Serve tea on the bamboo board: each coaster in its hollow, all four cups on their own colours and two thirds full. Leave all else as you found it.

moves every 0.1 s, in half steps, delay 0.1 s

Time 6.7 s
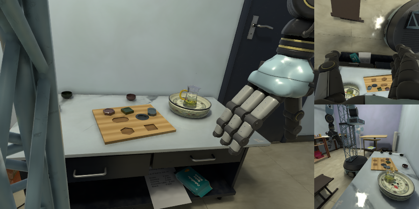C524 R565553341500600500404500473152t500408676i530590678m500590678r470590678e528374351

hold
B500500496
B500500484
B500500468
R502500496 B500500454
B500500443
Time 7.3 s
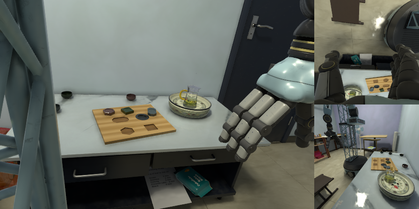C524 R567553333500600500402500479152t500408676i530590678m500590678r470590678e531374347

B500500436
B500500433
B500500435
B500500441
B500500451
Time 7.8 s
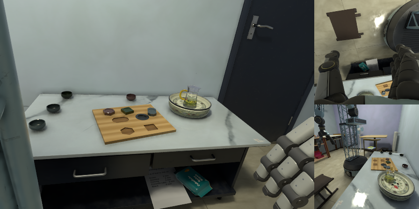C524 R573553300500600500400500502152t500408676i530590678m500590678r470590678e540374324

B500500463
B500500479
hold
R500500504
hold
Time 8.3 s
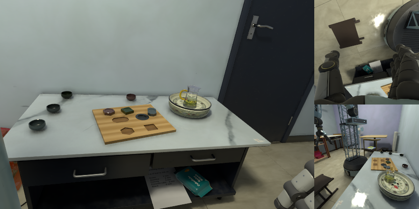C524 R573553287500600500401500512152t500408676i530590678m500590678r470590678e543374311

hold
hold
R493500513500496500500t500503500i500497500m500497500r500497500
R485502528500490500500t500506500i500494500m500494500r500494500
R475502547500484500500t500509500i500491500m500491500r500491500
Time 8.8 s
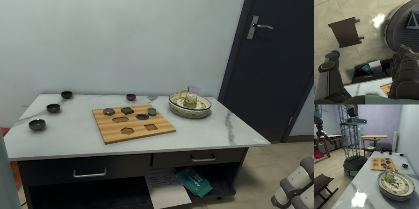C524 R572553290500600500400500509152t500409676i530588678m500588678r470588678e543374312

R464502566500476500500t500510500i500490500m500490500r500490500
R454504585500470500500t500510499i500489499m500489499r500489499
R447506598500466500500t500508499i500489499m500489499r500489499
R445506601500464500500t500507499i500490499m500490499r500490499
R445506603500464500500t500506500i500490500m500490500r500490500
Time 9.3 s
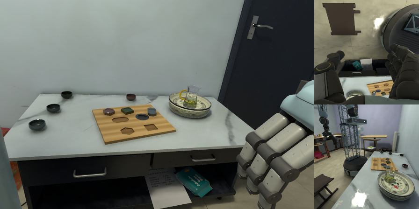C524 R561554310501600499401501484125t500423676i530572678m500572678r470572678e541371318

R447506602501464502500t500507500i500489500m500489500r500489500
R447506602501466502500t500508500i500488500m500488500r500488500
R446504600501466502500t500509500i500488500m500488500r500488500
R445504601502464499500t500509499i500489500m500489500r500489500
R445506601502464499500t500509500i500489501m500489501r500489501
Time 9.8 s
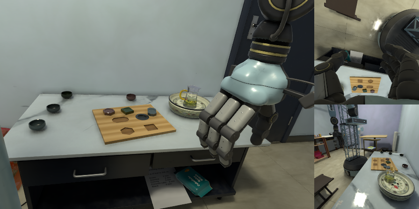C524 R548556335500600499410500456103t500431676i530557678m500557678r470557678e538371333

R446506600500464500500t500510500i500495500m500495500r500495500
R447506602501464502500t500510500i500495500m500495500r500495500
R445506601501464502500t500511500i500496500m500496500r500496500
R445504598500464500500t500511500
R446504600500464500500t500502500i500498500m500498500r500498500
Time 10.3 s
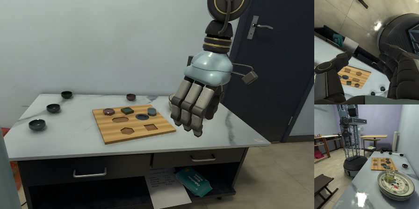C524 R533558365500600500432500426077t500446676i530546678m500546678r470546678e531372355

R445506603500466500500t500510499i500493499m500493499r500493499
R447506602500466500500t500502500i500499500m500499500r500499500
R447504602500464500500i500499500m500499500r500499500
R445504601500464500500t500501500i500503500m500503500r500503500
R446504600502464499500i500502500m500502500r500502500
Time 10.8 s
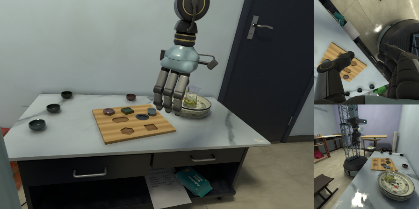C524 R518559392500600500460500408068t500452676i530543678m500543678r470543678e513374383

R446506600500464500500
R447506602500464500500e413512570
R445506603500464500500e415514562
R446504603503464501500e413514559
R444504604500464500500e410516556
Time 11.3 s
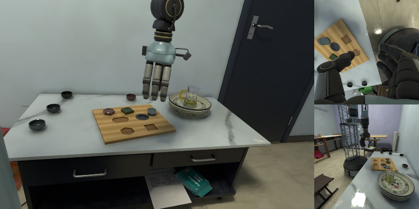C524 R504560419500600500492500400068t500453676i530544678m500544678r470544678e490377403

R445506601500464500500e415520549
R448506599500464500500
R447504602502466499500
R447504602502464499500
R446506600500464500500
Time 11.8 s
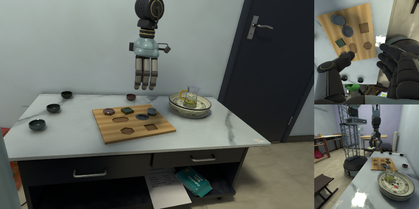C524 R490562446500600500525500403068t500453676i530544678m500544678r470544678e466382416

R446506600500464500500
R447506602502464499500
R448506599503466501500
R454504589503470501500e471532518
R460504575500474500500e480528513
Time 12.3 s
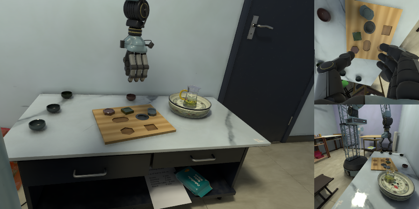C524 R476564473500600499555500417068t500453676i530544678m500544678r470544678e450391424

R470502554500480500500e487522509
R480502535503488501500e488514506
R493500517503494501500e495506503
Re500502500
hold
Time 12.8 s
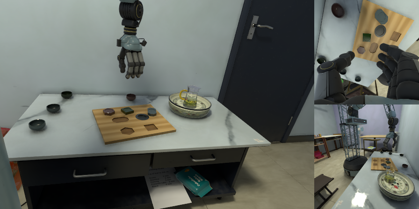C524 R470564484500600500566500425068t500453676i530544678m500544678r470544678e445397426

hold
hold
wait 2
R502500499
hold
hold
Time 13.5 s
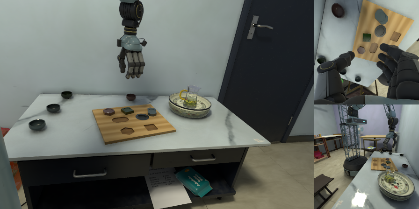C524 R470564484500600500566500425068t500453676i530544678m500544678r470544678e446397426

hold
R500502500
R500512500e500512500
R500528500e500528500
R499542498e500540500
R500550500e501548502
R500550500e501548502
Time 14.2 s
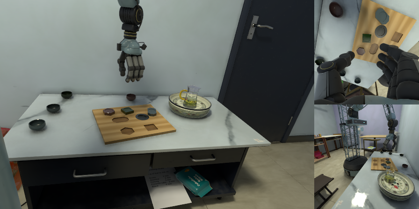C524 R470570484500600500566500425068t500453676i530544678m500544678r470544678e446402427

R500544500e501544502
R500538500e500538500
R500536500e502536499
R500538500e502538499
R501538502e499538498
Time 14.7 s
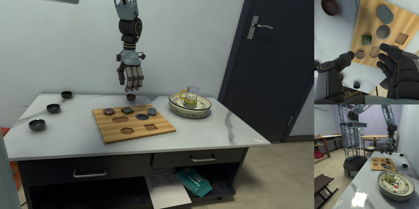C524 R470582484500600500566500425068t500453676i530544678m500544678r470544678e446414427

R500540500e499540498
R500544500e500544500
R502544499e500544500
R502538499e499538498
R500526500e498528496
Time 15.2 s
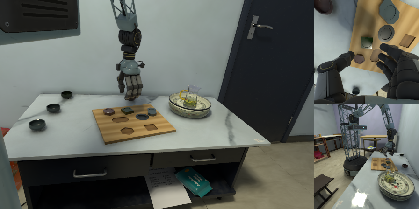C524 R470593484500600500566500425068t500453676i530544678m500544678r470544678e446425427

R498512501e498514496
Re499504498
hold
hold
hold
R502508499t500501500i500499500m500499500r500499500
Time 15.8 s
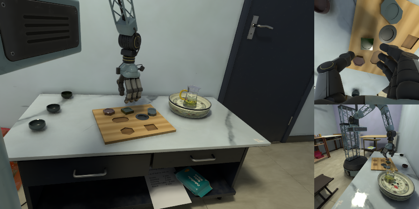C524 R470596484500600500566500425068t500453676i530544678m500544678r470544678e446429426

R503518501i500500501m500500501r500500501
R505534502t500506500i500497500m500497500r500497500
R506544503t500501500i500499500m500499500r500499500
R506552503t500503500i500498500m500498500r500498500
R505554502t500510498i500494499m500494499r500494499
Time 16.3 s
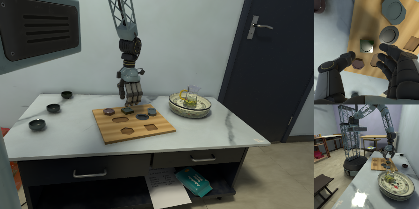C524 R471603484500600500566500425064t500456676i530543678m500543678r470543678e447435428

R505550502t500502500i500499500m500499500r500499500
R503542501t500499500
R501532502t500496501
R500522500i500501500m500501500r500501500
R500514500
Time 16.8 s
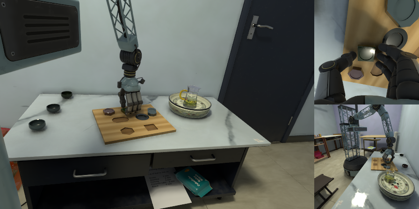C524 R472615485500600500566500425060t500458675i530541678m500541678r470541678e449445431

R500508500
hold
R500506500500500500500
Rt500499500
hold
Ri500500501
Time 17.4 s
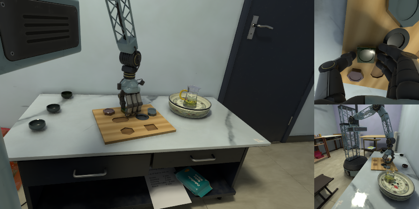C524 R472616485500600500565500424061t500457676i530541678m500542678r470542678e448447431

R500500500m500500501
R499498498t500501501i500499501m500499501r500499501
R499498498t500505500i500495500m500495500r500495500
Rt500505500i500495500
Rt500505500i500494500m500494500r500495500
R500498500t500505500i500495500m500495500r500495500
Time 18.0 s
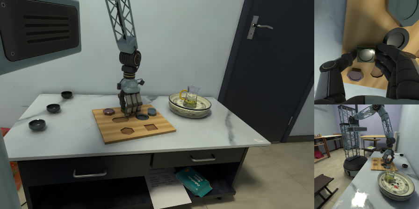C524 R472616484500600500566500424056t500459676i530538678m500538678r470538678e448446431

Rt500501500i500499500m500499500r500499500
Rt500509498i500496499m500496499r500496499
Rt500517495i500491498m500492498r500493498
R500498500t500522493i500489497m500489497r500490497
R500490500t500518495r500493499
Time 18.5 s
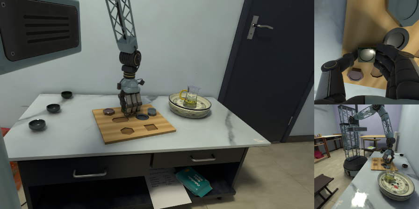C524 R472616484500600500566500424048t500464675i530535678m500535678r470533677e448446431

R502480499i500488498m500488498r500492499
R510468493500502500500t500516496r500493499
R519462481500504500500t500515497i500489498m500489498r500494499
R536462465500508500500t500514497i500490498r500495499
R551466451500512500500t500513497i500491498m500491498r500496499
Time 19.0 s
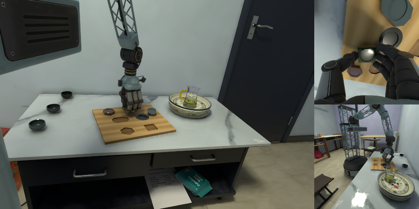C524 R474610483500600500564500424047t500465675i530534678m500535678r470532677e449440429

R568476435500514500500t500512497i500492498m500492498r500497499
R577484426500514500500t500511497i500493498e571466476
R583488421498516501500t500510498
R581488422498516501500m500493499r500497500
R570488432498514501500
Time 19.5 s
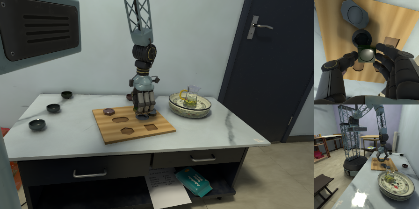C524 R492604465500600500554500416047t500464675i530534678m500535678r470532677e464430424

R560490442498512501500
R546494458500510500500
R529494474499506498500t500510498i500494499
R513498486t500509498r500498499
R504498495
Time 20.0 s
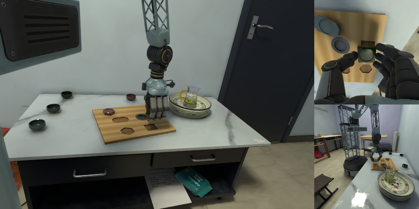C524 R506602452500600500546500411047t500464676i530534678m500535678r470532678e477426418

Rm500494498
hold
hold
R498500501t500510498m500493499r500497500
R496500502
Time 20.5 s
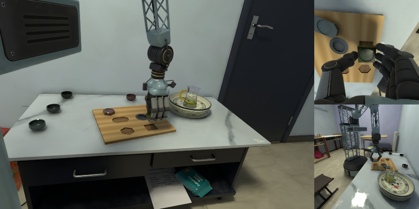C524 R507602451500600499545499411047t500464676i530534678m500535678r470532677e477426418

Rt500511498
Rr500497499
hold
Rt500509498
Rt500508498
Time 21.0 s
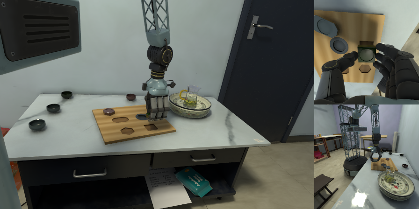C524 R506602451500600499545499411047t500464676i530534678m500535678r470532678e476426418

R498502501i500494499m500494499r500498500
R498510501503502501500
R497522499i500495499
R499530498500504500500
R498536501500504500500
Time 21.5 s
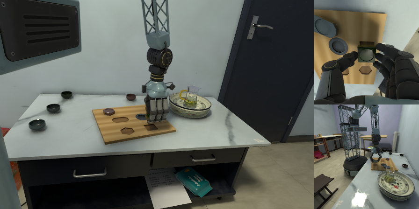C524 R506606451500600500545500410048t500464676i530534678m500535678r470532678e478428418

R497540499500504500500
R502536499t500507498
R500528500
R500518500
R499510498t500508498r500498499
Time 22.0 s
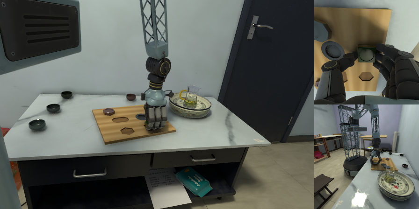C524 R506615451500600500542500409048t500464676i530534678m500535678r470532678e479436421

R500506500t500504499i500497499m500497499r500499499
Rt500500501i500499500m500500501r500501500
R500500500t500499500i500501500m500501500
Ri500501500m500501500
Rt500500499i500502500m500502500r500501500
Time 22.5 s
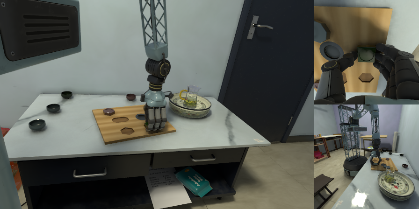C524 R506616451500600500542500409050t500462676i530535678m500535678r470533678e479438421

Rt500499500i500502500m500502500r500502500
Rt500495500i500507500m500506500r500506500
Rt500494500i500508500m500508500r500508500
Rt500496500i500506500m500508500
Ri500502500r500503500
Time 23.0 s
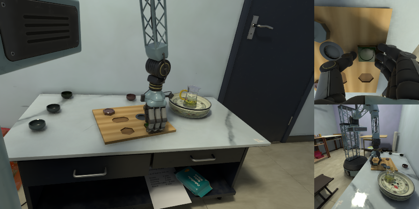C524 R506616451500600500542500409060t500458676i530541678m500541678r470539678e479438421

hold
Ri500499500
Rm500498500
hold
Rm500497500
hold
Rm500498500
hold
Rm500498500
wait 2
R500490500t500498500i500502500m500501499r500502500
R498480501
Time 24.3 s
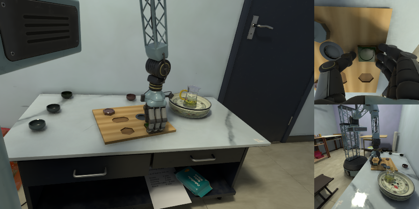C524 R506616451500600500542500409060t500457676i530541678m500541678r470541678e479438421

R487470505500496500500m500502500
R470468511500492500500t500498500
R449466522500484500500t500496500i500503500m500504500r500503500
R428470531500478500500
R409478538500472500500m500503500e440480511
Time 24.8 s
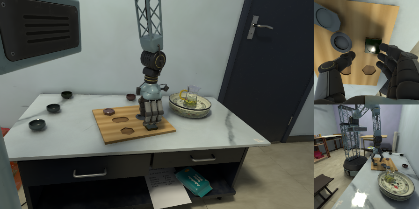C524 R498608455500600501550501413066t500454676i530544678m500544678r470544678e474431421

R400486541500468500500e435488514
R396490543500466500500
R394490544500466500500
R393488545500466500500
R395488546500468500500
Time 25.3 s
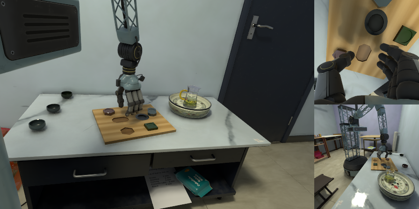C524 R471604466500600500573500432070t500453676i530545678m500546678r470545678e455428425

R406488540500472500500
R421492535500474500500
R443494525501482502500
R463496515501488502500
R483498507
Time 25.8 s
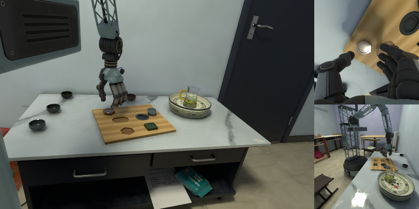C524 R450602475500600500587500450070t500453676i530545678m500546678r470545678e438428426

hold
hold
hold
R500508500t500502500i500498500m500498500r500498500
R501520502i500499500m500499500r500499500
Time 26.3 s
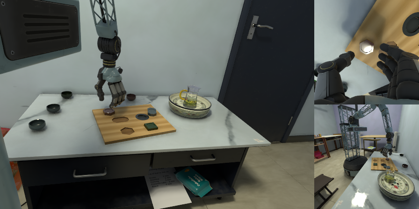C524 R448602476500600501587501451070t500453676i530545678m500546678r470545678e437428426

R503536501497500499500t500507499i500496500m500496500r500497500
R503546501t500501500i500499500m500499500r500500501
R501546502t500505500i500497500m500497500r500497500
R503542501t500498500i500501500m500499500r500499500
R502530499i500501500
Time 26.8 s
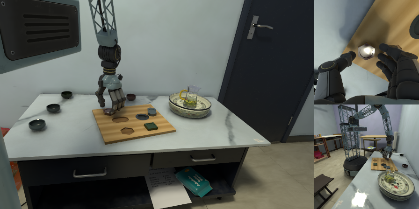C524 R449612476500600499587500451063t500457676i530542678m500543678r470543678e437436429

R500516500t500498500i500501500r500501500
R498504501
R499502498
Rt500501500i500498500m500498500r500498500
Rt500505500i500495500m500495500r500495500
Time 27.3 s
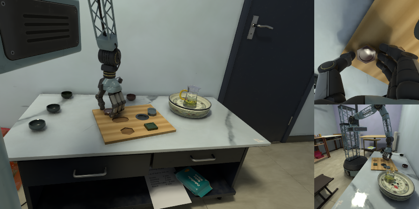C524 R449616476500600500587500451064t500455676i530543678m500543678r470543678e437440430

hold
Ri500495500m500495500r500495500
Rt500505500i500495500m500495500r500495500
Rt500505500i500495500
Rt500503500i500499500m500499500r500499500
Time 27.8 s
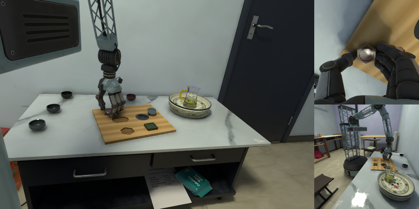C524 R449616476500600500587500451053t500460676i530537678m500536678r470536678e437440430

Rt500511498i500495499m500494499r500495499
R500498500t500519495i500492498m500489498r500491498
R500490500
R502480499t500515496i500493499m500486497r500493499
R509470491t500509498i500497500m500486497r500498500
R518462479t500505500i500499501m500488498r500501501
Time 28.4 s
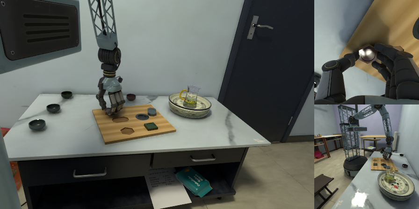C524 R449614476500600499587500451049t500467675i530529677m500540679r470527676e437438430

R533462460500502500500t500503500i500501500m500489498r500504501
R546466442500504500500t500502500i500503500m500490498r500504501e549452481
R559476424500504500500t500501500m500492499r500504501
R568484415500504500500t500501500
R571488411498504501500t500501500m500493499
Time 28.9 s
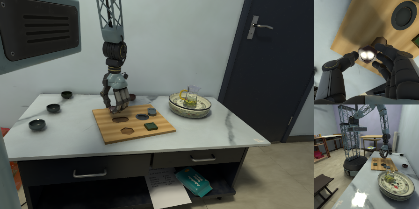C524 R459605464500600500586500449051t500464676i530531677m500539679r470530677e447427425

R571488411498504501500t500501500i500501501r500502500
R564488419500504500500
R554492431500504500500m500495499
R538494451498504501500
R525496469t500502499
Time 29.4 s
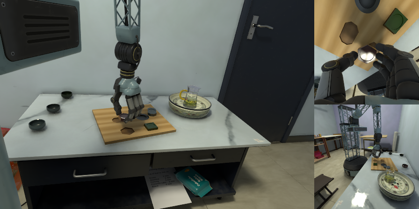C524 R476603442500600501584500446052t500462676i530533678m500537679r470532678e466420419

R510498486
R506500495i500501500
R502498499
Rt500504500i500499500m500494499r500499500
Rm500493499
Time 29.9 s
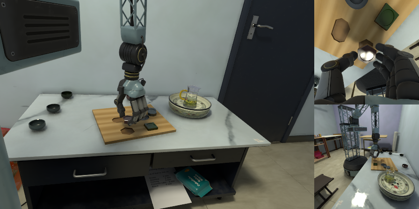C524 R480602438500600500584500446052t500462676i530533678m500537679r470533678e470419417

Rt500505499
R498504501m500494499
R498512501t500504499m500495499
R498522501500502500500t500503499
R498530501i500501500r500501500
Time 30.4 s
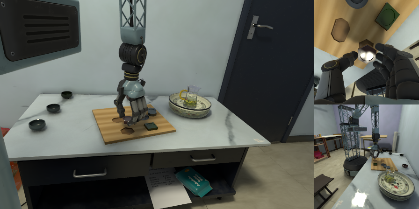C524 R479603438500600500584500446051t500463676i530532678m500537679r470532678e470420418

R498538501500504500500t500502500m500495499
R498542501
R498536501
R498528501
R500518500t500503499
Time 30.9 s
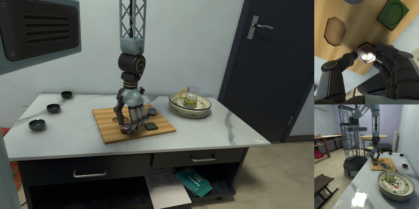C524 R479613438499600499583500444052t500462676i530533678m500537679r470533678e471429421

R499512498
R500506500t500501500m500498500
Rt500500501m500499500
Rt500499500i500501500m500501500r500501500
Rt500499500
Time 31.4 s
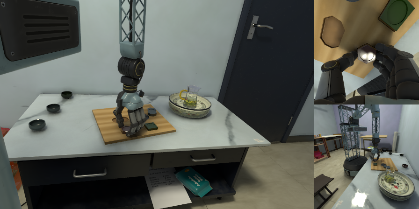C524 R479616438500600499583500444052t500461677i530533678m500537679r470533678e471432422

Rt500498500i500502500m500502500r500502500
Rt500498500i500502500r500502500
Rt500494500i500506500m500507500r500506500
Rt500492499i500509500m500509500r500508500
Rt500492499i500509500m500509499
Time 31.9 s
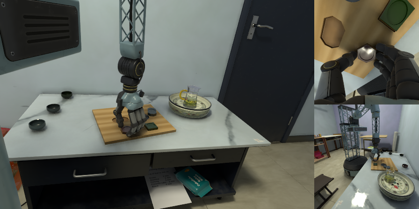C524 R479616438500600499583500444056t500459677i530535678m500538678r470535678e471432422

Rt500497499i500507500m500507499
Rt500501500i500505500m500503500
Ri500504500m500498500
Rm500495500
hold
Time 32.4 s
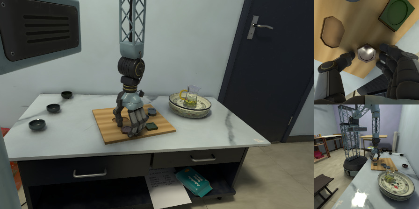C524 R479616438500600499583500444070t500454676i530544678m500547678r470542678e471432422

Ri500501500m500497500
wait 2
R500492500t500498500i500502500m500502500r500503500
R501482502
R506472511500496500500i500500501r500502500
R513466525500490500500t500500499i500498500m500500501
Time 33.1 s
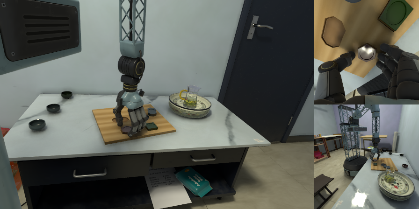C524 R479614438500600500583500444066t500454676i530546678m500544678r470543678e471430422

R523466544500484500500t500501500m500499500r500499500
R532470562500478500500t500501500m500499500
R542478580500470500500i500499500e510502497
R548484592500466500500e521516501
R551488598500464500500e525522500
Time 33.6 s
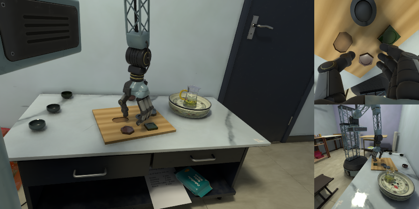C524 R485606451500600500591500459066t500455676i530544678m500543678r470543678e471426420

R550488600502462499500e528530501
R551488598502464499500
R549488594502464499500
R544490583502468499500
R537492571502474499500
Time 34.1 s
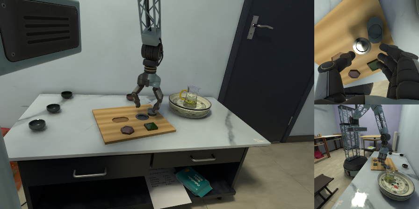C524 R499603477500600499600500492065t500455676i530544678m500543678r470543678e478435421

R527494551500482500500
R516496535500488500500
R507498517503494501500
hold
hold
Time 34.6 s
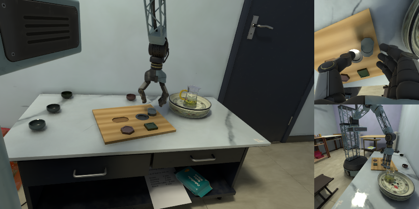C524 R505602490500600500600500508065t500455676i530544678m500543678r470543678e482442421

hold
R502510499t500502500i500498500m500498500r500498500
R502522499i500499500m500499500r500499500
R504536498t500509499i500496500m500496500r500496500
R504544500499498498500t500502500i500498500m500498500r500498500
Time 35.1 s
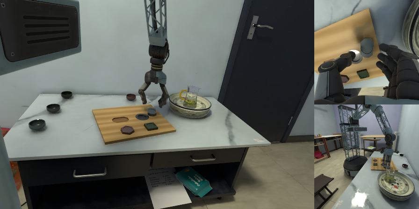C524 R506604489500600500600500508064t500456676i530543678m500543678r470542678e482443422

R504548498t500506499i500496500m500496500r500497500
R502544499t500498500i500499500m500499500r500499500
R502530499
R500516500
R500506500
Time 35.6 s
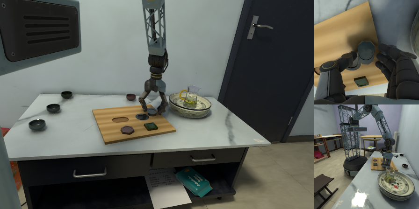C524 R506615489501600499600500508057t500459675i530540678m500540678r470540678e482453423

hold
Rt500501500i500498500m500498500r500498500
Rt500504500i500495500m500495500r500495500
hold
Rt500504500i500495500m500495500r500495500
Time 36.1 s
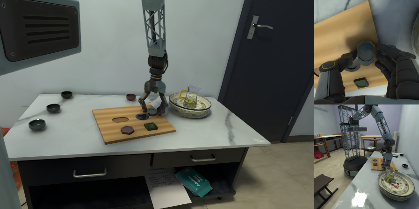C524 R506616489501600500600499508054t500460675i530537678m500537678r470538678e482454424

Rt500504500i500495500m500495500r500495500
Rt500504500
Rt500504500r500497500
Rt500504499m500498499
Rt500513497i500494498m500493498r500495499
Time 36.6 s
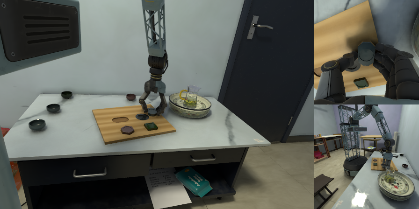C524 R506616489501600500600499508046t500463676i530533678m500533678r470532678e482454424

Rt500521494i500489497m500488497r500491497
R500498500t500518495m500489498r500492498
R500490500m500488497r500492498
R498480501t500514496m500489498r500494499
R494468497500504500500t500513497i500491498m500490498
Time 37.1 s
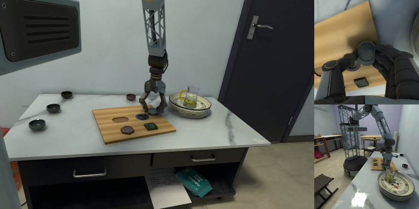C524 R506615489501600500600499508044t500466675i530532678m500533678r470530677e482453424

R488464490500510500500t500512497i500492498r500495499
R478464484500518500500t500511497m500491498r500496499e491456496
R468470478500526500500t500510498i500493499e481456499
R461480473500532500500m500492498
R452490469500536500500i500494499
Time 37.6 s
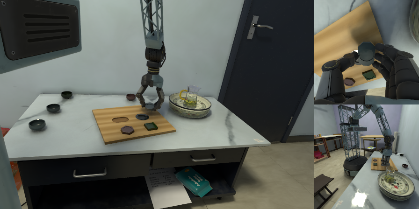C524 R501607485501600500600499493044t500465675i530532678m500532678r470530677e480443423

R451492467500540500500t500510498r500497500
R451494467498540501500m500493499
R453492466498540501500t500509498i500495499
R451494467500538500500
R451492467500538500500t500508498r500498499
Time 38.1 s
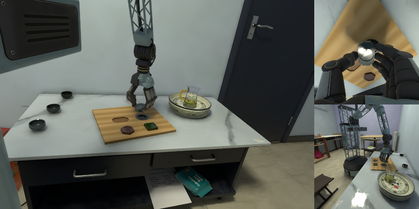C524 R488605477500600500590500457044t500465676i530532678m500532678r470530678e468435424

R451492467498540501500
R453494466497540499500t500507498i500496499m500494498
R451494467499538498500
R449494468500538500500
R453494466500538500500t500509498i500495499
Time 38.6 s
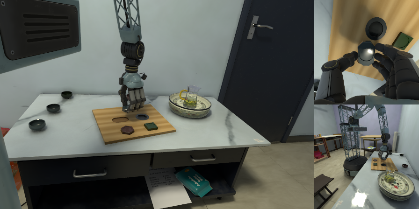C524 R475603468501600500569499428045t500464676i530532678m500532678r470530678e456429425

R457494470498534501500t500510498m500493499r500497500
R462494475498530501500t500511498i500494499
R475496482500522500500
R485496488500514500500t500510498r500497499
R493498495t500508498i500495499
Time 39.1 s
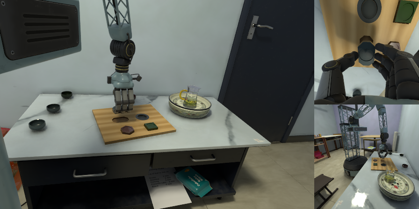C524 R466602461500600500547500412044t500465676i530532678m500533678r470530678e447425425

Rt500507498
Rm500494499r500498500
R500498500t500506499i500496499
Rt500507499
R501506502500502500500r500498499
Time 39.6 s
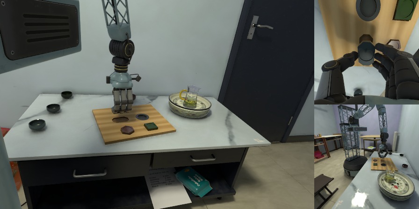C524 R465602461500600499546500411045t500464676i530532678m500532678r470530678e446424425

R504514503
R505526504500504500500
R505534506502504499500t500506498m500495499r500499500
R505540504502504499500
R504540503502504499500
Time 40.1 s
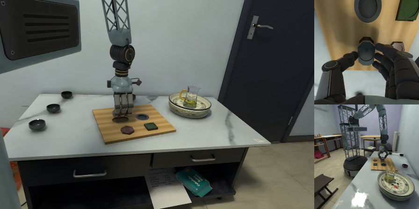C524 R466609462500600500543500410045t500464676i530532678m500532678r470530678e447429426

R502532504t500507498
R501522502t500508498m500494498r500498499
R501512502t500509498i500495499r500497499
R500508500t500507499i500496499m500495499r500498499
Rt500502500i500499500m500498500r500499500
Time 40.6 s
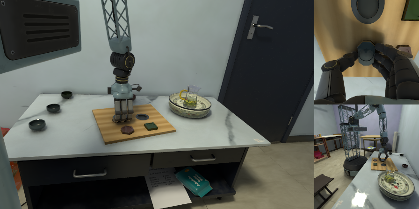C524 R467616463501600500542500409045t500464676i530531678m500532678r470530678e448436429

Rt500499500i500501500m500501500r500501500
R500500500m500501500r500501500
Rt500499500i500501500m500501500r500502500
Rt500499500i500501500m500501500r500502500
Rt500497500i500503500m500504500r500504500
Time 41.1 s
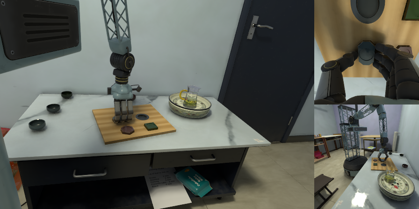C524 R466616462501600500542500409048t500463676i530533678m500534678r470532678e448437429

Rt500494500i500507500m500508500r500508500
Rt500495500
Rt500497500m500505500
Rm500501500
hold
Rm500499500
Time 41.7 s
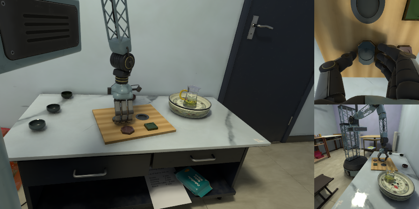C524 R466616462501600500542500409059t500458676i530539678m500540678r470540678e448437429

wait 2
R500490500t500498500i500502500m500501500r500502500
R501480502
R501472515500498500500
R502468530500492500500m500501500
R502468555502486499500t500495500i500505500m500505500r500504500e487490498
R505472574501482497500t500492500i500508500m500508500r500508500e485502501
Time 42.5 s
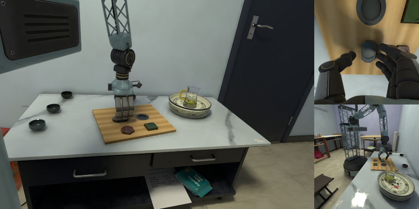C524 R467611466501600501544500410061t500457676i530541678m500541678r470541678e446433428

R504484595501478497500t500491500i500509500m500509500r500509500e484524508
R505490608501474497500
R507492613503472496500
R507492613503472496500
R507494613504472498500
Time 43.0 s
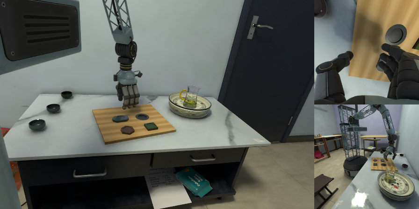C524 R468606491503600501562500422079t500448676i530550678m500550678r470550678e442440430

R507494613505474497500
R506494610505474497500
R505494608505474497500
R506494598504476498500
R506496585504480500500
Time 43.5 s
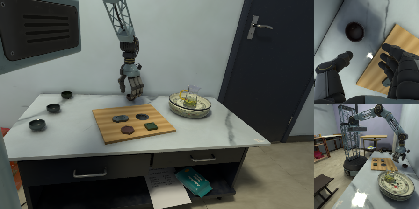C524 R469604521504600504580499440079t500448676i530550678m500550678r470550678e444459433

R504496563504484500500
R503498541504490500500
R502498521
R501500506502498499500
hold
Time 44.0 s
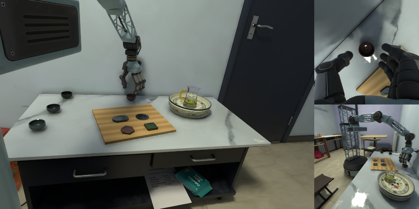C524 R471603536504600507587500450079t500448676i530550678m500550678r470550678e447475433

hold
hold
hold
R500510500t500503500i500497500m500497500r500497500
R502520499i500498500m500498500r500498500
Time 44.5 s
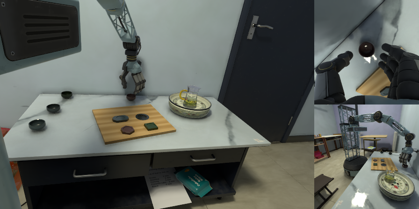C524 R470604536504600507587500451079t500448676i530550678m500550678r470550678e447475433

R504536498t500511500i500495500m500495500r500495500
R502544499503500501500t500502500i500498500m500498500r500498500
R501548497t500506500i500496500m500496500r500496500
R502542499t500497500i500500499m500500499r500500501
R502530499i500501500m500501500r500501500
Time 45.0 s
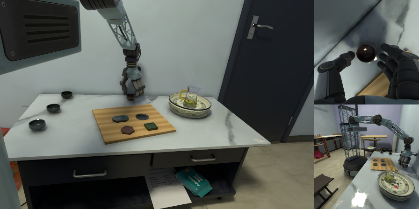C524 R471614535504600508587500451069t500454676i530546678m500546678r470546678e448484433

R500518500i500501500m500501500r500501500
hold
hold
R500500500t500502500i500498500m500498500r500498500
R500500500t500505500i500495500m500495500r500495500
hold
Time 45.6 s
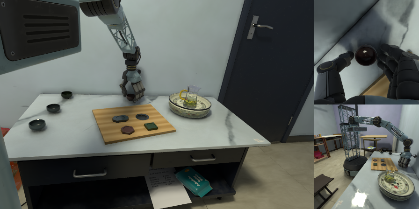C524 R471617535504600508587500451072t500451676i530547678m500547678r470547678e448489432

Rt500505500i500495500m500495500r500495500
Rt500505500i500495500m500495500r500495500
Ri500498500m500498500r500498500
Rt500512498i500494499m500494499r500494499
Rt500518496i500491498m500491498r500491498
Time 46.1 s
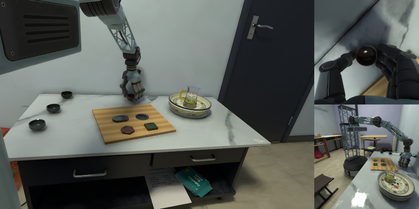C524 R471617535504600508587500451060t500458676i530540678m500541678r470540678e448489432

R500498500t500515497i500493499r500493499
R500490500t500510498i500495500m500490499r500495500
R501480497t500505499i500499500m500490499r500499500
R501468488500496500500t500503500i500501501m500491500r500501501
R501462472500494500500t500501500i500502500r500503500
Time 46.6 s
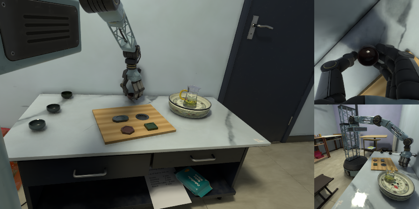C524 R471615535504600508587500451057t500463675i530533677m500544678r470532677e448486432

R505462453500490500500t500501500i500503500m500492499
R505470436498486501500t500501500i500502500m500493499r500503500
R506480434498486501500t500501500m500494499
R506486438498486501500t500501500i500501500
R505492441498486501500t500501500r500501501
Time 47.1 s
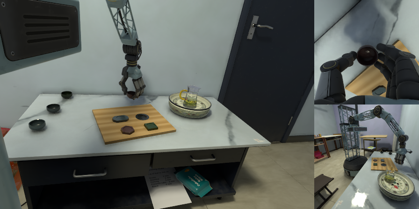C524 R472607521503600509592501461058t500460676i530536677m500542679r470536677e448461433

R505494441497486499500t500501500e520448490
R505494441499488498500t500501500m500496500e520450490
R504492444500488500500r500501500e517452489
R504492444498488501500
R505494441498486501500i500501501
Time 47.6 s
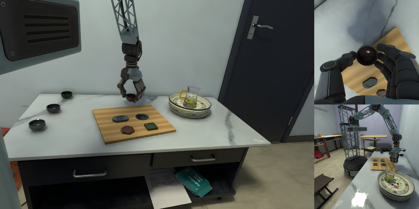C524 R473606505502600509596500472059t500459676i530537677m500541679r470537678e453446430

R506494443498486501500m500496499
R506492443498488501500
R504494444498488501500
R506492443500486500500
R507494440500486500500
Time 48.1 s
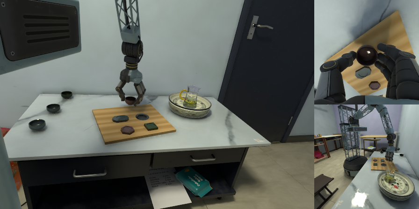C524 R475604490501600509599500484059t500459676i530538678m500541678r470537678e458436427

R505492441498488501500
R506494443498488501500
R504494444500486500500
R505494441498486501500
R506494443498488501500
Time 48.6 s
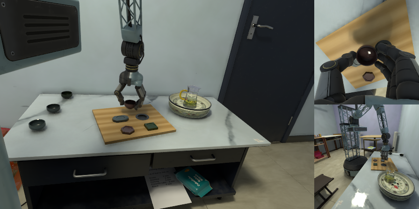C524 R476602474500600509600500497059t500459676i530538678m500541678r470537678e464428423

R506492443500488500500
R505494441498488501500
R504492444498486501500
R506494443500486500500
R505494441500488500500
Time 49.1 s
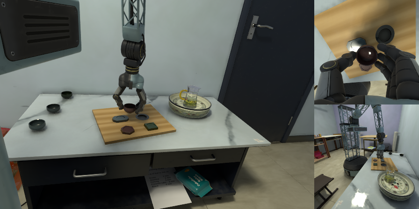C524 R478600459499600509600500509059t500459676i530538678m500541678r470538678e471421418

R506494443498488501500
R506492438498486501500
R506492425498482501500
R508492428500484500500
R506494447500488500500
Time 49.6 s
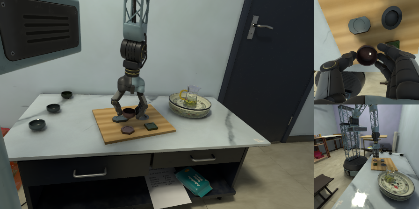C524 R479599441498600508597500523059t500459676i530538678m500541678r470538678e477416414

R502498470
R500500487498498501500
hold
hold
hold
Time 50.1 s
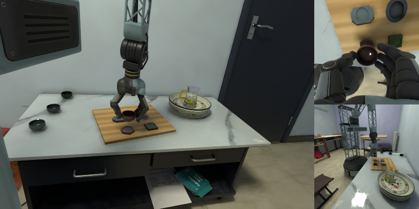C524 R480598436497600508596501526059t500459676i530538678m500541678r470538678e480414411

R499506503
R500516504
R498528505
R497536508502500499500
R497540508
R498540505
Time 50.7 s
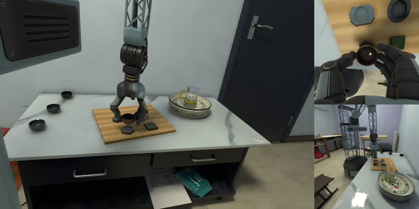C524 R479604437497600508596501526059t500459676i530538678m500541678r470538678e480420414

R499532503
R499524503
R500514500
R500508500t500501500m500497500
R500504500m500499500
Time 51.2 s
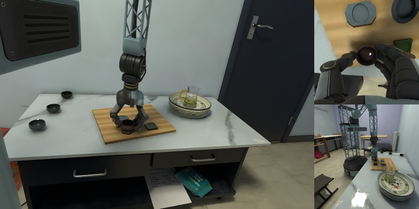C524 R479612438497600508596500526059t500459676i530538678m500541678r470538678e481427417

R500502500t500499500m500501500
Ri500501500r500501500
Rt500499500i500502500m500501500r500502500
Rt500498500m500502500
Rt500496500i500504500m500504500r500504500
Rt500493500i500508500m500507500r500507500
Rm500505500r500507500
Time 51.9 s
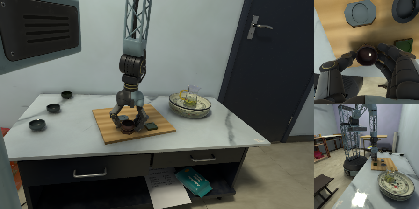C524 R479612438497600509596500526063t500457676i530539678m500543678r470539678e481428417

Rm500502500
Rm500499500
hold
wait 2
R500492500t500498500i500502500m500501500r500502500
R499482498
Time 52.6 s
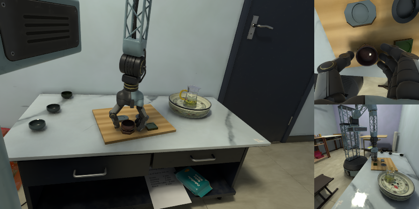C524 R479612438497600509596500526072t500451676i530546678m500547678r470546678e481428417

R497468499499498498500
R490460498499496498500
R474458498500492500500
R454464495498486501500t500498500i500501500m500502500r500502500
R431478493497478499500t500497500i500503500m500503500r500503500
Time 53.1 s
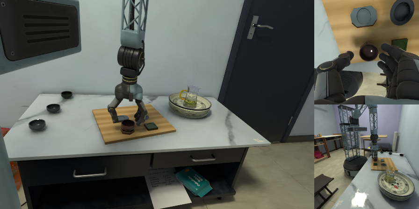C524 R476604438498600509596500529074t500450676i530548678m500547678r470548678e477420415

R412490492497472499500
R401498491497468499500i500502500
R395502489497468499500
R392504488496466497500
R391504489496466497500
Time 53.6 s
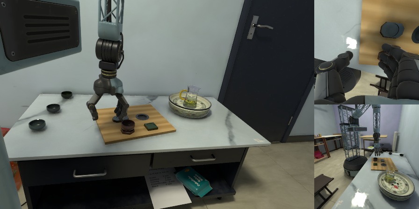C524 R453601435497600506585500552079t500447676i530550678m500550678r470550678e457416419

R391504489497466499500
R392504488499466498500
R394504488499468498500
R392502488499468498500
R392502489497466499500
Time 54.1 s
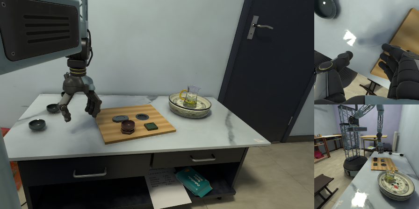C524 R424602432498600503565499576079t500447676i530550678m500550678r470550678e428417422

R392504488496466497500
R392504488498466496500
R395504489499468498500
R407504490499472498500
R424502492499476498500
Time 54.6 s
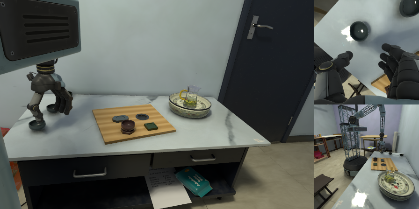C524 R396603430499600501539500592079t500447676i530550678m500550678r470550678e400418417

R443500494500482500500
R464500496500488500500
R486502498
hold
R500500500
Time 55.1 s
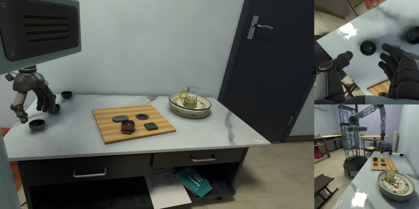C524 R383604428500600500525500597079t500447676i530550678m500550678r470550678e389419413

hold
hold
hold
R501508502t500503500i500497500m500497500r500497500
R500520504t500505500
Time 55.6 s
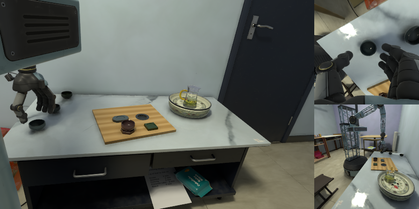C524 R382604428500600500525500597079t500447676i530550678m500550678r470550678e389419413

R502534508t500501500i500499500m500499500r500499500
R502544508t500502500i500499500m500499500r500499500
R501546506i500499500r500499500
R498542505
R500528504
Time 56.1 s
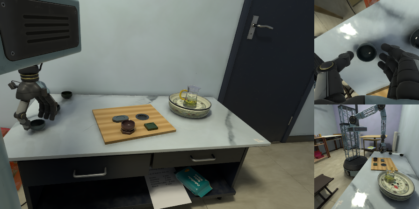C524 R383614430500600500525500597074t500450676i530548678m500548678r470548678e388428416

R501516502
R500506500
hold
hold
Rt500502500i500498500m500498500r500498500
Rt500505500i500495500m500495500r500495500
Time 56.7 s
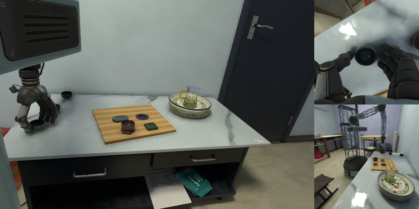C524 R382617430500600500525500597074t500450676i530548678m500548678r470548678e387432418

hold
Rt500505500i500495500m500495500r500495500
Rt500505500i500495500m500495500r500495500
Rt500503499i500498499m500498499r500498499
Rt500512498i500494499m500494499r500494499
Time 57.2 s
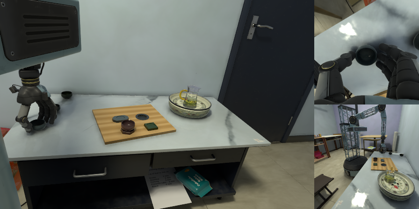C524 R382617430500600500525500597062t500456676i530541678m500541678r470541678e387432418

Rt500517496i500491498m500491498r500492498
Rt500515497i500492499r500493499
R500492500t500511498m500490499r500494500
R503482501t500505499m500490499r500498500
R511470503500496500500t500503500i500501501m500491499r500501501
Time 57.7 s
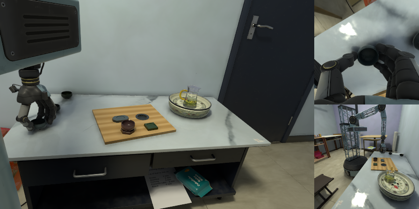C524 R382616430500600500525500597057t500463675i530533677m500543678r470533677e387432417

R523464509500492500500t500501500i500502501r500503501
R540464515500486500500t500501500m500492499
R558466524500480500500t500501500i500502500m500493499r500503500
R579474531500472500500t500501500r500502500
R594482537498468501500t500501500i500502500m500495499
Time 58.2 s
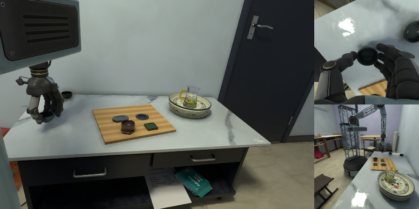C524 R393607434500600501512499599058t500461676i530535678m500542678r470536678e396424418

R599486538498466501500t500501500m500495500
R602486539500464500500t500501500
R602488539500464500500r500501501
R602488539500464500500
R602488539500464500500
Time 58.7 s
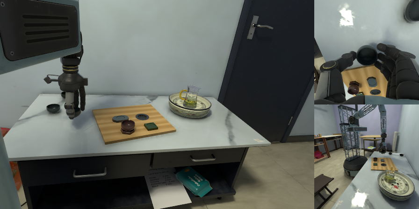C524 R419604444500600500480500598059t500459676i530537678m500541679r470537678e423421423

R599486539500466500500
R600486540500466500500t500501500
R602486539500464500500e630504486
R601488538500464500500
R597488539500466500500
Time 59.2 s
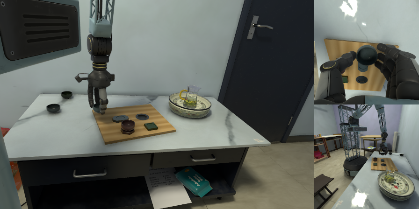C524 R446600455500600500448500586059t500459676i530537678m500541679r470537678e455420422

R586490534500470500500
R571490528501476502500
R551492521501482502500
R534494514502488499500
R516498505
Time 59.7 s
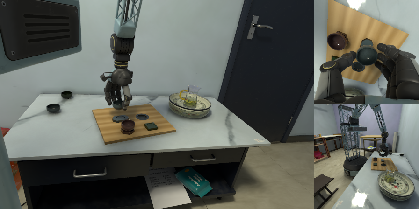C524 R465598462499600500430499571059t500459676i530537678m500541679r470537678e481424416

hold
R502500499500500500500
hold
hold
R498508501
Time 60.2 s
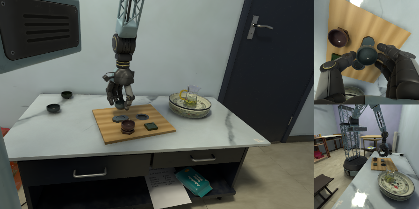C524 R467598463500600500429500570059t500459676i530537678m500541679r470537678e483424415

R498516501
R501528502
R501536502
R501540502
R501540502
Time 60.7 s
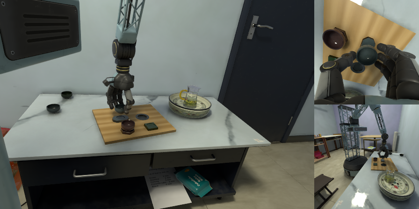C524 R467605463500600500429500570059t500459676i530537678m500541679r470537678e482429417

R501534502
R500524500
R500514500
R500508500m500498500
Rt500501500m500499500
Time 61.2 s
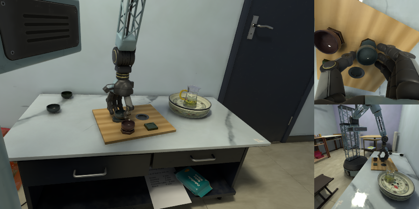C524 R467612463500600500429500570059t500459676i530537678m500541679r470537678e481435420

Rt500499500m500501500
Ri500501500r500501500
R500502500t500498500i500502500m500501500r500502500
Rm500501500
Rt500496500i500504500m500503500r500504500
Rt500494500i500508500m500506500r500508500
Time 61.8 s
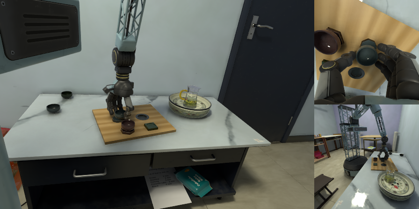C524 R467612463500600500429500570062t500457676i530538678m500542679r470539678e481436420

Rr500508500
Rm500503500
hold
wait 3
R500490500t500498500i500503501m500501500r500502500
R500478500
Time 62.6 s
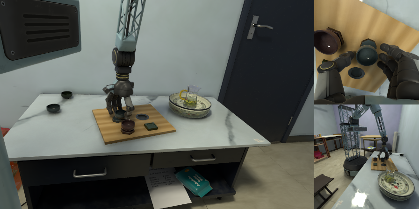C524 R467612463500600500429500570072t500452676i530546678m500547679r470547678e481436420

R496464502500498500500i500502500
R488458506500496500500i500501500
R471458518498490501500t500497500i500503500m500503500r500503500e502476490
R452464529498484501500i500503500e492488497
R431480541500476500500e476504510
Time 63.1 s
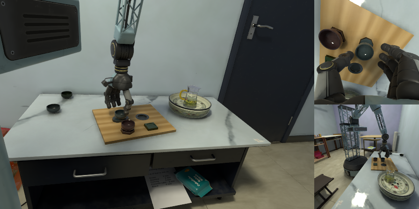C524 R463603465500600500426499567075t500450676i530548678m500548679r470549678e481429418

R411494551500472500500e464520521
R403502555500470500500e456532528
R402502558500468500500e454536529
R400504559500466500500e453540527
R400504559500466500500e450542526
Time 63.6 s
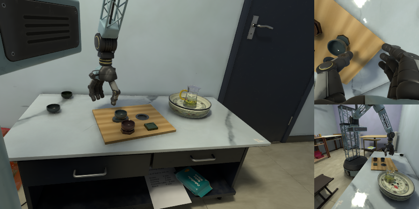C524 R441601478500600500411500547079t500448676i530551678m500550679r470551678e471434423

R399504557500468500500e449544524
R400502559502468499500e450544521
R400504559502468499500e446550522
R400504559501468502500e443554521
R399504557501468502500e438556519
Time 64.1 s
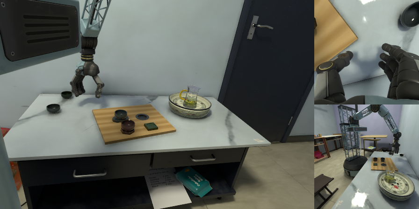C524 R415602494501600499402501518079t500448676i530551678m500550679r470551678e458447430

R400504559503468501500e434558516
R400504559503468501500
R402502558502468499500
R411504551502470499500
R423502543501476502500
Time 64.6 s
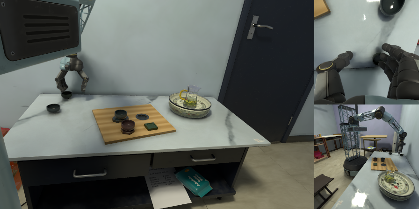C524 R388603510500600499401500488079t500448676i530551678m500550679r470551678e439464434

R447502532501482502500
R465500520502488499500
R482500509
hold
hold
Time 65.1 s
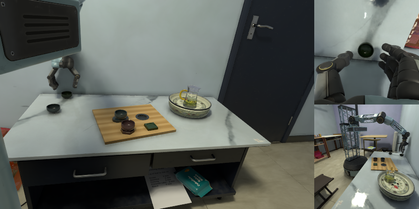C524 R375603517501600499404500473079t500448676i530551678m500550679r470551678e426474434

R503500501
hold
hold
hold
R501498502
hold
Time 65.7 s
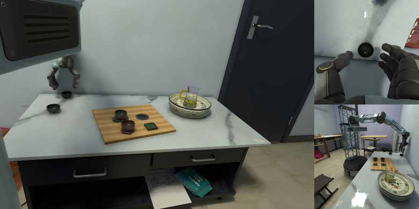C524 R375604517501600499404500473079t500448676i530551678m500550679r470551678e427474434

hold
hold
R501510502t500503500i500497500m500497500r500497500
R501522502501500502500i500498500m500498500r500498500
R500536504t500511498i500494499m500494499r500495499
R498544505t500502500i500498500m500498500r500498500
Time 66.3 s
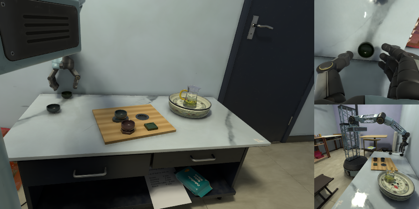C524 R375606518500600500404500473076t500449676i530549678m500549679r470549678e426476433

R498550505t500506499i500496499m500496499r500496499
R498544505t500497500i500501500m500501500r500500501
R499530503t500497500r500501500
R498516501r500501500
R500506500
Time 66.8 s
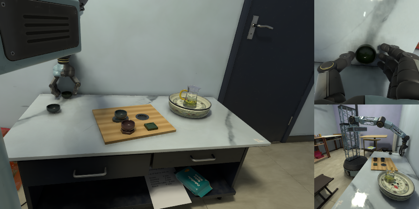C524 R375617519500600499404500473070t500453676i530547678m500546678r470547678e422488432

R500502500
hold
Rt500502500i500498500m500498500r500498500
Rt500505500i500495500m500495500r500495500
hold
Rt500505500i500495500m500495500r500495500
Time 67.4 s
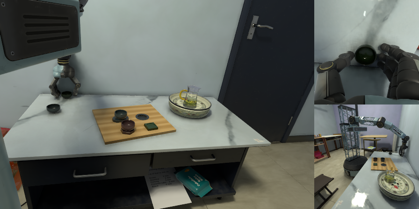C524 R375618519500600500404500473070t500452676i530546678m500545678r470546678e422488432

Rt500505500i500495500m500495500r500495500
Rt500502500i500499500m500499500r500499500
Rt500511498i500495499m500495499r500495499
Rt500517497i500492499m500491499r500492499
R500498500t500516497
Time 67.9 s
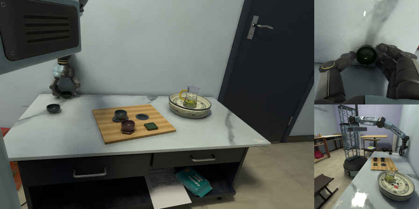C524 R375618519500600500404500473059t500458676i530540678m500540678r470540678e422488432

R500490500t500512498i500494500m500489499r500494500
R502480499t500506499m500489498e517484502
R512468494501502502500t500504499i500499500m500490498r500500501e534464509
R528460488501506502500t500502500i500501500m500491499r500502500
R547458478500510500500t500501500i500502500m500492499r500503500
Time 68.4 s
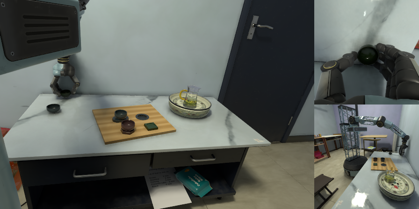C524 R376614519500600500404500474056t500463675i530534677m500542679r470532677e425484433

R566464466498516501500t500501500m500493499r500503500
R585472456498520501500t500501500
R598478449498522501500t500501500m500494499
R603484446497522499500t500501500i500501501
R604486448497524499500r500501501e580440485
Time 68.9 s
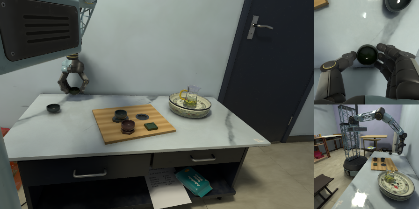C524 R394606509499600501401499488058t500460676i530536677m500541678r470535678e444463433

R604488448498524501500t500501500m500495500e580442481
R604488448498524501500i500501500r500501500e575446479
R603488446499524498500e567446476
R601490447499524498500
R603490446498522501500m500496499
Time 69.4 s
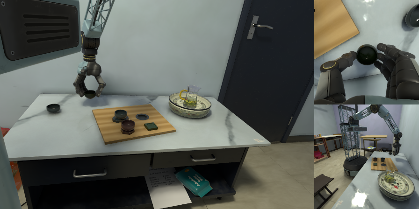C524 R421602495499600501401499510058t500459676i530537678m500540679r470536678e463447429

R603490446498522501500
R603492446497524499500
R602492449497524499500
R602492449500524500500
R606492447500524500500e558470465
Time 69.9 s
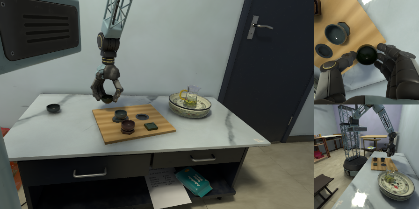C524 R448600481499600501405499531058t500459676i530538678m500540678r470537678e478436421

R603494446497522499500e560476464
R603496446497522499500e557478463
R601496447500524500500e555478462
R601494447500524500500e556480460
R603496446497524499500e557486459
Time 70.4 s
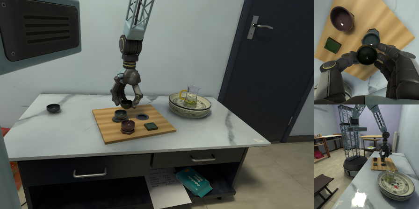C524 R476599467500600501414499551058t500459676i530538678m500540678r470537678e494428411

R599498448497522499500
R590500453500520500500
R578500459500518500500
R555500471500514500500
R534500482499508498500
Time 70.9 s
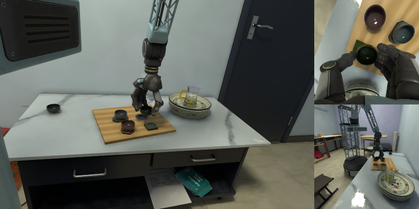C524 R501598454500600500426499567058t500459676i530538678m500540678r470537678e508426401

R518500491499504498500
hold
R502500499
hold
R498500501
hold
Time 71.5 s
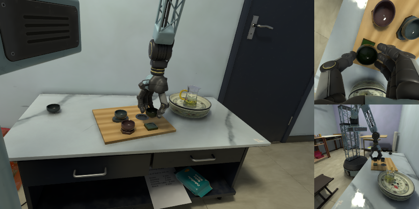C524 R506598451500600500429500570058t500459676i530538678m500540678r470537678e510425399

R498498501
R497498499
hold
hold
hold
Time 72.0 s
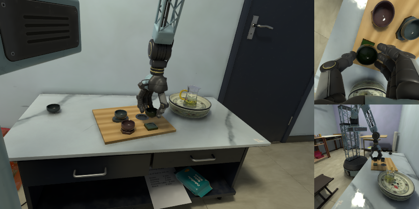C524 R505598451500600500429500570058t500459676i530538678m500540678r470537678e509425399

R501508502
R501518502
R501528502
R502534504
R504540503
R504542503
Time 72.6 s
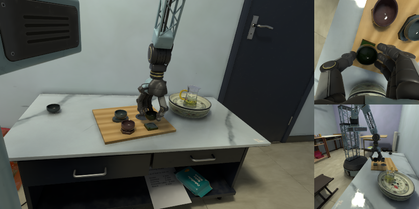C524 R505604452500600500429500570058t500459676i530538678m500540678r470537678e509430401

R501532502
R500524500
R500514500
R500510500501500502500t500501500m500497500
Rm500499500
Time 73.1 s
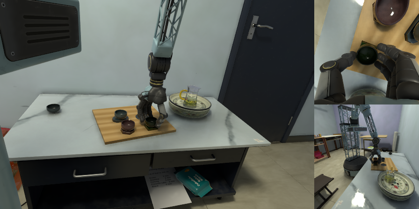C524 R506612452500600500429500570058t500459676i530538678m500540678r470537678e509437404

Rt500499500m500501500
Ri500501500r500501500
Rt500499500i500502500m500501500r500502500
Rt500498500m500502500
Rt500496500i500504500m500504500r500504500
Rt500493500i500507500m500507500r500508500
Ri500507500m500505500r500508500
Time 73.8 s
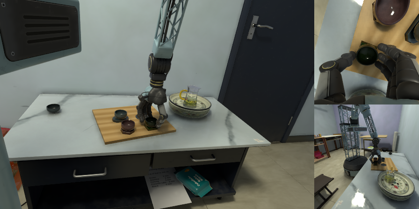C524 R506612452499600500429499570062t500457676i530539678m500542678r470538678e510437404

Rt500496500m500502500
hold
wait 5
R501500497
hold
hold
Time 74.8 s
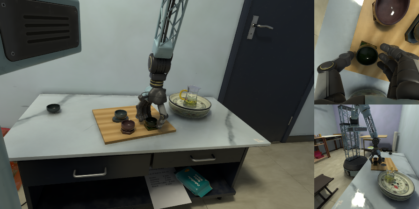C524 R506612452499600500429499570072t500451676i530546678m500547678r470546678e510437404

hold
R500490500t500498499i500502500m500502499r500502500
R498480501
R494466501t500498500i500502500m500502500
R487458500500504500500i500502500r500502500e494464489
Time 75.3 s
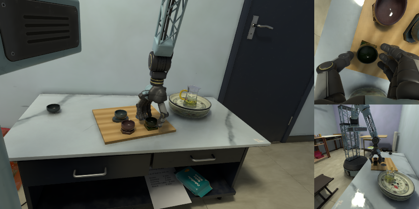C524 R506609452499600500429499570075t500450676i530547678m500548678r470547678e510435403

R471456504500510500500t500497500i500503500m500502500r500503500e478460500
R447464507500516500500t500498500m500502500e458462515
R422478514499522498500e433470535
R403492512499528498500
R393500515500532500500
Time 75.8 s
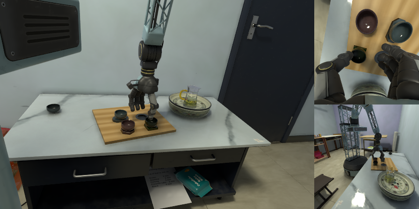C524 R492601454500600501439500579079t500448676i530550678m500550678r470550678e501426406

R388502515500534500500
R389502517500532500500
R385502517500532500500
R387502516500532500500
R385502517500532500500
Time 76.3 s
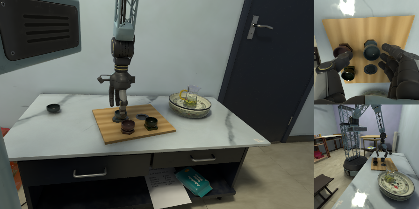C524 R463601458500600501466499594079t500448676i530550678m500550678r470550678e473423418

R387502516500532500500
R387502516500534500500
R388502515500534500500
R387504516500532500500
R388504518500532500500
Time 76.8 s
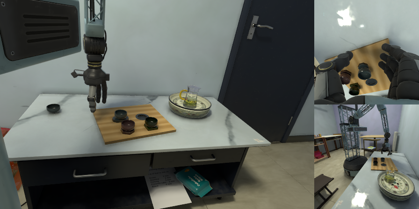C524 R433602463500600500497500600079t500448676i530550678m500550678r470550678e445423424

R387502516500532500500
R387502516500532500500
R387502516500532500500e415514497
R388504515500532500500
R390502514500532500500
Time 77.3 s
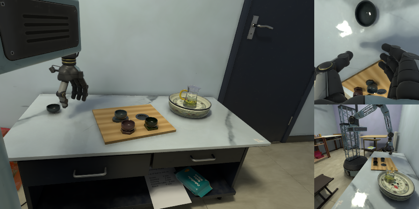C524 R402603467500600499527501596079t500448676i530550678m500550678r470550678e420426425

R401502513501530502500
R416502512501524502500
R441502508500518500500
R460500505502512499500
R481498503
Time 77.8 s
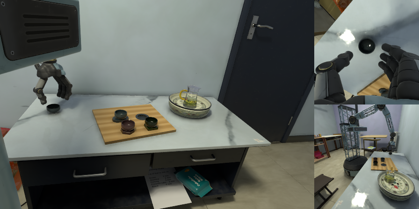C524 R380604470500600499548501588079t500448676i530550678m500550678r470550678e401431422

hold
R501500502
hold
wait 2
R500508500t500503500i500497500m500497500r500497500
R501520502t500505500
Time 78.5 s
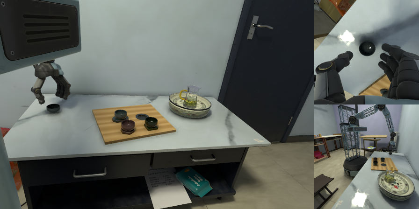C524 R379604471500600500549500587079t500448676i530550678m500550678r470550678e399431422

R502536504t500501500i500499500m500499500r500499500
R502546504t500503500i500498500m500498500r500498500
R502548504t500501500i500499500
R502542504
R501528502
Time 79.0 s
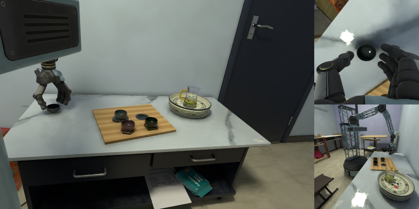C524 R379613472500600500549500587073t500451676i530548678m500548678r470547678e398439424

R502516499
R500506500501500502500
hold
hold
Rt500502500i500498500m500498500r500498500
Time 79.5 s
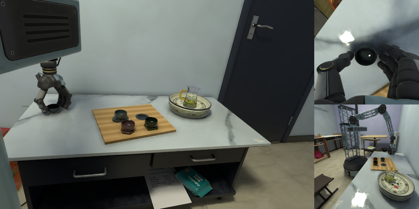C524 R379617472500600500549500587073t500451676i530547678m500547678r470547678e399443425

Rt500505500i500495500m500495500r500495500
hold
Rt500505500i500495500m500495500r500495500
Rt500505500i500495500m500495500r500495500
Rt500503500i500498500m500498500r500499500
Rt500511498i500494499m500494499r500495499
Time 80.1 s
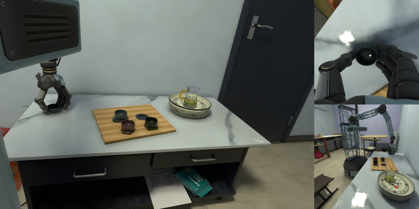C524 R379617472500600500549500587061t500457676i530541678m500541678r470540678e399443425

Rt500518496i500491499m500491499r500491499
R500498500m500490498
R500490500t500513497i500494499
R503482501t500506499i500498500m500488498
R512470501500502500500t500504500i500500501m500489499r500501500
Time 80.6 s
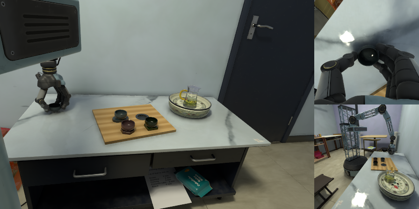C524 R379616472500600500549500587057t500464675i530533677m500544678r470532677e399443425

R523460501500506500500t500502500i500502500m500490499r500502500
R543456500500512500500t500501500i500503500m500491499r500503501
R563456503500518500500t500501500i500502500m500492499r500503501
R585464503497522499500t500501500i500502500m500493499
R599470505498526501500t500501500m500494499r500502500
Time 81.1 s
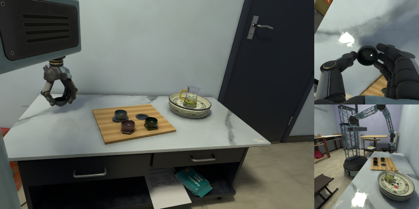C524 R390606472500600501558500581058t500461676i530535678m500542679r470535678e404433424

R607478503500528500500
R608480504500528500500t500501500
R608484504499528498500r500501500
R610486503497528499500e576486503
R608488504500528500500
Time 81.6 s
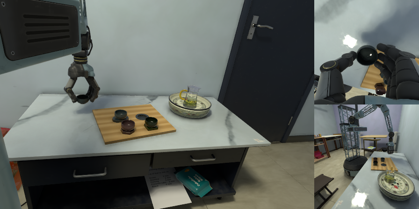C524 R419601473500600500577500564059t500459676i530536678m500541678r470536678e421426425

R611490505500528500500m500496500
R608492504500528500500i500501501
R608494504500530500500
R610496503500530500500i500501500
R610498503500528500500
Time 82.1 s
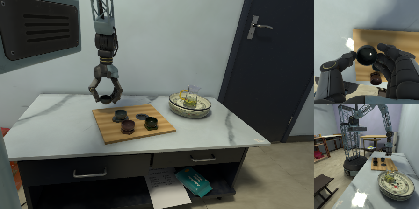C524 R448598474499600500591501541059t500459676i530537678m500541679r470536678e441424425

R609502506500528500500
R608504504500528500500
R608506504499528498500
R607508505501528497500
R595510505502526499500
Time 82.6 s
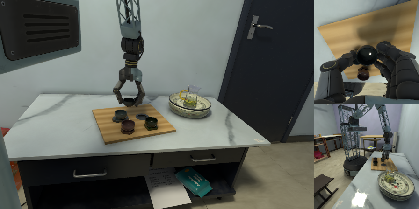C524 R477599475500600499599500516059t500459676i530537678m500541679r470536678e459427424

R580510501502522499500
R557508502500514500500
R535504502500508500500e527510495
R519500501
hold
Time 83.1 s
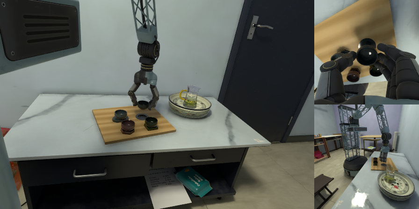C524 R494602476499600500600501501059t500459676i530537678m500541679r470536678e469432423

hold
hold
R499508498500502500500
R497518499
R497530499
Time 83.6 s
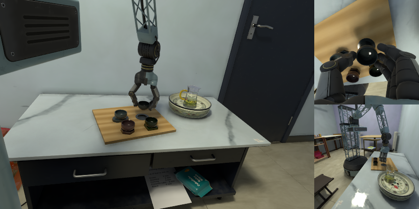C524 R494603476500600500600500501059t500459676i530537678m500541679r470536678e470432423

R498536501
R498540501
R498540501
R497534499
R498524501
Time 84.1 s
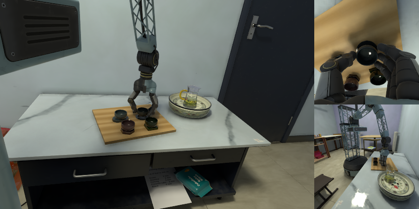C524 R493613476500600500600500501059t500459676i530537678m500541679r470536678e471440425

R500514500
R500508500m500497499
R500504500t500501500m500499500
Rt500499500m500501500
Ri500501500r500501500
Rt500498500i500502500m500501500r500502500
Rm500502500
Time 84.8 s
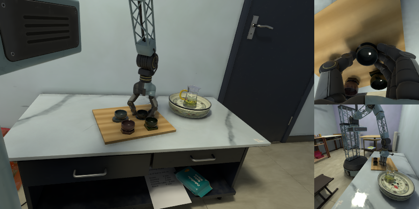C524 R493616476500600500600500501061t500458676i530538678m500542679r470537678e471444426

Rt500496500i500504500m500504500r500504500
Rt500493500i500507500m500506500r500508500
Ri500507500m500504500r500508500
hold
Rm500500499
hold
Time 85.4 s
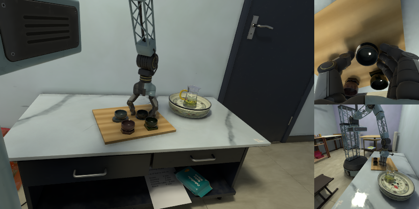C524 R493616476500600500600500501072t500452676i530545678m500547679r470545678e471444426

Rm500499500
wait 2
R499492498t500498500i500502501m500502500r500502501
R500482500m500502500
R503466501i500502500r500502500
R505456502500504500500
R513450507502510499500
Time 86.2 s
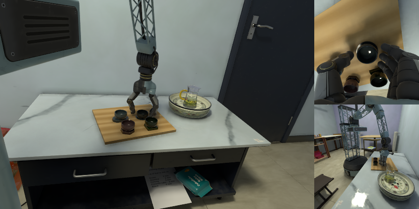C524 R493612476500600500600500501075t500450676i530548678m500548678r470548678e470441425

R523450513502516499500t500498500i500502500m500502500r500502500
R534458518502524499500t500495500i500505500m500505500r500505500
R543466522502530499500t500494500i500506500m500506500r500506500
R547472525504534498500i500505500
R552474527504538500500
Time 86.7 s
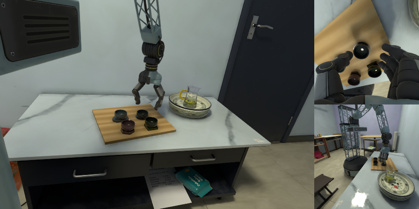C524 R500600480501600502599500483082t500447676i530552678m500552678r470552678e470433423

R552474527504538500500
R552474527504536498500
R549474529503536496500
R551476528503538496500
R552476527505538497500
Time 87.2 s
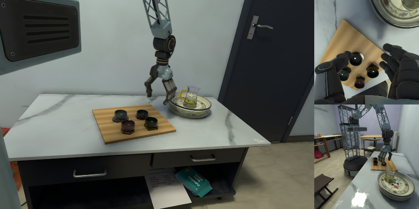C524 R514593487503600505587500451087t500444676i530554678m500554678r470554678e471434423

R551474528505536497500
R551472528503536496500
R551474528503538496500
R551476528503538496500
R552476527502536495500
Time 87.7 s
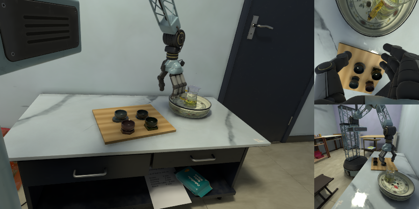C524 R528587494507600506565500424087t500444676i530554678m500554678r470554678e470437424

R552474530502536495500
R551474528502538495500
R551474528502538495500
R551476528502536495500
R552476529502536495500
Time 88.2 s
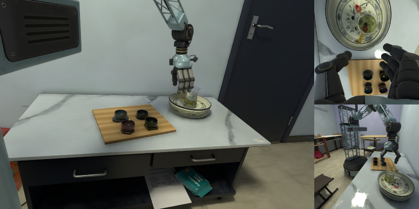C524 R542580502512599504534499406087t500444676i530554678m500554678r470554678e470446426

R552476527502536495500
R545478526502532495500
R538480521503526496500
R527486513501520497500
R518492509501512497500
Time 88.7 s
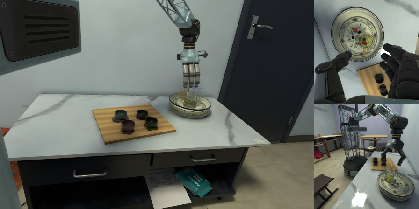C524 R553574508517599500507499400087t500444676i530554678m500554678r470554678e475457427

R507498505
R503498501500502500500
hold
R500500500
hold
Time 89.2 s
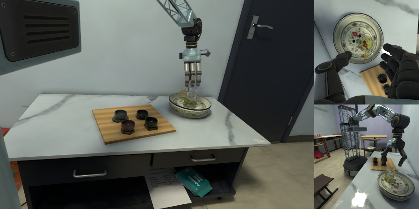C524 R556573509517598499498499400087t500444676i530554678m500554678r470554678e477460426

R502506499
R504516498
R505532497502502499500
R509544495t500501500i500498500m500498500r500498500
R511558494500502500500t500502500i500499500m500499500
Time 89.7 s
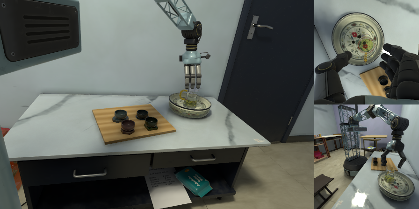C524 R557577509518598500497500400087t500444676i530554678m500554678r470554678e478463426

R512566498t500507500i500496500m500497500r500496500
R511568499t500501500i500499500m500499500r500499500
R511562499t500505500i500496500m500497500r500497500
R511550499t500501500i500499500m500499500r500499500
R507538501t500503500i500498500m500498500r500498500
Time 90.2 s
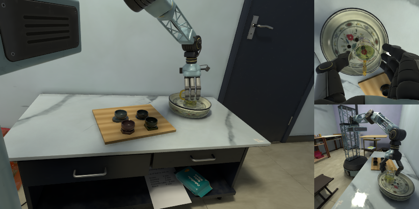C524 R560594508517598499497499400080t500448676i530551678m500551678r470551678e483478424

R504522500t500499500r500499500
R502514499t500499500
R501506502
hold
hold
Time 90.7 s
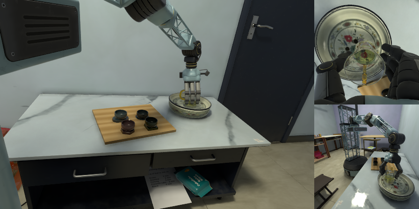C524 R561599509518598499497500400079t500448676i530550678m500550678r470550678e486486422

Rt500502500i500498500m500498500r500498500
Rt500505500i500495500m500495500r500495500
hold
Rt500505500i500495500m500495500r500495500
Rt500499500i500495500m500495500r500495500
Ri500495500m500495500r500495500
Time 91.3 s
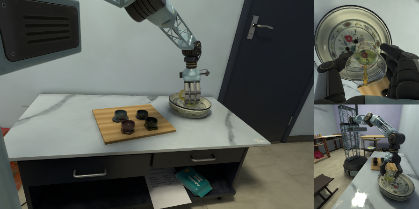C524 R561599509518598499497500400070t500452676i530545678m500545678r470545678e486486422

Ri500495500m500495500r500495500
Ri500495500m500499500r500495500
Ri500495500r500495500
Ri500495500r500495500
Ri500495500r500495500
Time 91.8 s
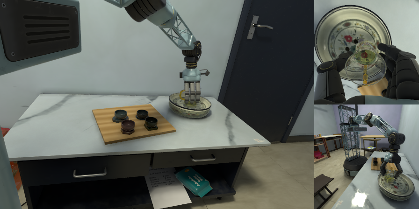C524 R561599509518598499497500400069t500450676i530538678m500543678r470538678e486486422

Ri500495500r500495500
Ri500495500r500495500
Ri500495500r500495500
Ri500495500r500495500
Ri500495500r500495500
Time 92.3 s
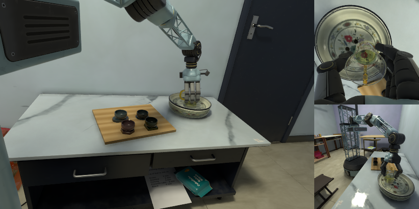C524 R561599509518598499497500400069t500450676i530531678m500543678r470531678e486486422

Ri500495500r500495500
Rt500510499i500496499m500495499r500496499
Rt500522496i500492497m500489498r500492497
Rt500531493i500488496m500485497r500488496
R502498499i500487496
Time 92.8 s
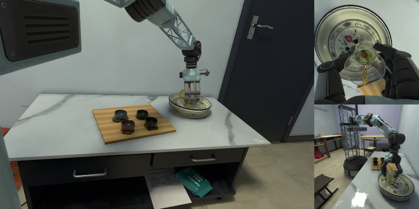C524 R561599509517598499497500400065t500452676i530528678m500540678r470528678e486486422

R502492499t500529494i500484496m500485498r500485496
R500484500
R498472501m500484497
R497462499501498502500i500484495
R496456493501494502500
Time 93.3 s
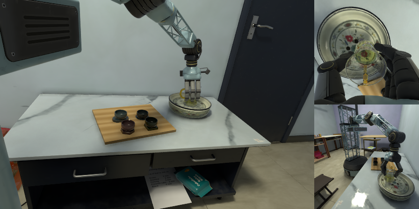C524 R561595508517598499497500400063t500453676i530528678m500540678r470528678e485483423

R494460488500486504500
R491470482499478507500
R490480476497470508500
R486486473498466510500
R483490473497464511500
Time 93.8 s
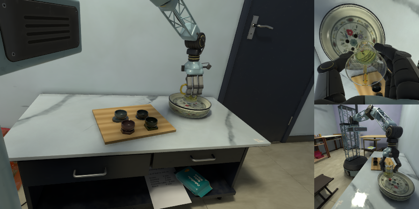C524 R559588504512599502516500401063t500453676i530528678m500540678r470527678e483467425

R484494470497464511500
R485494472497462511500
R485494472495462512500
R485496472494462510500
R485498472494464510500
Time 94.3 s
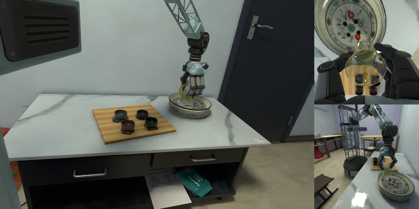C524 R554587497502600501549500413063t500453676i530528678m500540678r470527678e487457422

R483496473494464510500
R484498470491462509500
R483500473491462509500
R484498474491464509500
R485500472490464507500
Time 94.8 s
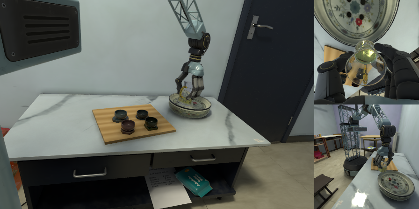C524 R550587489495600494576500435063t500453676i530528678m500540678r470527678e490454421

R485500472492462506500
R482500473491462505500
R483500473489464506500
R484502474488464504500
R485504472488464504500
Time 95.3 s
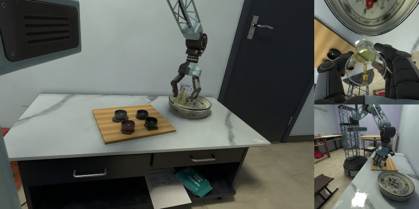C524 R546588482494598483593500465063t500453676i530528678m500540678r470527678e489452420

R482504473488462504500
R482504473488462502500
R482504473489462501500
R481504472489464501500
R483504473488464499500
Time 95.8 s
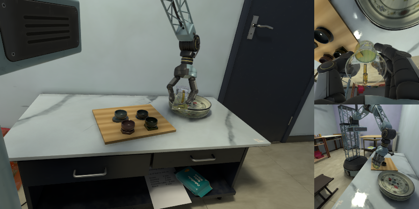C524 R542590475499596473600500496063t500453676i530528678m500540678r470527678e485451422

R482506473488462499500
R480506474488462499500
R482506473489464497500
R481506472489464497500
R481508472488462495500
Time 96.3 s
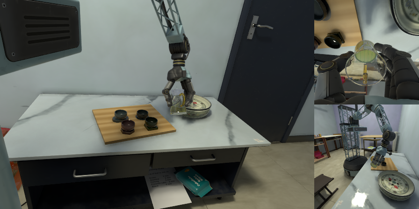C524 R537592467512593465594500533063t500453676i530528678m500540678r470527678e477448425

R481508472490462494500
R479508473490462494500
R481508472490462494500
R481510472492462493500
R480512470492464493500
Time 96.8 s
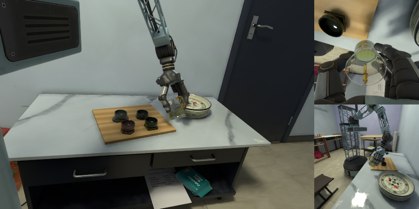C524 R532595459530589464577500564063t500453676i530528678m500540678r470527678e465444427

R480512470491464491500
R480514470493462490500
R480514470493462490500
R480512470494464489500
R483514473495468491500
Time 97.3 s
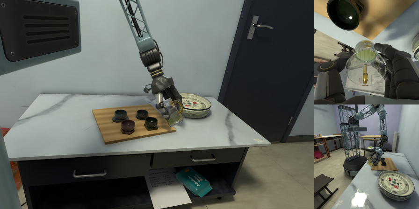C524 R527599451548583472550500586063t500453676i530528678m500540678r470527678e447443430

R485512476496472493500
R491508482497480495500
R493504490498488496500
R497500495498494496500
hold
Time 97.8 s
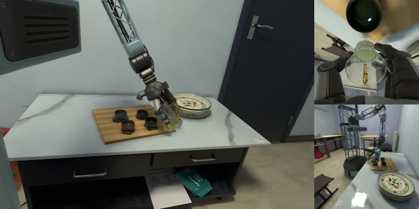C524 R525601447556580481532500595063t500453676i530528678m500540678r470527678e432446431

hold
hold
hold
hold
hold
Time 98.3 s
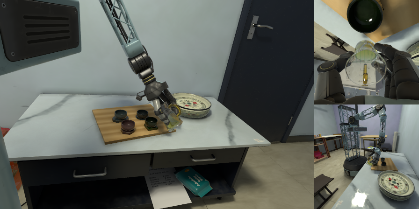C524 R525602447557580481532500595063t500453676i530528678m500540678r470527678e431447432

hold
hold
hold
hold
hold
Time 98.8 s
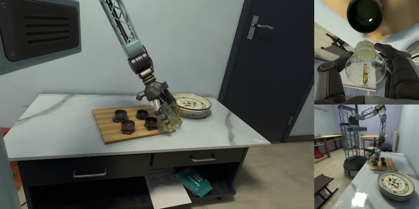C524 R525602447557580481532500595063t500453676i530528678m500540678r470527678e431447432

R499506494499500494500
R500514491500500487500
R497514495498500479500
R497508499493500474500
R496506500492500472500
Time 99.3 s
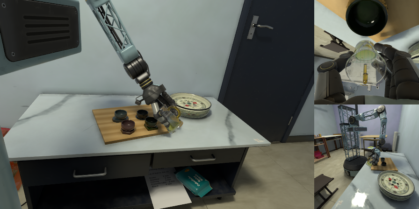C524 R525604445565573479532498595063t500453676i530528678m500540678r470527678e422455432

R497506499491500471500
R496506502491500473500
R495506503492500477500
R496502500494498485500
R497500499497498490500
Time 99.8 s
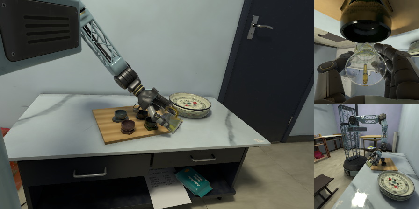C524 R524606445579555474532498595063t500453676i530528678m500540678r470527678e405476430

R500498500
R498498501498500496500
hold
R498496501499500498500
R500496500501500497500
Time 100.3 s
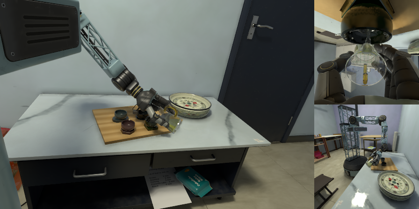C524 R524605446582552474531498595063t500453676i530528678m500540678r470527678e402480429

R500498500500500496500
R500498500e503504501
R500498500499500498500
R500496500499500498500
R497498499498500496500
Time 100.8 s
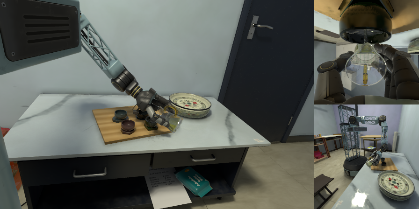C524 R524605446583550474532498595063t500453676i530528678m500540678r470527678e401481429

hold
R499496498499500498500
R500496500499500498500
hold
R502502499502500504500
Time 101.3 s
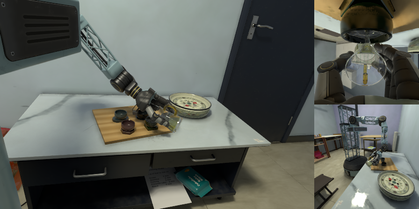C524 R524604446584548473531498595063t500453676i530528678m500540678r470527678e400482428

R504504498504500512500
R505500497507500521500
R504496498509500527500
R502490499508500525500
R502492499507500521500
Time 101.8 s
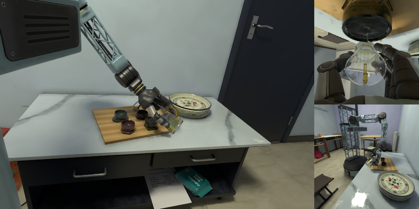C524 R525605445575561476532497595063t500453676i530528678m500540678r470527678e407472431

R503494501
hold
hold
hold
R501498497
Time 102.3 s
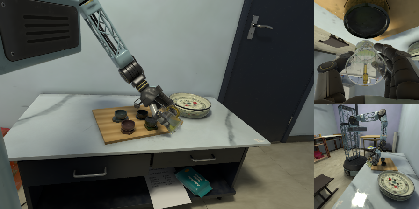C524 R525604445571567478532498595063t500453676i530528678m500540678r470527678e413464432

hold
R498498501
hold
hold
hold
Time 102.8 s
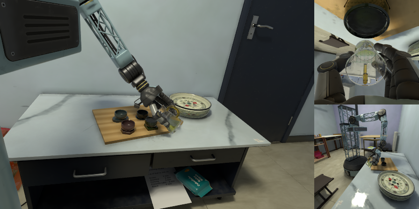C524 R525604445571567478532498595063t500453676i530528678m500540678r470527678e413464432

hold
hold
hold
hold
hold
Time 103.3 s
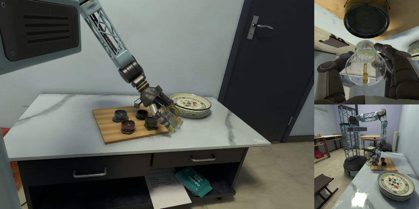C524 R525604445571567478532498595063t500453676i530528678m500540678r470527678e413464432

hold
hold
hold
hold
hold
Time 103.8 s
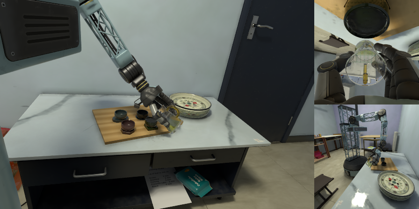C524 R525604445571567478532498595063t500453676i530528678m500540678r470527678e413464432

hold
hold
hold
hold
hold
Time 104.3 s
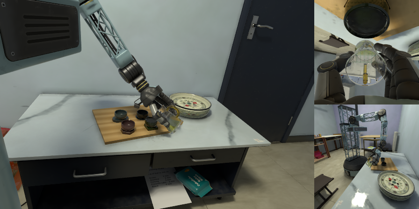C524 R525604445571567478532498595063t500453676i530528678m500540678r470527678e413464432

hold
hold
hold
hold
hold
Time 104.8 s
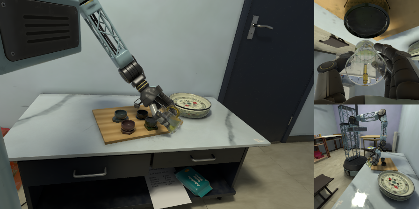C524 R525604445571567478532498595063t500453676i530528678m500540678r470527678e413464432

R499490503
R497482506
R490478519501500502500
R482482534
R475488551
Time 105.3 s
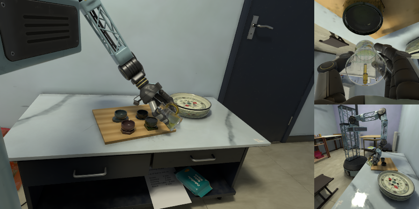C524 R523601448570568478532497595063t500453676i530528678m500540678r470527678e413461431

R469492561
R465496568
R466502565
R472510555
R479514542
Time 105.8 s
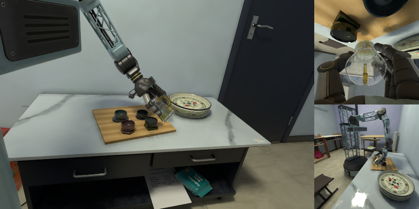C524 R515601465570568478532498595063t500453676i530528678m500540678r470527678e414461432

R489516526
R493518513
R497512504499500494500
R496506502496500484500
R496504500492498477500
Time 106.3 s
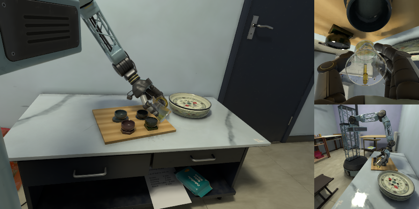C524 R513604469572565477532498595063t500453676i530528678m500540678r470527678e414467432

R495502503491498473500
R495502503492500475500
R495502503493500479500
R496502500497498486500
R498500501497498490500
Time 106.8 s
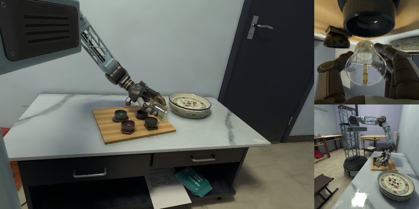C524 R512605470584548473531498595063t500453676i530528678m500540678r470527678e405483430

R500498500499500494500
R500500500498500496500
R498498501498500496500
hold
R498500501498500496500
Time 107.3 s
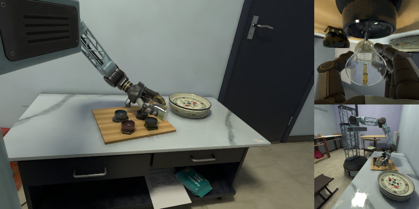C524 R512605470586543473531498595063t500453676i530528678m500540678r470527678e404488429

hold
R499500498500500496500
hold
R498498501498500496500
R499498503
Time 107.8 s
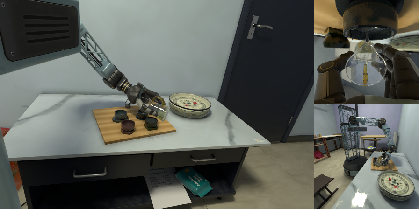C524 R511605470587541473531497595063t500453676i530528678m500540678r470527678e403490428

R498500501498500496500
hold
R500498500500500496500
R500498500
R502500499501500506500
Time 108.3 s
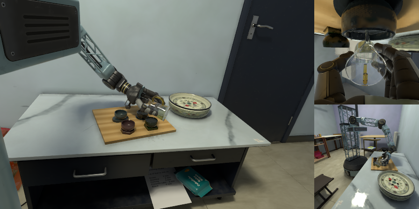C524 R511605470588538472531497595063t500453676i530528678m500540678r470527678e403492428

R504498498503500514500
R507494496507500521500
R505494497509500527500
R505494497509500527500
R504494498508500523500
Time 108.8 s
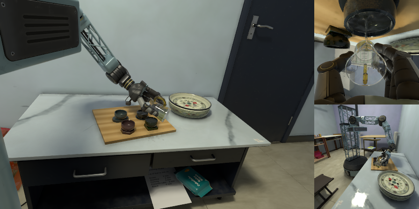C524 R512605470581553475531497595063t500453676i530528678m500540678r470527678e406482430

R500496500505500513500
hold
hold
hold
R502498499
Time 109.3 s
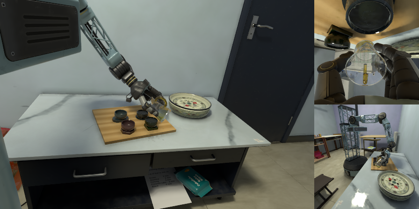C524 R512605470576560477531497595063t500453676i530528678m500540678r470527678e409473431

hold
R500500500
hold
hold
hold
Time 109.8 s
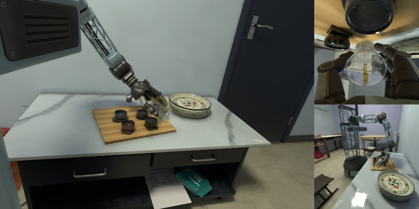C524 R513605470576560477531497595063t500453676i530528678m500540678r470527678e410473431

hold
hold
hold
hold
hold
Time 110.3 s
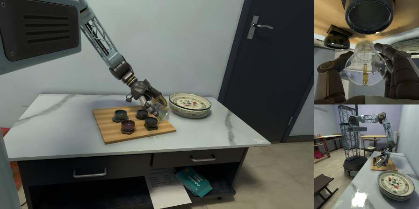C524 R513605470576560477531497595063t500453676i530528678m500540678r470527678e410473431

hold
hold
hold
hold
hold
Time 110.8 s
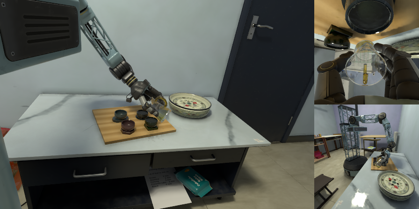C524 R513605470576560477531497595063t500453676i530528678m500540678r470527678e410473431

hold
hold
hold
hold
hold
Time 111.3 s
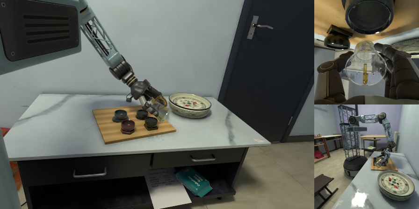C524 R513605470576560477531497595063t500453676i530528678m500540678r470527678e410473431

hold
hold
hold
hold
R498480496
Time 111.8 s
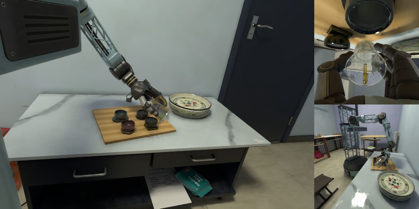C524 R513605470576560477531497595063t500453676i530528678m500540678r470527678e410473431

R495462491
R493452481
R489456470
R484462452
R477466440
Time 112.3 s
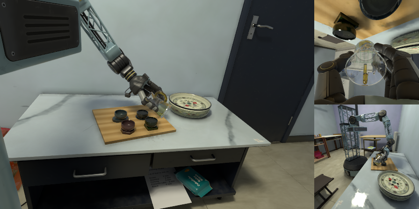C524 R511597466576560477531497595063t500453676i530528678m500540678r470527678e405465430

R475472434
R473478431
R473488431
R475496430e465482485
R476506433e468494487
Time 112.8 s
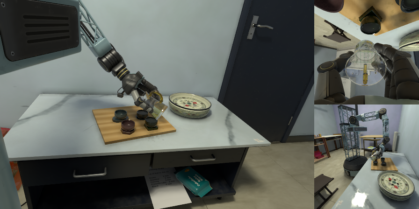C524 R504590447577560477531497595063t500453676i530528678m500540678r470527678e393456425

R477512438e469506489
R479522448e469516489
R486528460e478526493
R492534475e487534498
R496536488499502498500
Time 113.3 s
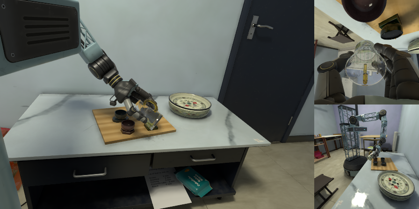C524 R499596433577560477531497595063t500453676i530528678m500540678r470527678e384458422

R496524497496502493500
R496506500494500485500
R492498502492500477500
R492500502491500473500
R493500504492500475500
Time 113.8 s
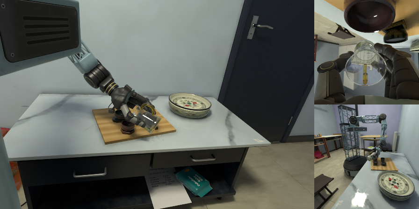C524 R498600432583549474532498595063t500453676i530528678m500540678r470527678e379470420

R496498502493500479500
R496500502494498485500
R498502501497498490500
R498500501499500494500
R500498500498500496500
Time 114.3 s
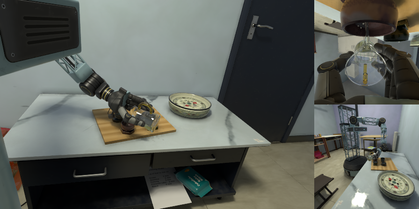C524 R497600433589535472531498595063t500453676i530528678m500540678r470527678e373483416

R500498500498500496500
R498500501
R498500501498500496500
hold
R500500500500500496500
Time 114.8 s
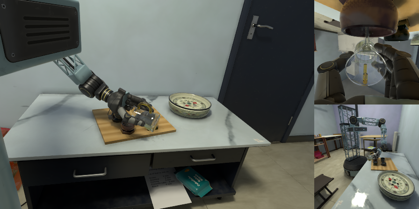C524 R497599433590532471531498595063t500453676i530528678m500540678r470527678e372485416

hold
R498500501498500496500
hold
R497498499498500496500
hold
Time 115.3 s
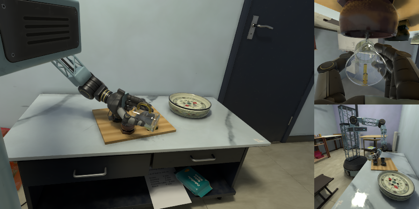C524 R496600433591529471531498595063t500453676i530528678m500540678r470527678e372488415

R500500500501500497500
R500500500500500496500
R498500501498500496500
R498498501
R502498499501500506500
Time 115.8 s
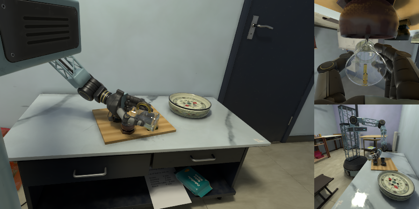C524 R496599433592526471531498595063t500453676i530528678m500540678r470527678e371490414

R505498497505500513500
R507498496508500523500
R509496495510500528500
R510496497509500527500
R505498497507500521500
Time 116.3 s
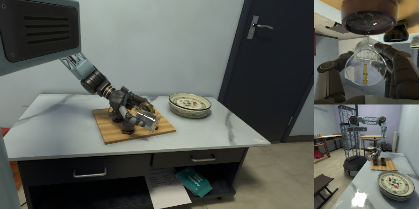C524 R498599432586543473531497595063t500453676i530528678m500540678r470527678e374479418

R502498499505500513500
R500498500
hold
hold
hold
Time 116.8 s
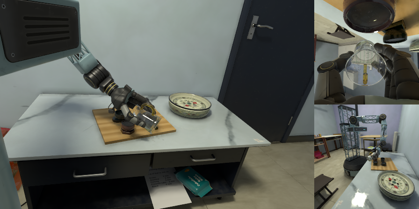C524 R498600432582551475531497595063t500453676i530528678m500540678r470527678e378471420

hold
hold
hold
hold
hold
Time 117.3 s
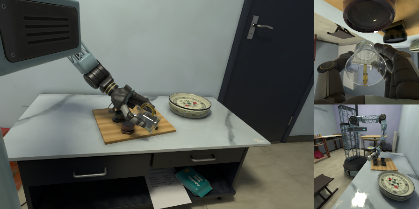C524 R498600432582551475531497595063t500453676i530528678m500540678r470527678e378471420

hold
hold
hold
hold
hold
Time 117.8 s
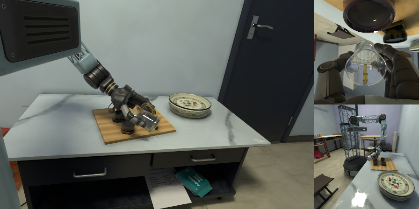C524 R498600432582551475531497595063t500453676i530528678m500540678r470527678e378471420

hold
hold
hold
hold
hold
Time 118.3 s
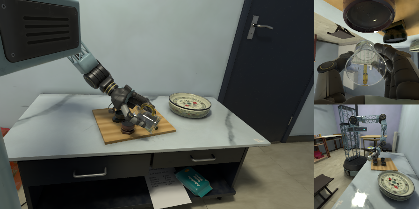C524 R498600432582551475531497595063t500453676i530528678m500540678r470527678e378471420

hold
hold
hold
hold
hold
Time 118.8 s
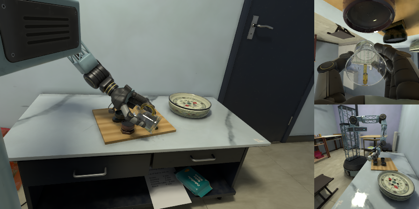C524 R498600432582551475531497595063t500453676i530528678m500540678r470527678e378471420

hold
hold
hold
hold
hold
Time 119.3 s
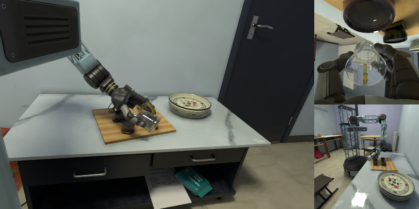C524 R498600432582551475531497595063t500453676i530528678m500540678r470527678e378471420

R499488503
R496476509
R489472522
R482476534
R473482552
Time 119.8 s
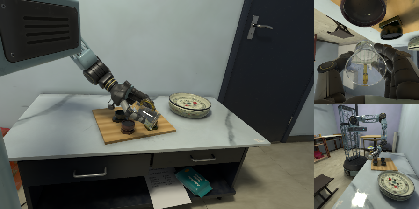C524 R496595435582551475531497595063t500453676i530528678m500540678r470527678e378467420

R466488565
R464496573
R465500570
R470508559497500499500
R476516544
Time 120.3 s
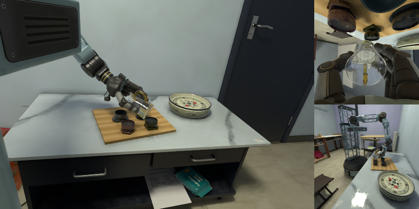C524 R488594453582551474531497595063t500453676i530528678m500540678r470527678e380465421

R487524527500500500500
R494524514
R497516504500500496500
R496504502497498490500
R495496503495498482500
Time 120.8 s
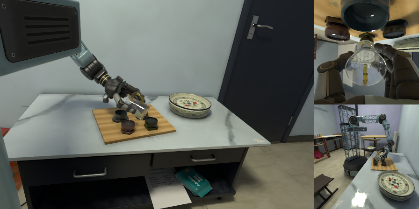C524 R485599458583548473532498595063t500453676i530528678m500540678r470527678e382472422

R495494503493500479500
R492502502492500477500
R492506502492500475500
R494508501492500477500
R495506503494500480500
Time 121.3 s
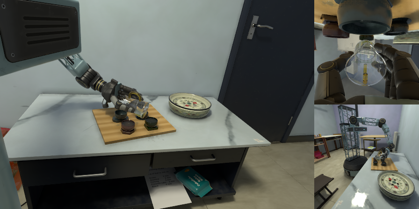C524 R483599458591529471531498595063t500453676i530528678m500540678r470527678e378486419

R496502502496500488500
R496500502496500493500
R500496500497498495500
hold
R498496501500500496500
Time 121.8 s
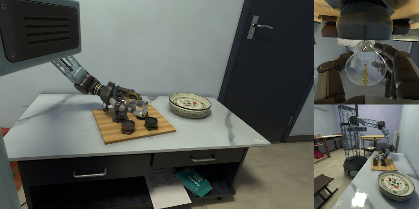C524 R483599459593520471530499595063t500453676i530528678m500540678r470527678e377495417

hold
R498500501498500496500
R499498498498500496500
R499498498498500496500
hold
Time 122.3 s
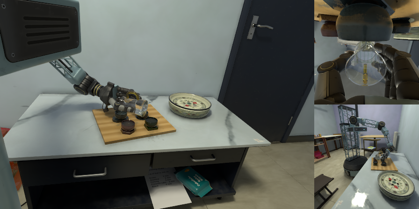C524 R482598459594517470531498595063t500453676i530528678m500540678r470527678e377497416

R498498501498500496500
hold
R498498501500500496500
R498496501
R498498501498500496500
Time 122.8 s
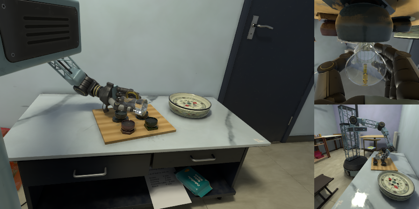C524 R482598459594514470531498595063t500453676i530528678m500540678r470527678e377499416

R500498500498500496500
R500498500498500496500
hold
R497498499498500496500
R497498499500500496500
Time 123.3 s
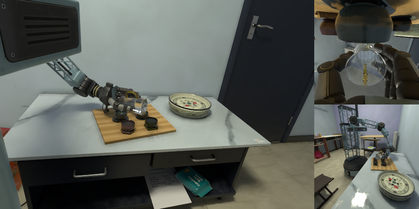C524 R482597459595511470530499595063t500453676i530528678m500540678r470527678e377501415

R498498501500500496500
hold
R504502498501500506500
R507504496504500516500
R512502496508500525500
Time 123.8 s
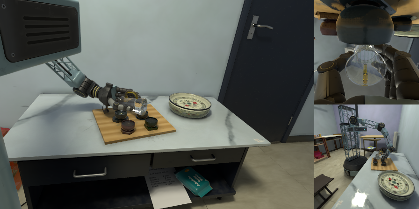C524 R482598459595512470530499595063t500453676i530528678m500540678r470527678e377502415

R513502495511500530500
R510494497511500530500e511410521
R507488496508500525500
R504490498504500516500
hold
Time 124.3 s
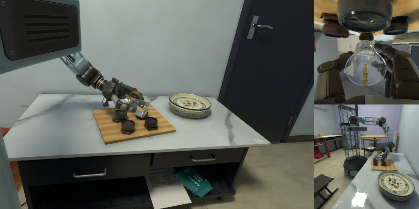C524 R484597458589536472531498595063t500453676i530528678m500540678r470527678e379482419

hold
hold
hold
hold
hold
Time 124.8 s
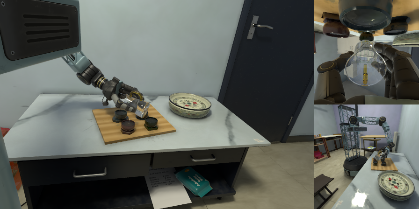C524 R484597458588537472531498595063t500453676i530528678m500540678r470527678e379480420

hold
hold
hold
hold
hold
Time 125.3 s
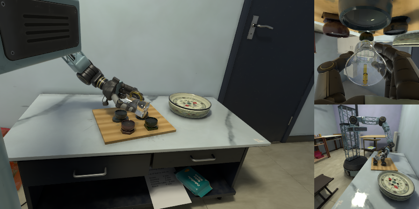C524 R484597458589537472531498595063t500453676i530528678m500540678r470527678e379480420

hold
hold
hold
hold
hold
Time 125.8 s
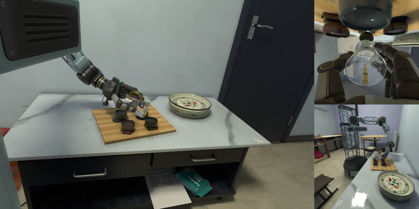C524 R484597458589537472531498595063t500453676i530528678m500540678r470527678e379480420

hold
hold
hold
hold
hold
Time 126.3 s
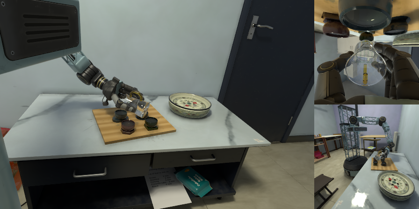C524 R484597458589537472531498595063t500453676i530528678m500540678r470527678e379480420

hold
hold
hold
hold
hold
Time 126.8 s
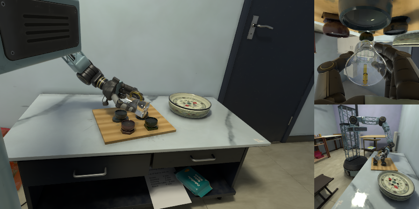C524 R484597458589537472531498595063t500453676i530528678m500540678r470527678e379480420

hold
hold
hold
hold
R501494502500502500500
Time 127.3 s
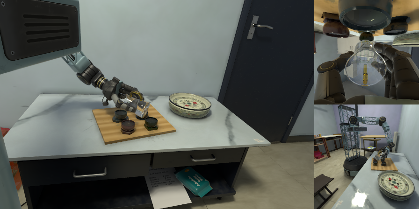C524 R484597458589537472531498595063t500453676i530528678m500540678r470527678e379480420

R505486504501506502500
R511482508503512505500
R518480513504518507500
R527480517506526511500
R533480521507532514500
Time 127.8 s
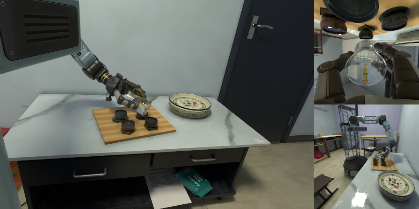C524 R487594460584541464540498591063t500453676i530528678m500540678r470527678e385476423

R537482523510534515500
R537486524509536513500
R535486524509536513500
R537488524512536514500
R539488523514536513500
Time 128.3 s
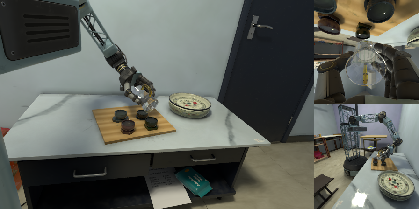C524 R495590466563555444567497574063t500453676i530528678m500540678r470527678e410470431

R539490523513536511500
R539492523513536511500
R537492524514536510500
R537492524515536508500
R536492522515534508500
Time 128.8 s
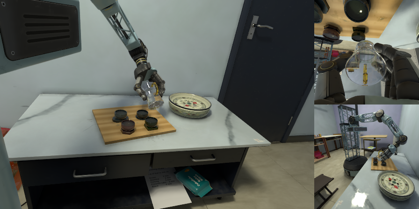C524 R505588472536567436588497547063t500453676i530528678m500540678r470527678e436471434

R538492521515534508500
R538492521516536505500
R538494521518536504500
R535494520518536504500
R535494520517536502500
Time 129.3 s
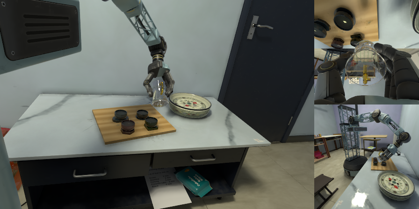C524 R514586478512578439599498516063t500453676i530528678m500540678r470527678e457473432

R537496519516536501500
R537496519518536500500
R535496520518534500500
R535496520517534498500
R535498520518536495500
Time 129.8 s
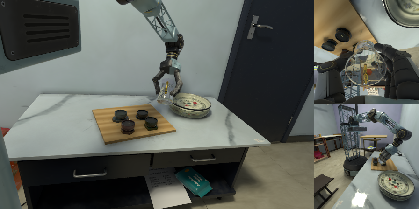C524 R523585484493587451598498483063t500453676i530528678m500540678r470527678e473475428

R534496518518536495500
R534496518517536493500
R533498521517534493500
R533498521516534492500
R533498519515536490500
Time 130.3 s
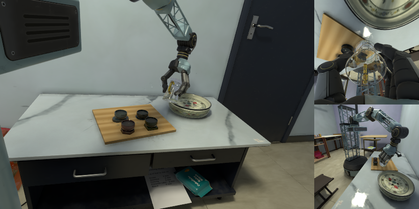C524 R532585489485594468587498451063t500453676i530528678m500540678r470527678e482472425

R533500519515536490500
R533500519515534490500
R533498519514534488500
R531500520511536487500
R532500522510536486500
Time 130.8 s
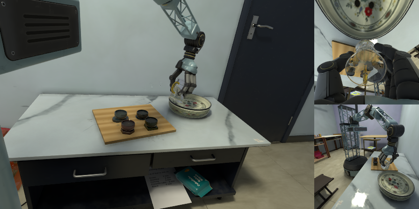C524 R541585495486598485566498425063t500453676i530528678m500540678r470527678e486467423

R533502519510534486500
R531502520510534484500
R531502520510536484500
R530504523507536483500
R532504522507534483500
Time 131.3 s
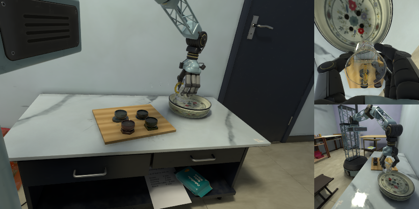C524 R550587501497600496538498407063t500453676i530528678m500540678r470527678e485465424

R532506522505534484500
R531506520504534482500
R531508520504534482500
R526516520502530483500
R523522517502526486500
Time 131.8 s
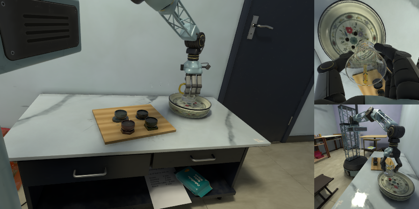C524 R558589506511599499506498400063t500453676i530528678m500540678r470527678e483472425

R515532512502518490500
R509534509502510495500
R505534502501504497500
R503528501
R501516502
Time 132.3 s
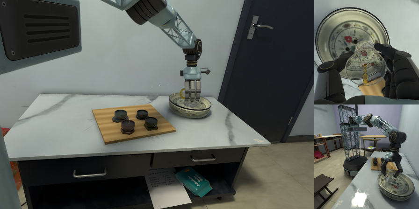C524 R561597508517598497494498400063t500453676i530528678m500540678r470527678e487487422

R500510500t500522496i500488497m500488498r500489497
R500504500t500508499i500496499m500496499r500496499
Rt500499500i500501500m500501500r500501500
hold
Rt500499500i500501500m500501500r500501500
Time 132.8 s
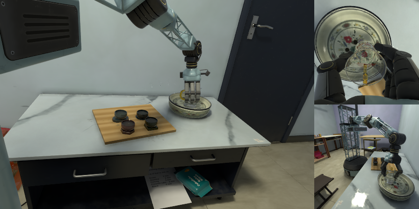C524 R561599509517598498495499400066t500452676i530529678m500541678r470528678e488490421

Ri500501500m500501500r500501500
Rt500498500i500503500m500503500r500503500
Rt500494500i500509500m500507500r500510500
Rt500489500i500518499m500509500r500519500
Ri500518499r500519500
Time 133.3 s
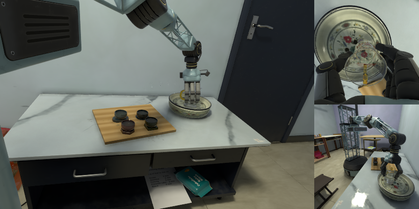C524 R561599508517598498495498400074t500448676i530535679m500545678r470534678e488490421

Rt500495500m500504500r500514500
Rt500499500i500506500m500501500
Rt500502500
Rt500503500r500501500
Rt500504500
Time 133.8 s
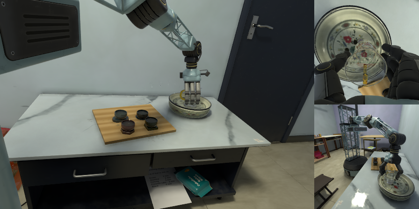C524 R561599508517598498495498400085t500442676i530551678m500551678r470550678e488490421

Rt500504500
Rt500504500
hold
hold
hold
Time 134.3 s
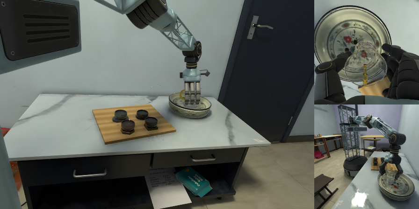C524 R561599508517598498495498400081t500446676i530551678m500551678r470550678e488490421

hold
hold
hold
hold
hold
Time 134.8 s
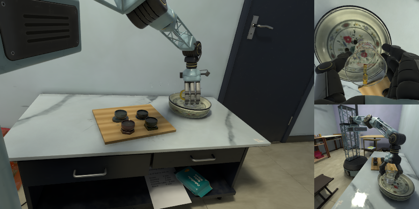C524 R561599508517598498495498400080t500447676i530551678m500551678r470550678e488490421

R498492501t500498500i500502500m500502500r500502500
R497484499t500495500i500506500m500506500r500506500
R494470501t500492500i500508500m500508500r500508500
R491458500
R489440501
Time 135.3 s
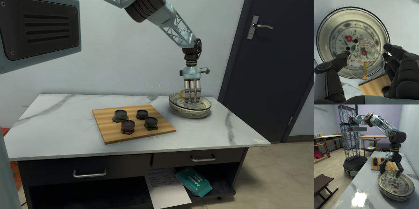C524 R560595509517599498495499400091t500442676i530556678m500556678r470556678e486486423

R487426500t500498500
R485416501
R485416501
R485424501e471442509
R489436501
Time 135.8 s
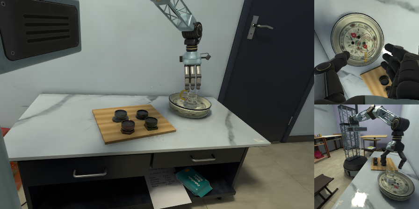C524 R557575509517598498495499400095t500440676i530558678m500558678r470558678e478466427

R492454502
R496472500
R497488499
hold
hold
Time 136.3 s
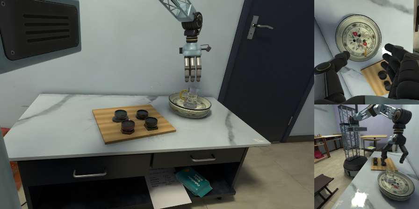C524 R555566509517598498495499400095t500439676i530558678m500558678r470558678e474458427

hold
hold
hold
hold
hold
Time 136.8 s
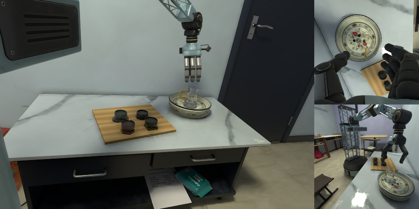C524 R555566509517598498495498400095t500439676i530558678m500558678r470558678e474458427

hold
hold
hold
hold
hold
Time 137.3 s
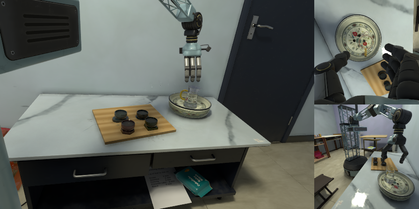C524 R555566509517598498495498400095t500439676i530558678m500558678r470558678e474458427

hold
hold
hold
hold
hold
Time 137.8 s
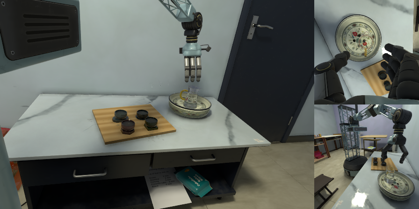C524 R555566509517598498495498400095t500439676i530558678m500558678r470558678e474458427

hold
hold
hold
hold
hold
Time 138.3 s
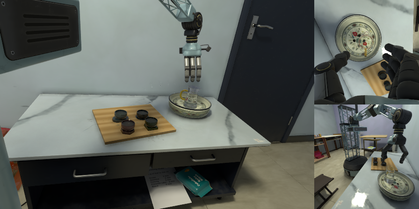C524 R555566509517598498495498400095t500439676i530558678m500558678r470558678e474458427

hold
hold
hold
hold
hold
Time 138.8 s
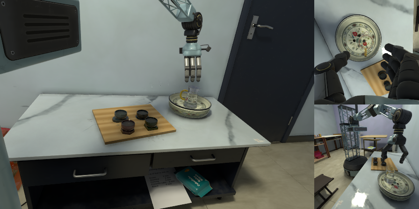C524 R555566509517598498495498400095t500439676i530558678m500558678r470558678e474458427

hold
hold
hold
hold
hold
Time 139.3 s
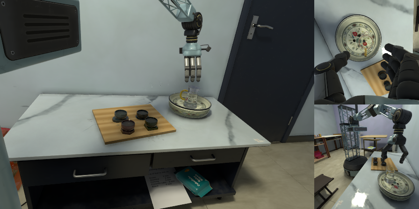C524 R555566509517598498495498400095t500439676i530558678m500558678r470558678e474458427

hold
hold
hold
hold
hold
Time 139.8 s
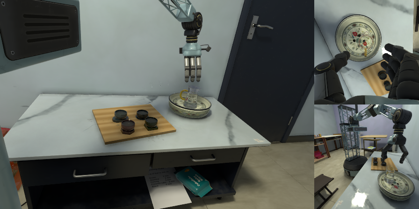C524 R555566509517598498495498400095t500439676i530558678m500558678r470558678e474458427

hold
hold
hold
hold
hold
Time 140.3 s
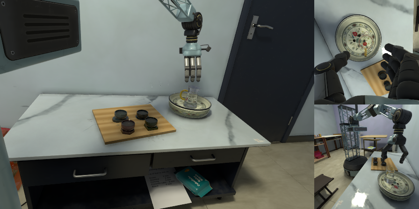C524 R555566509517598498495498400095t500439676i530558678m500558678r470558678e474458427

done
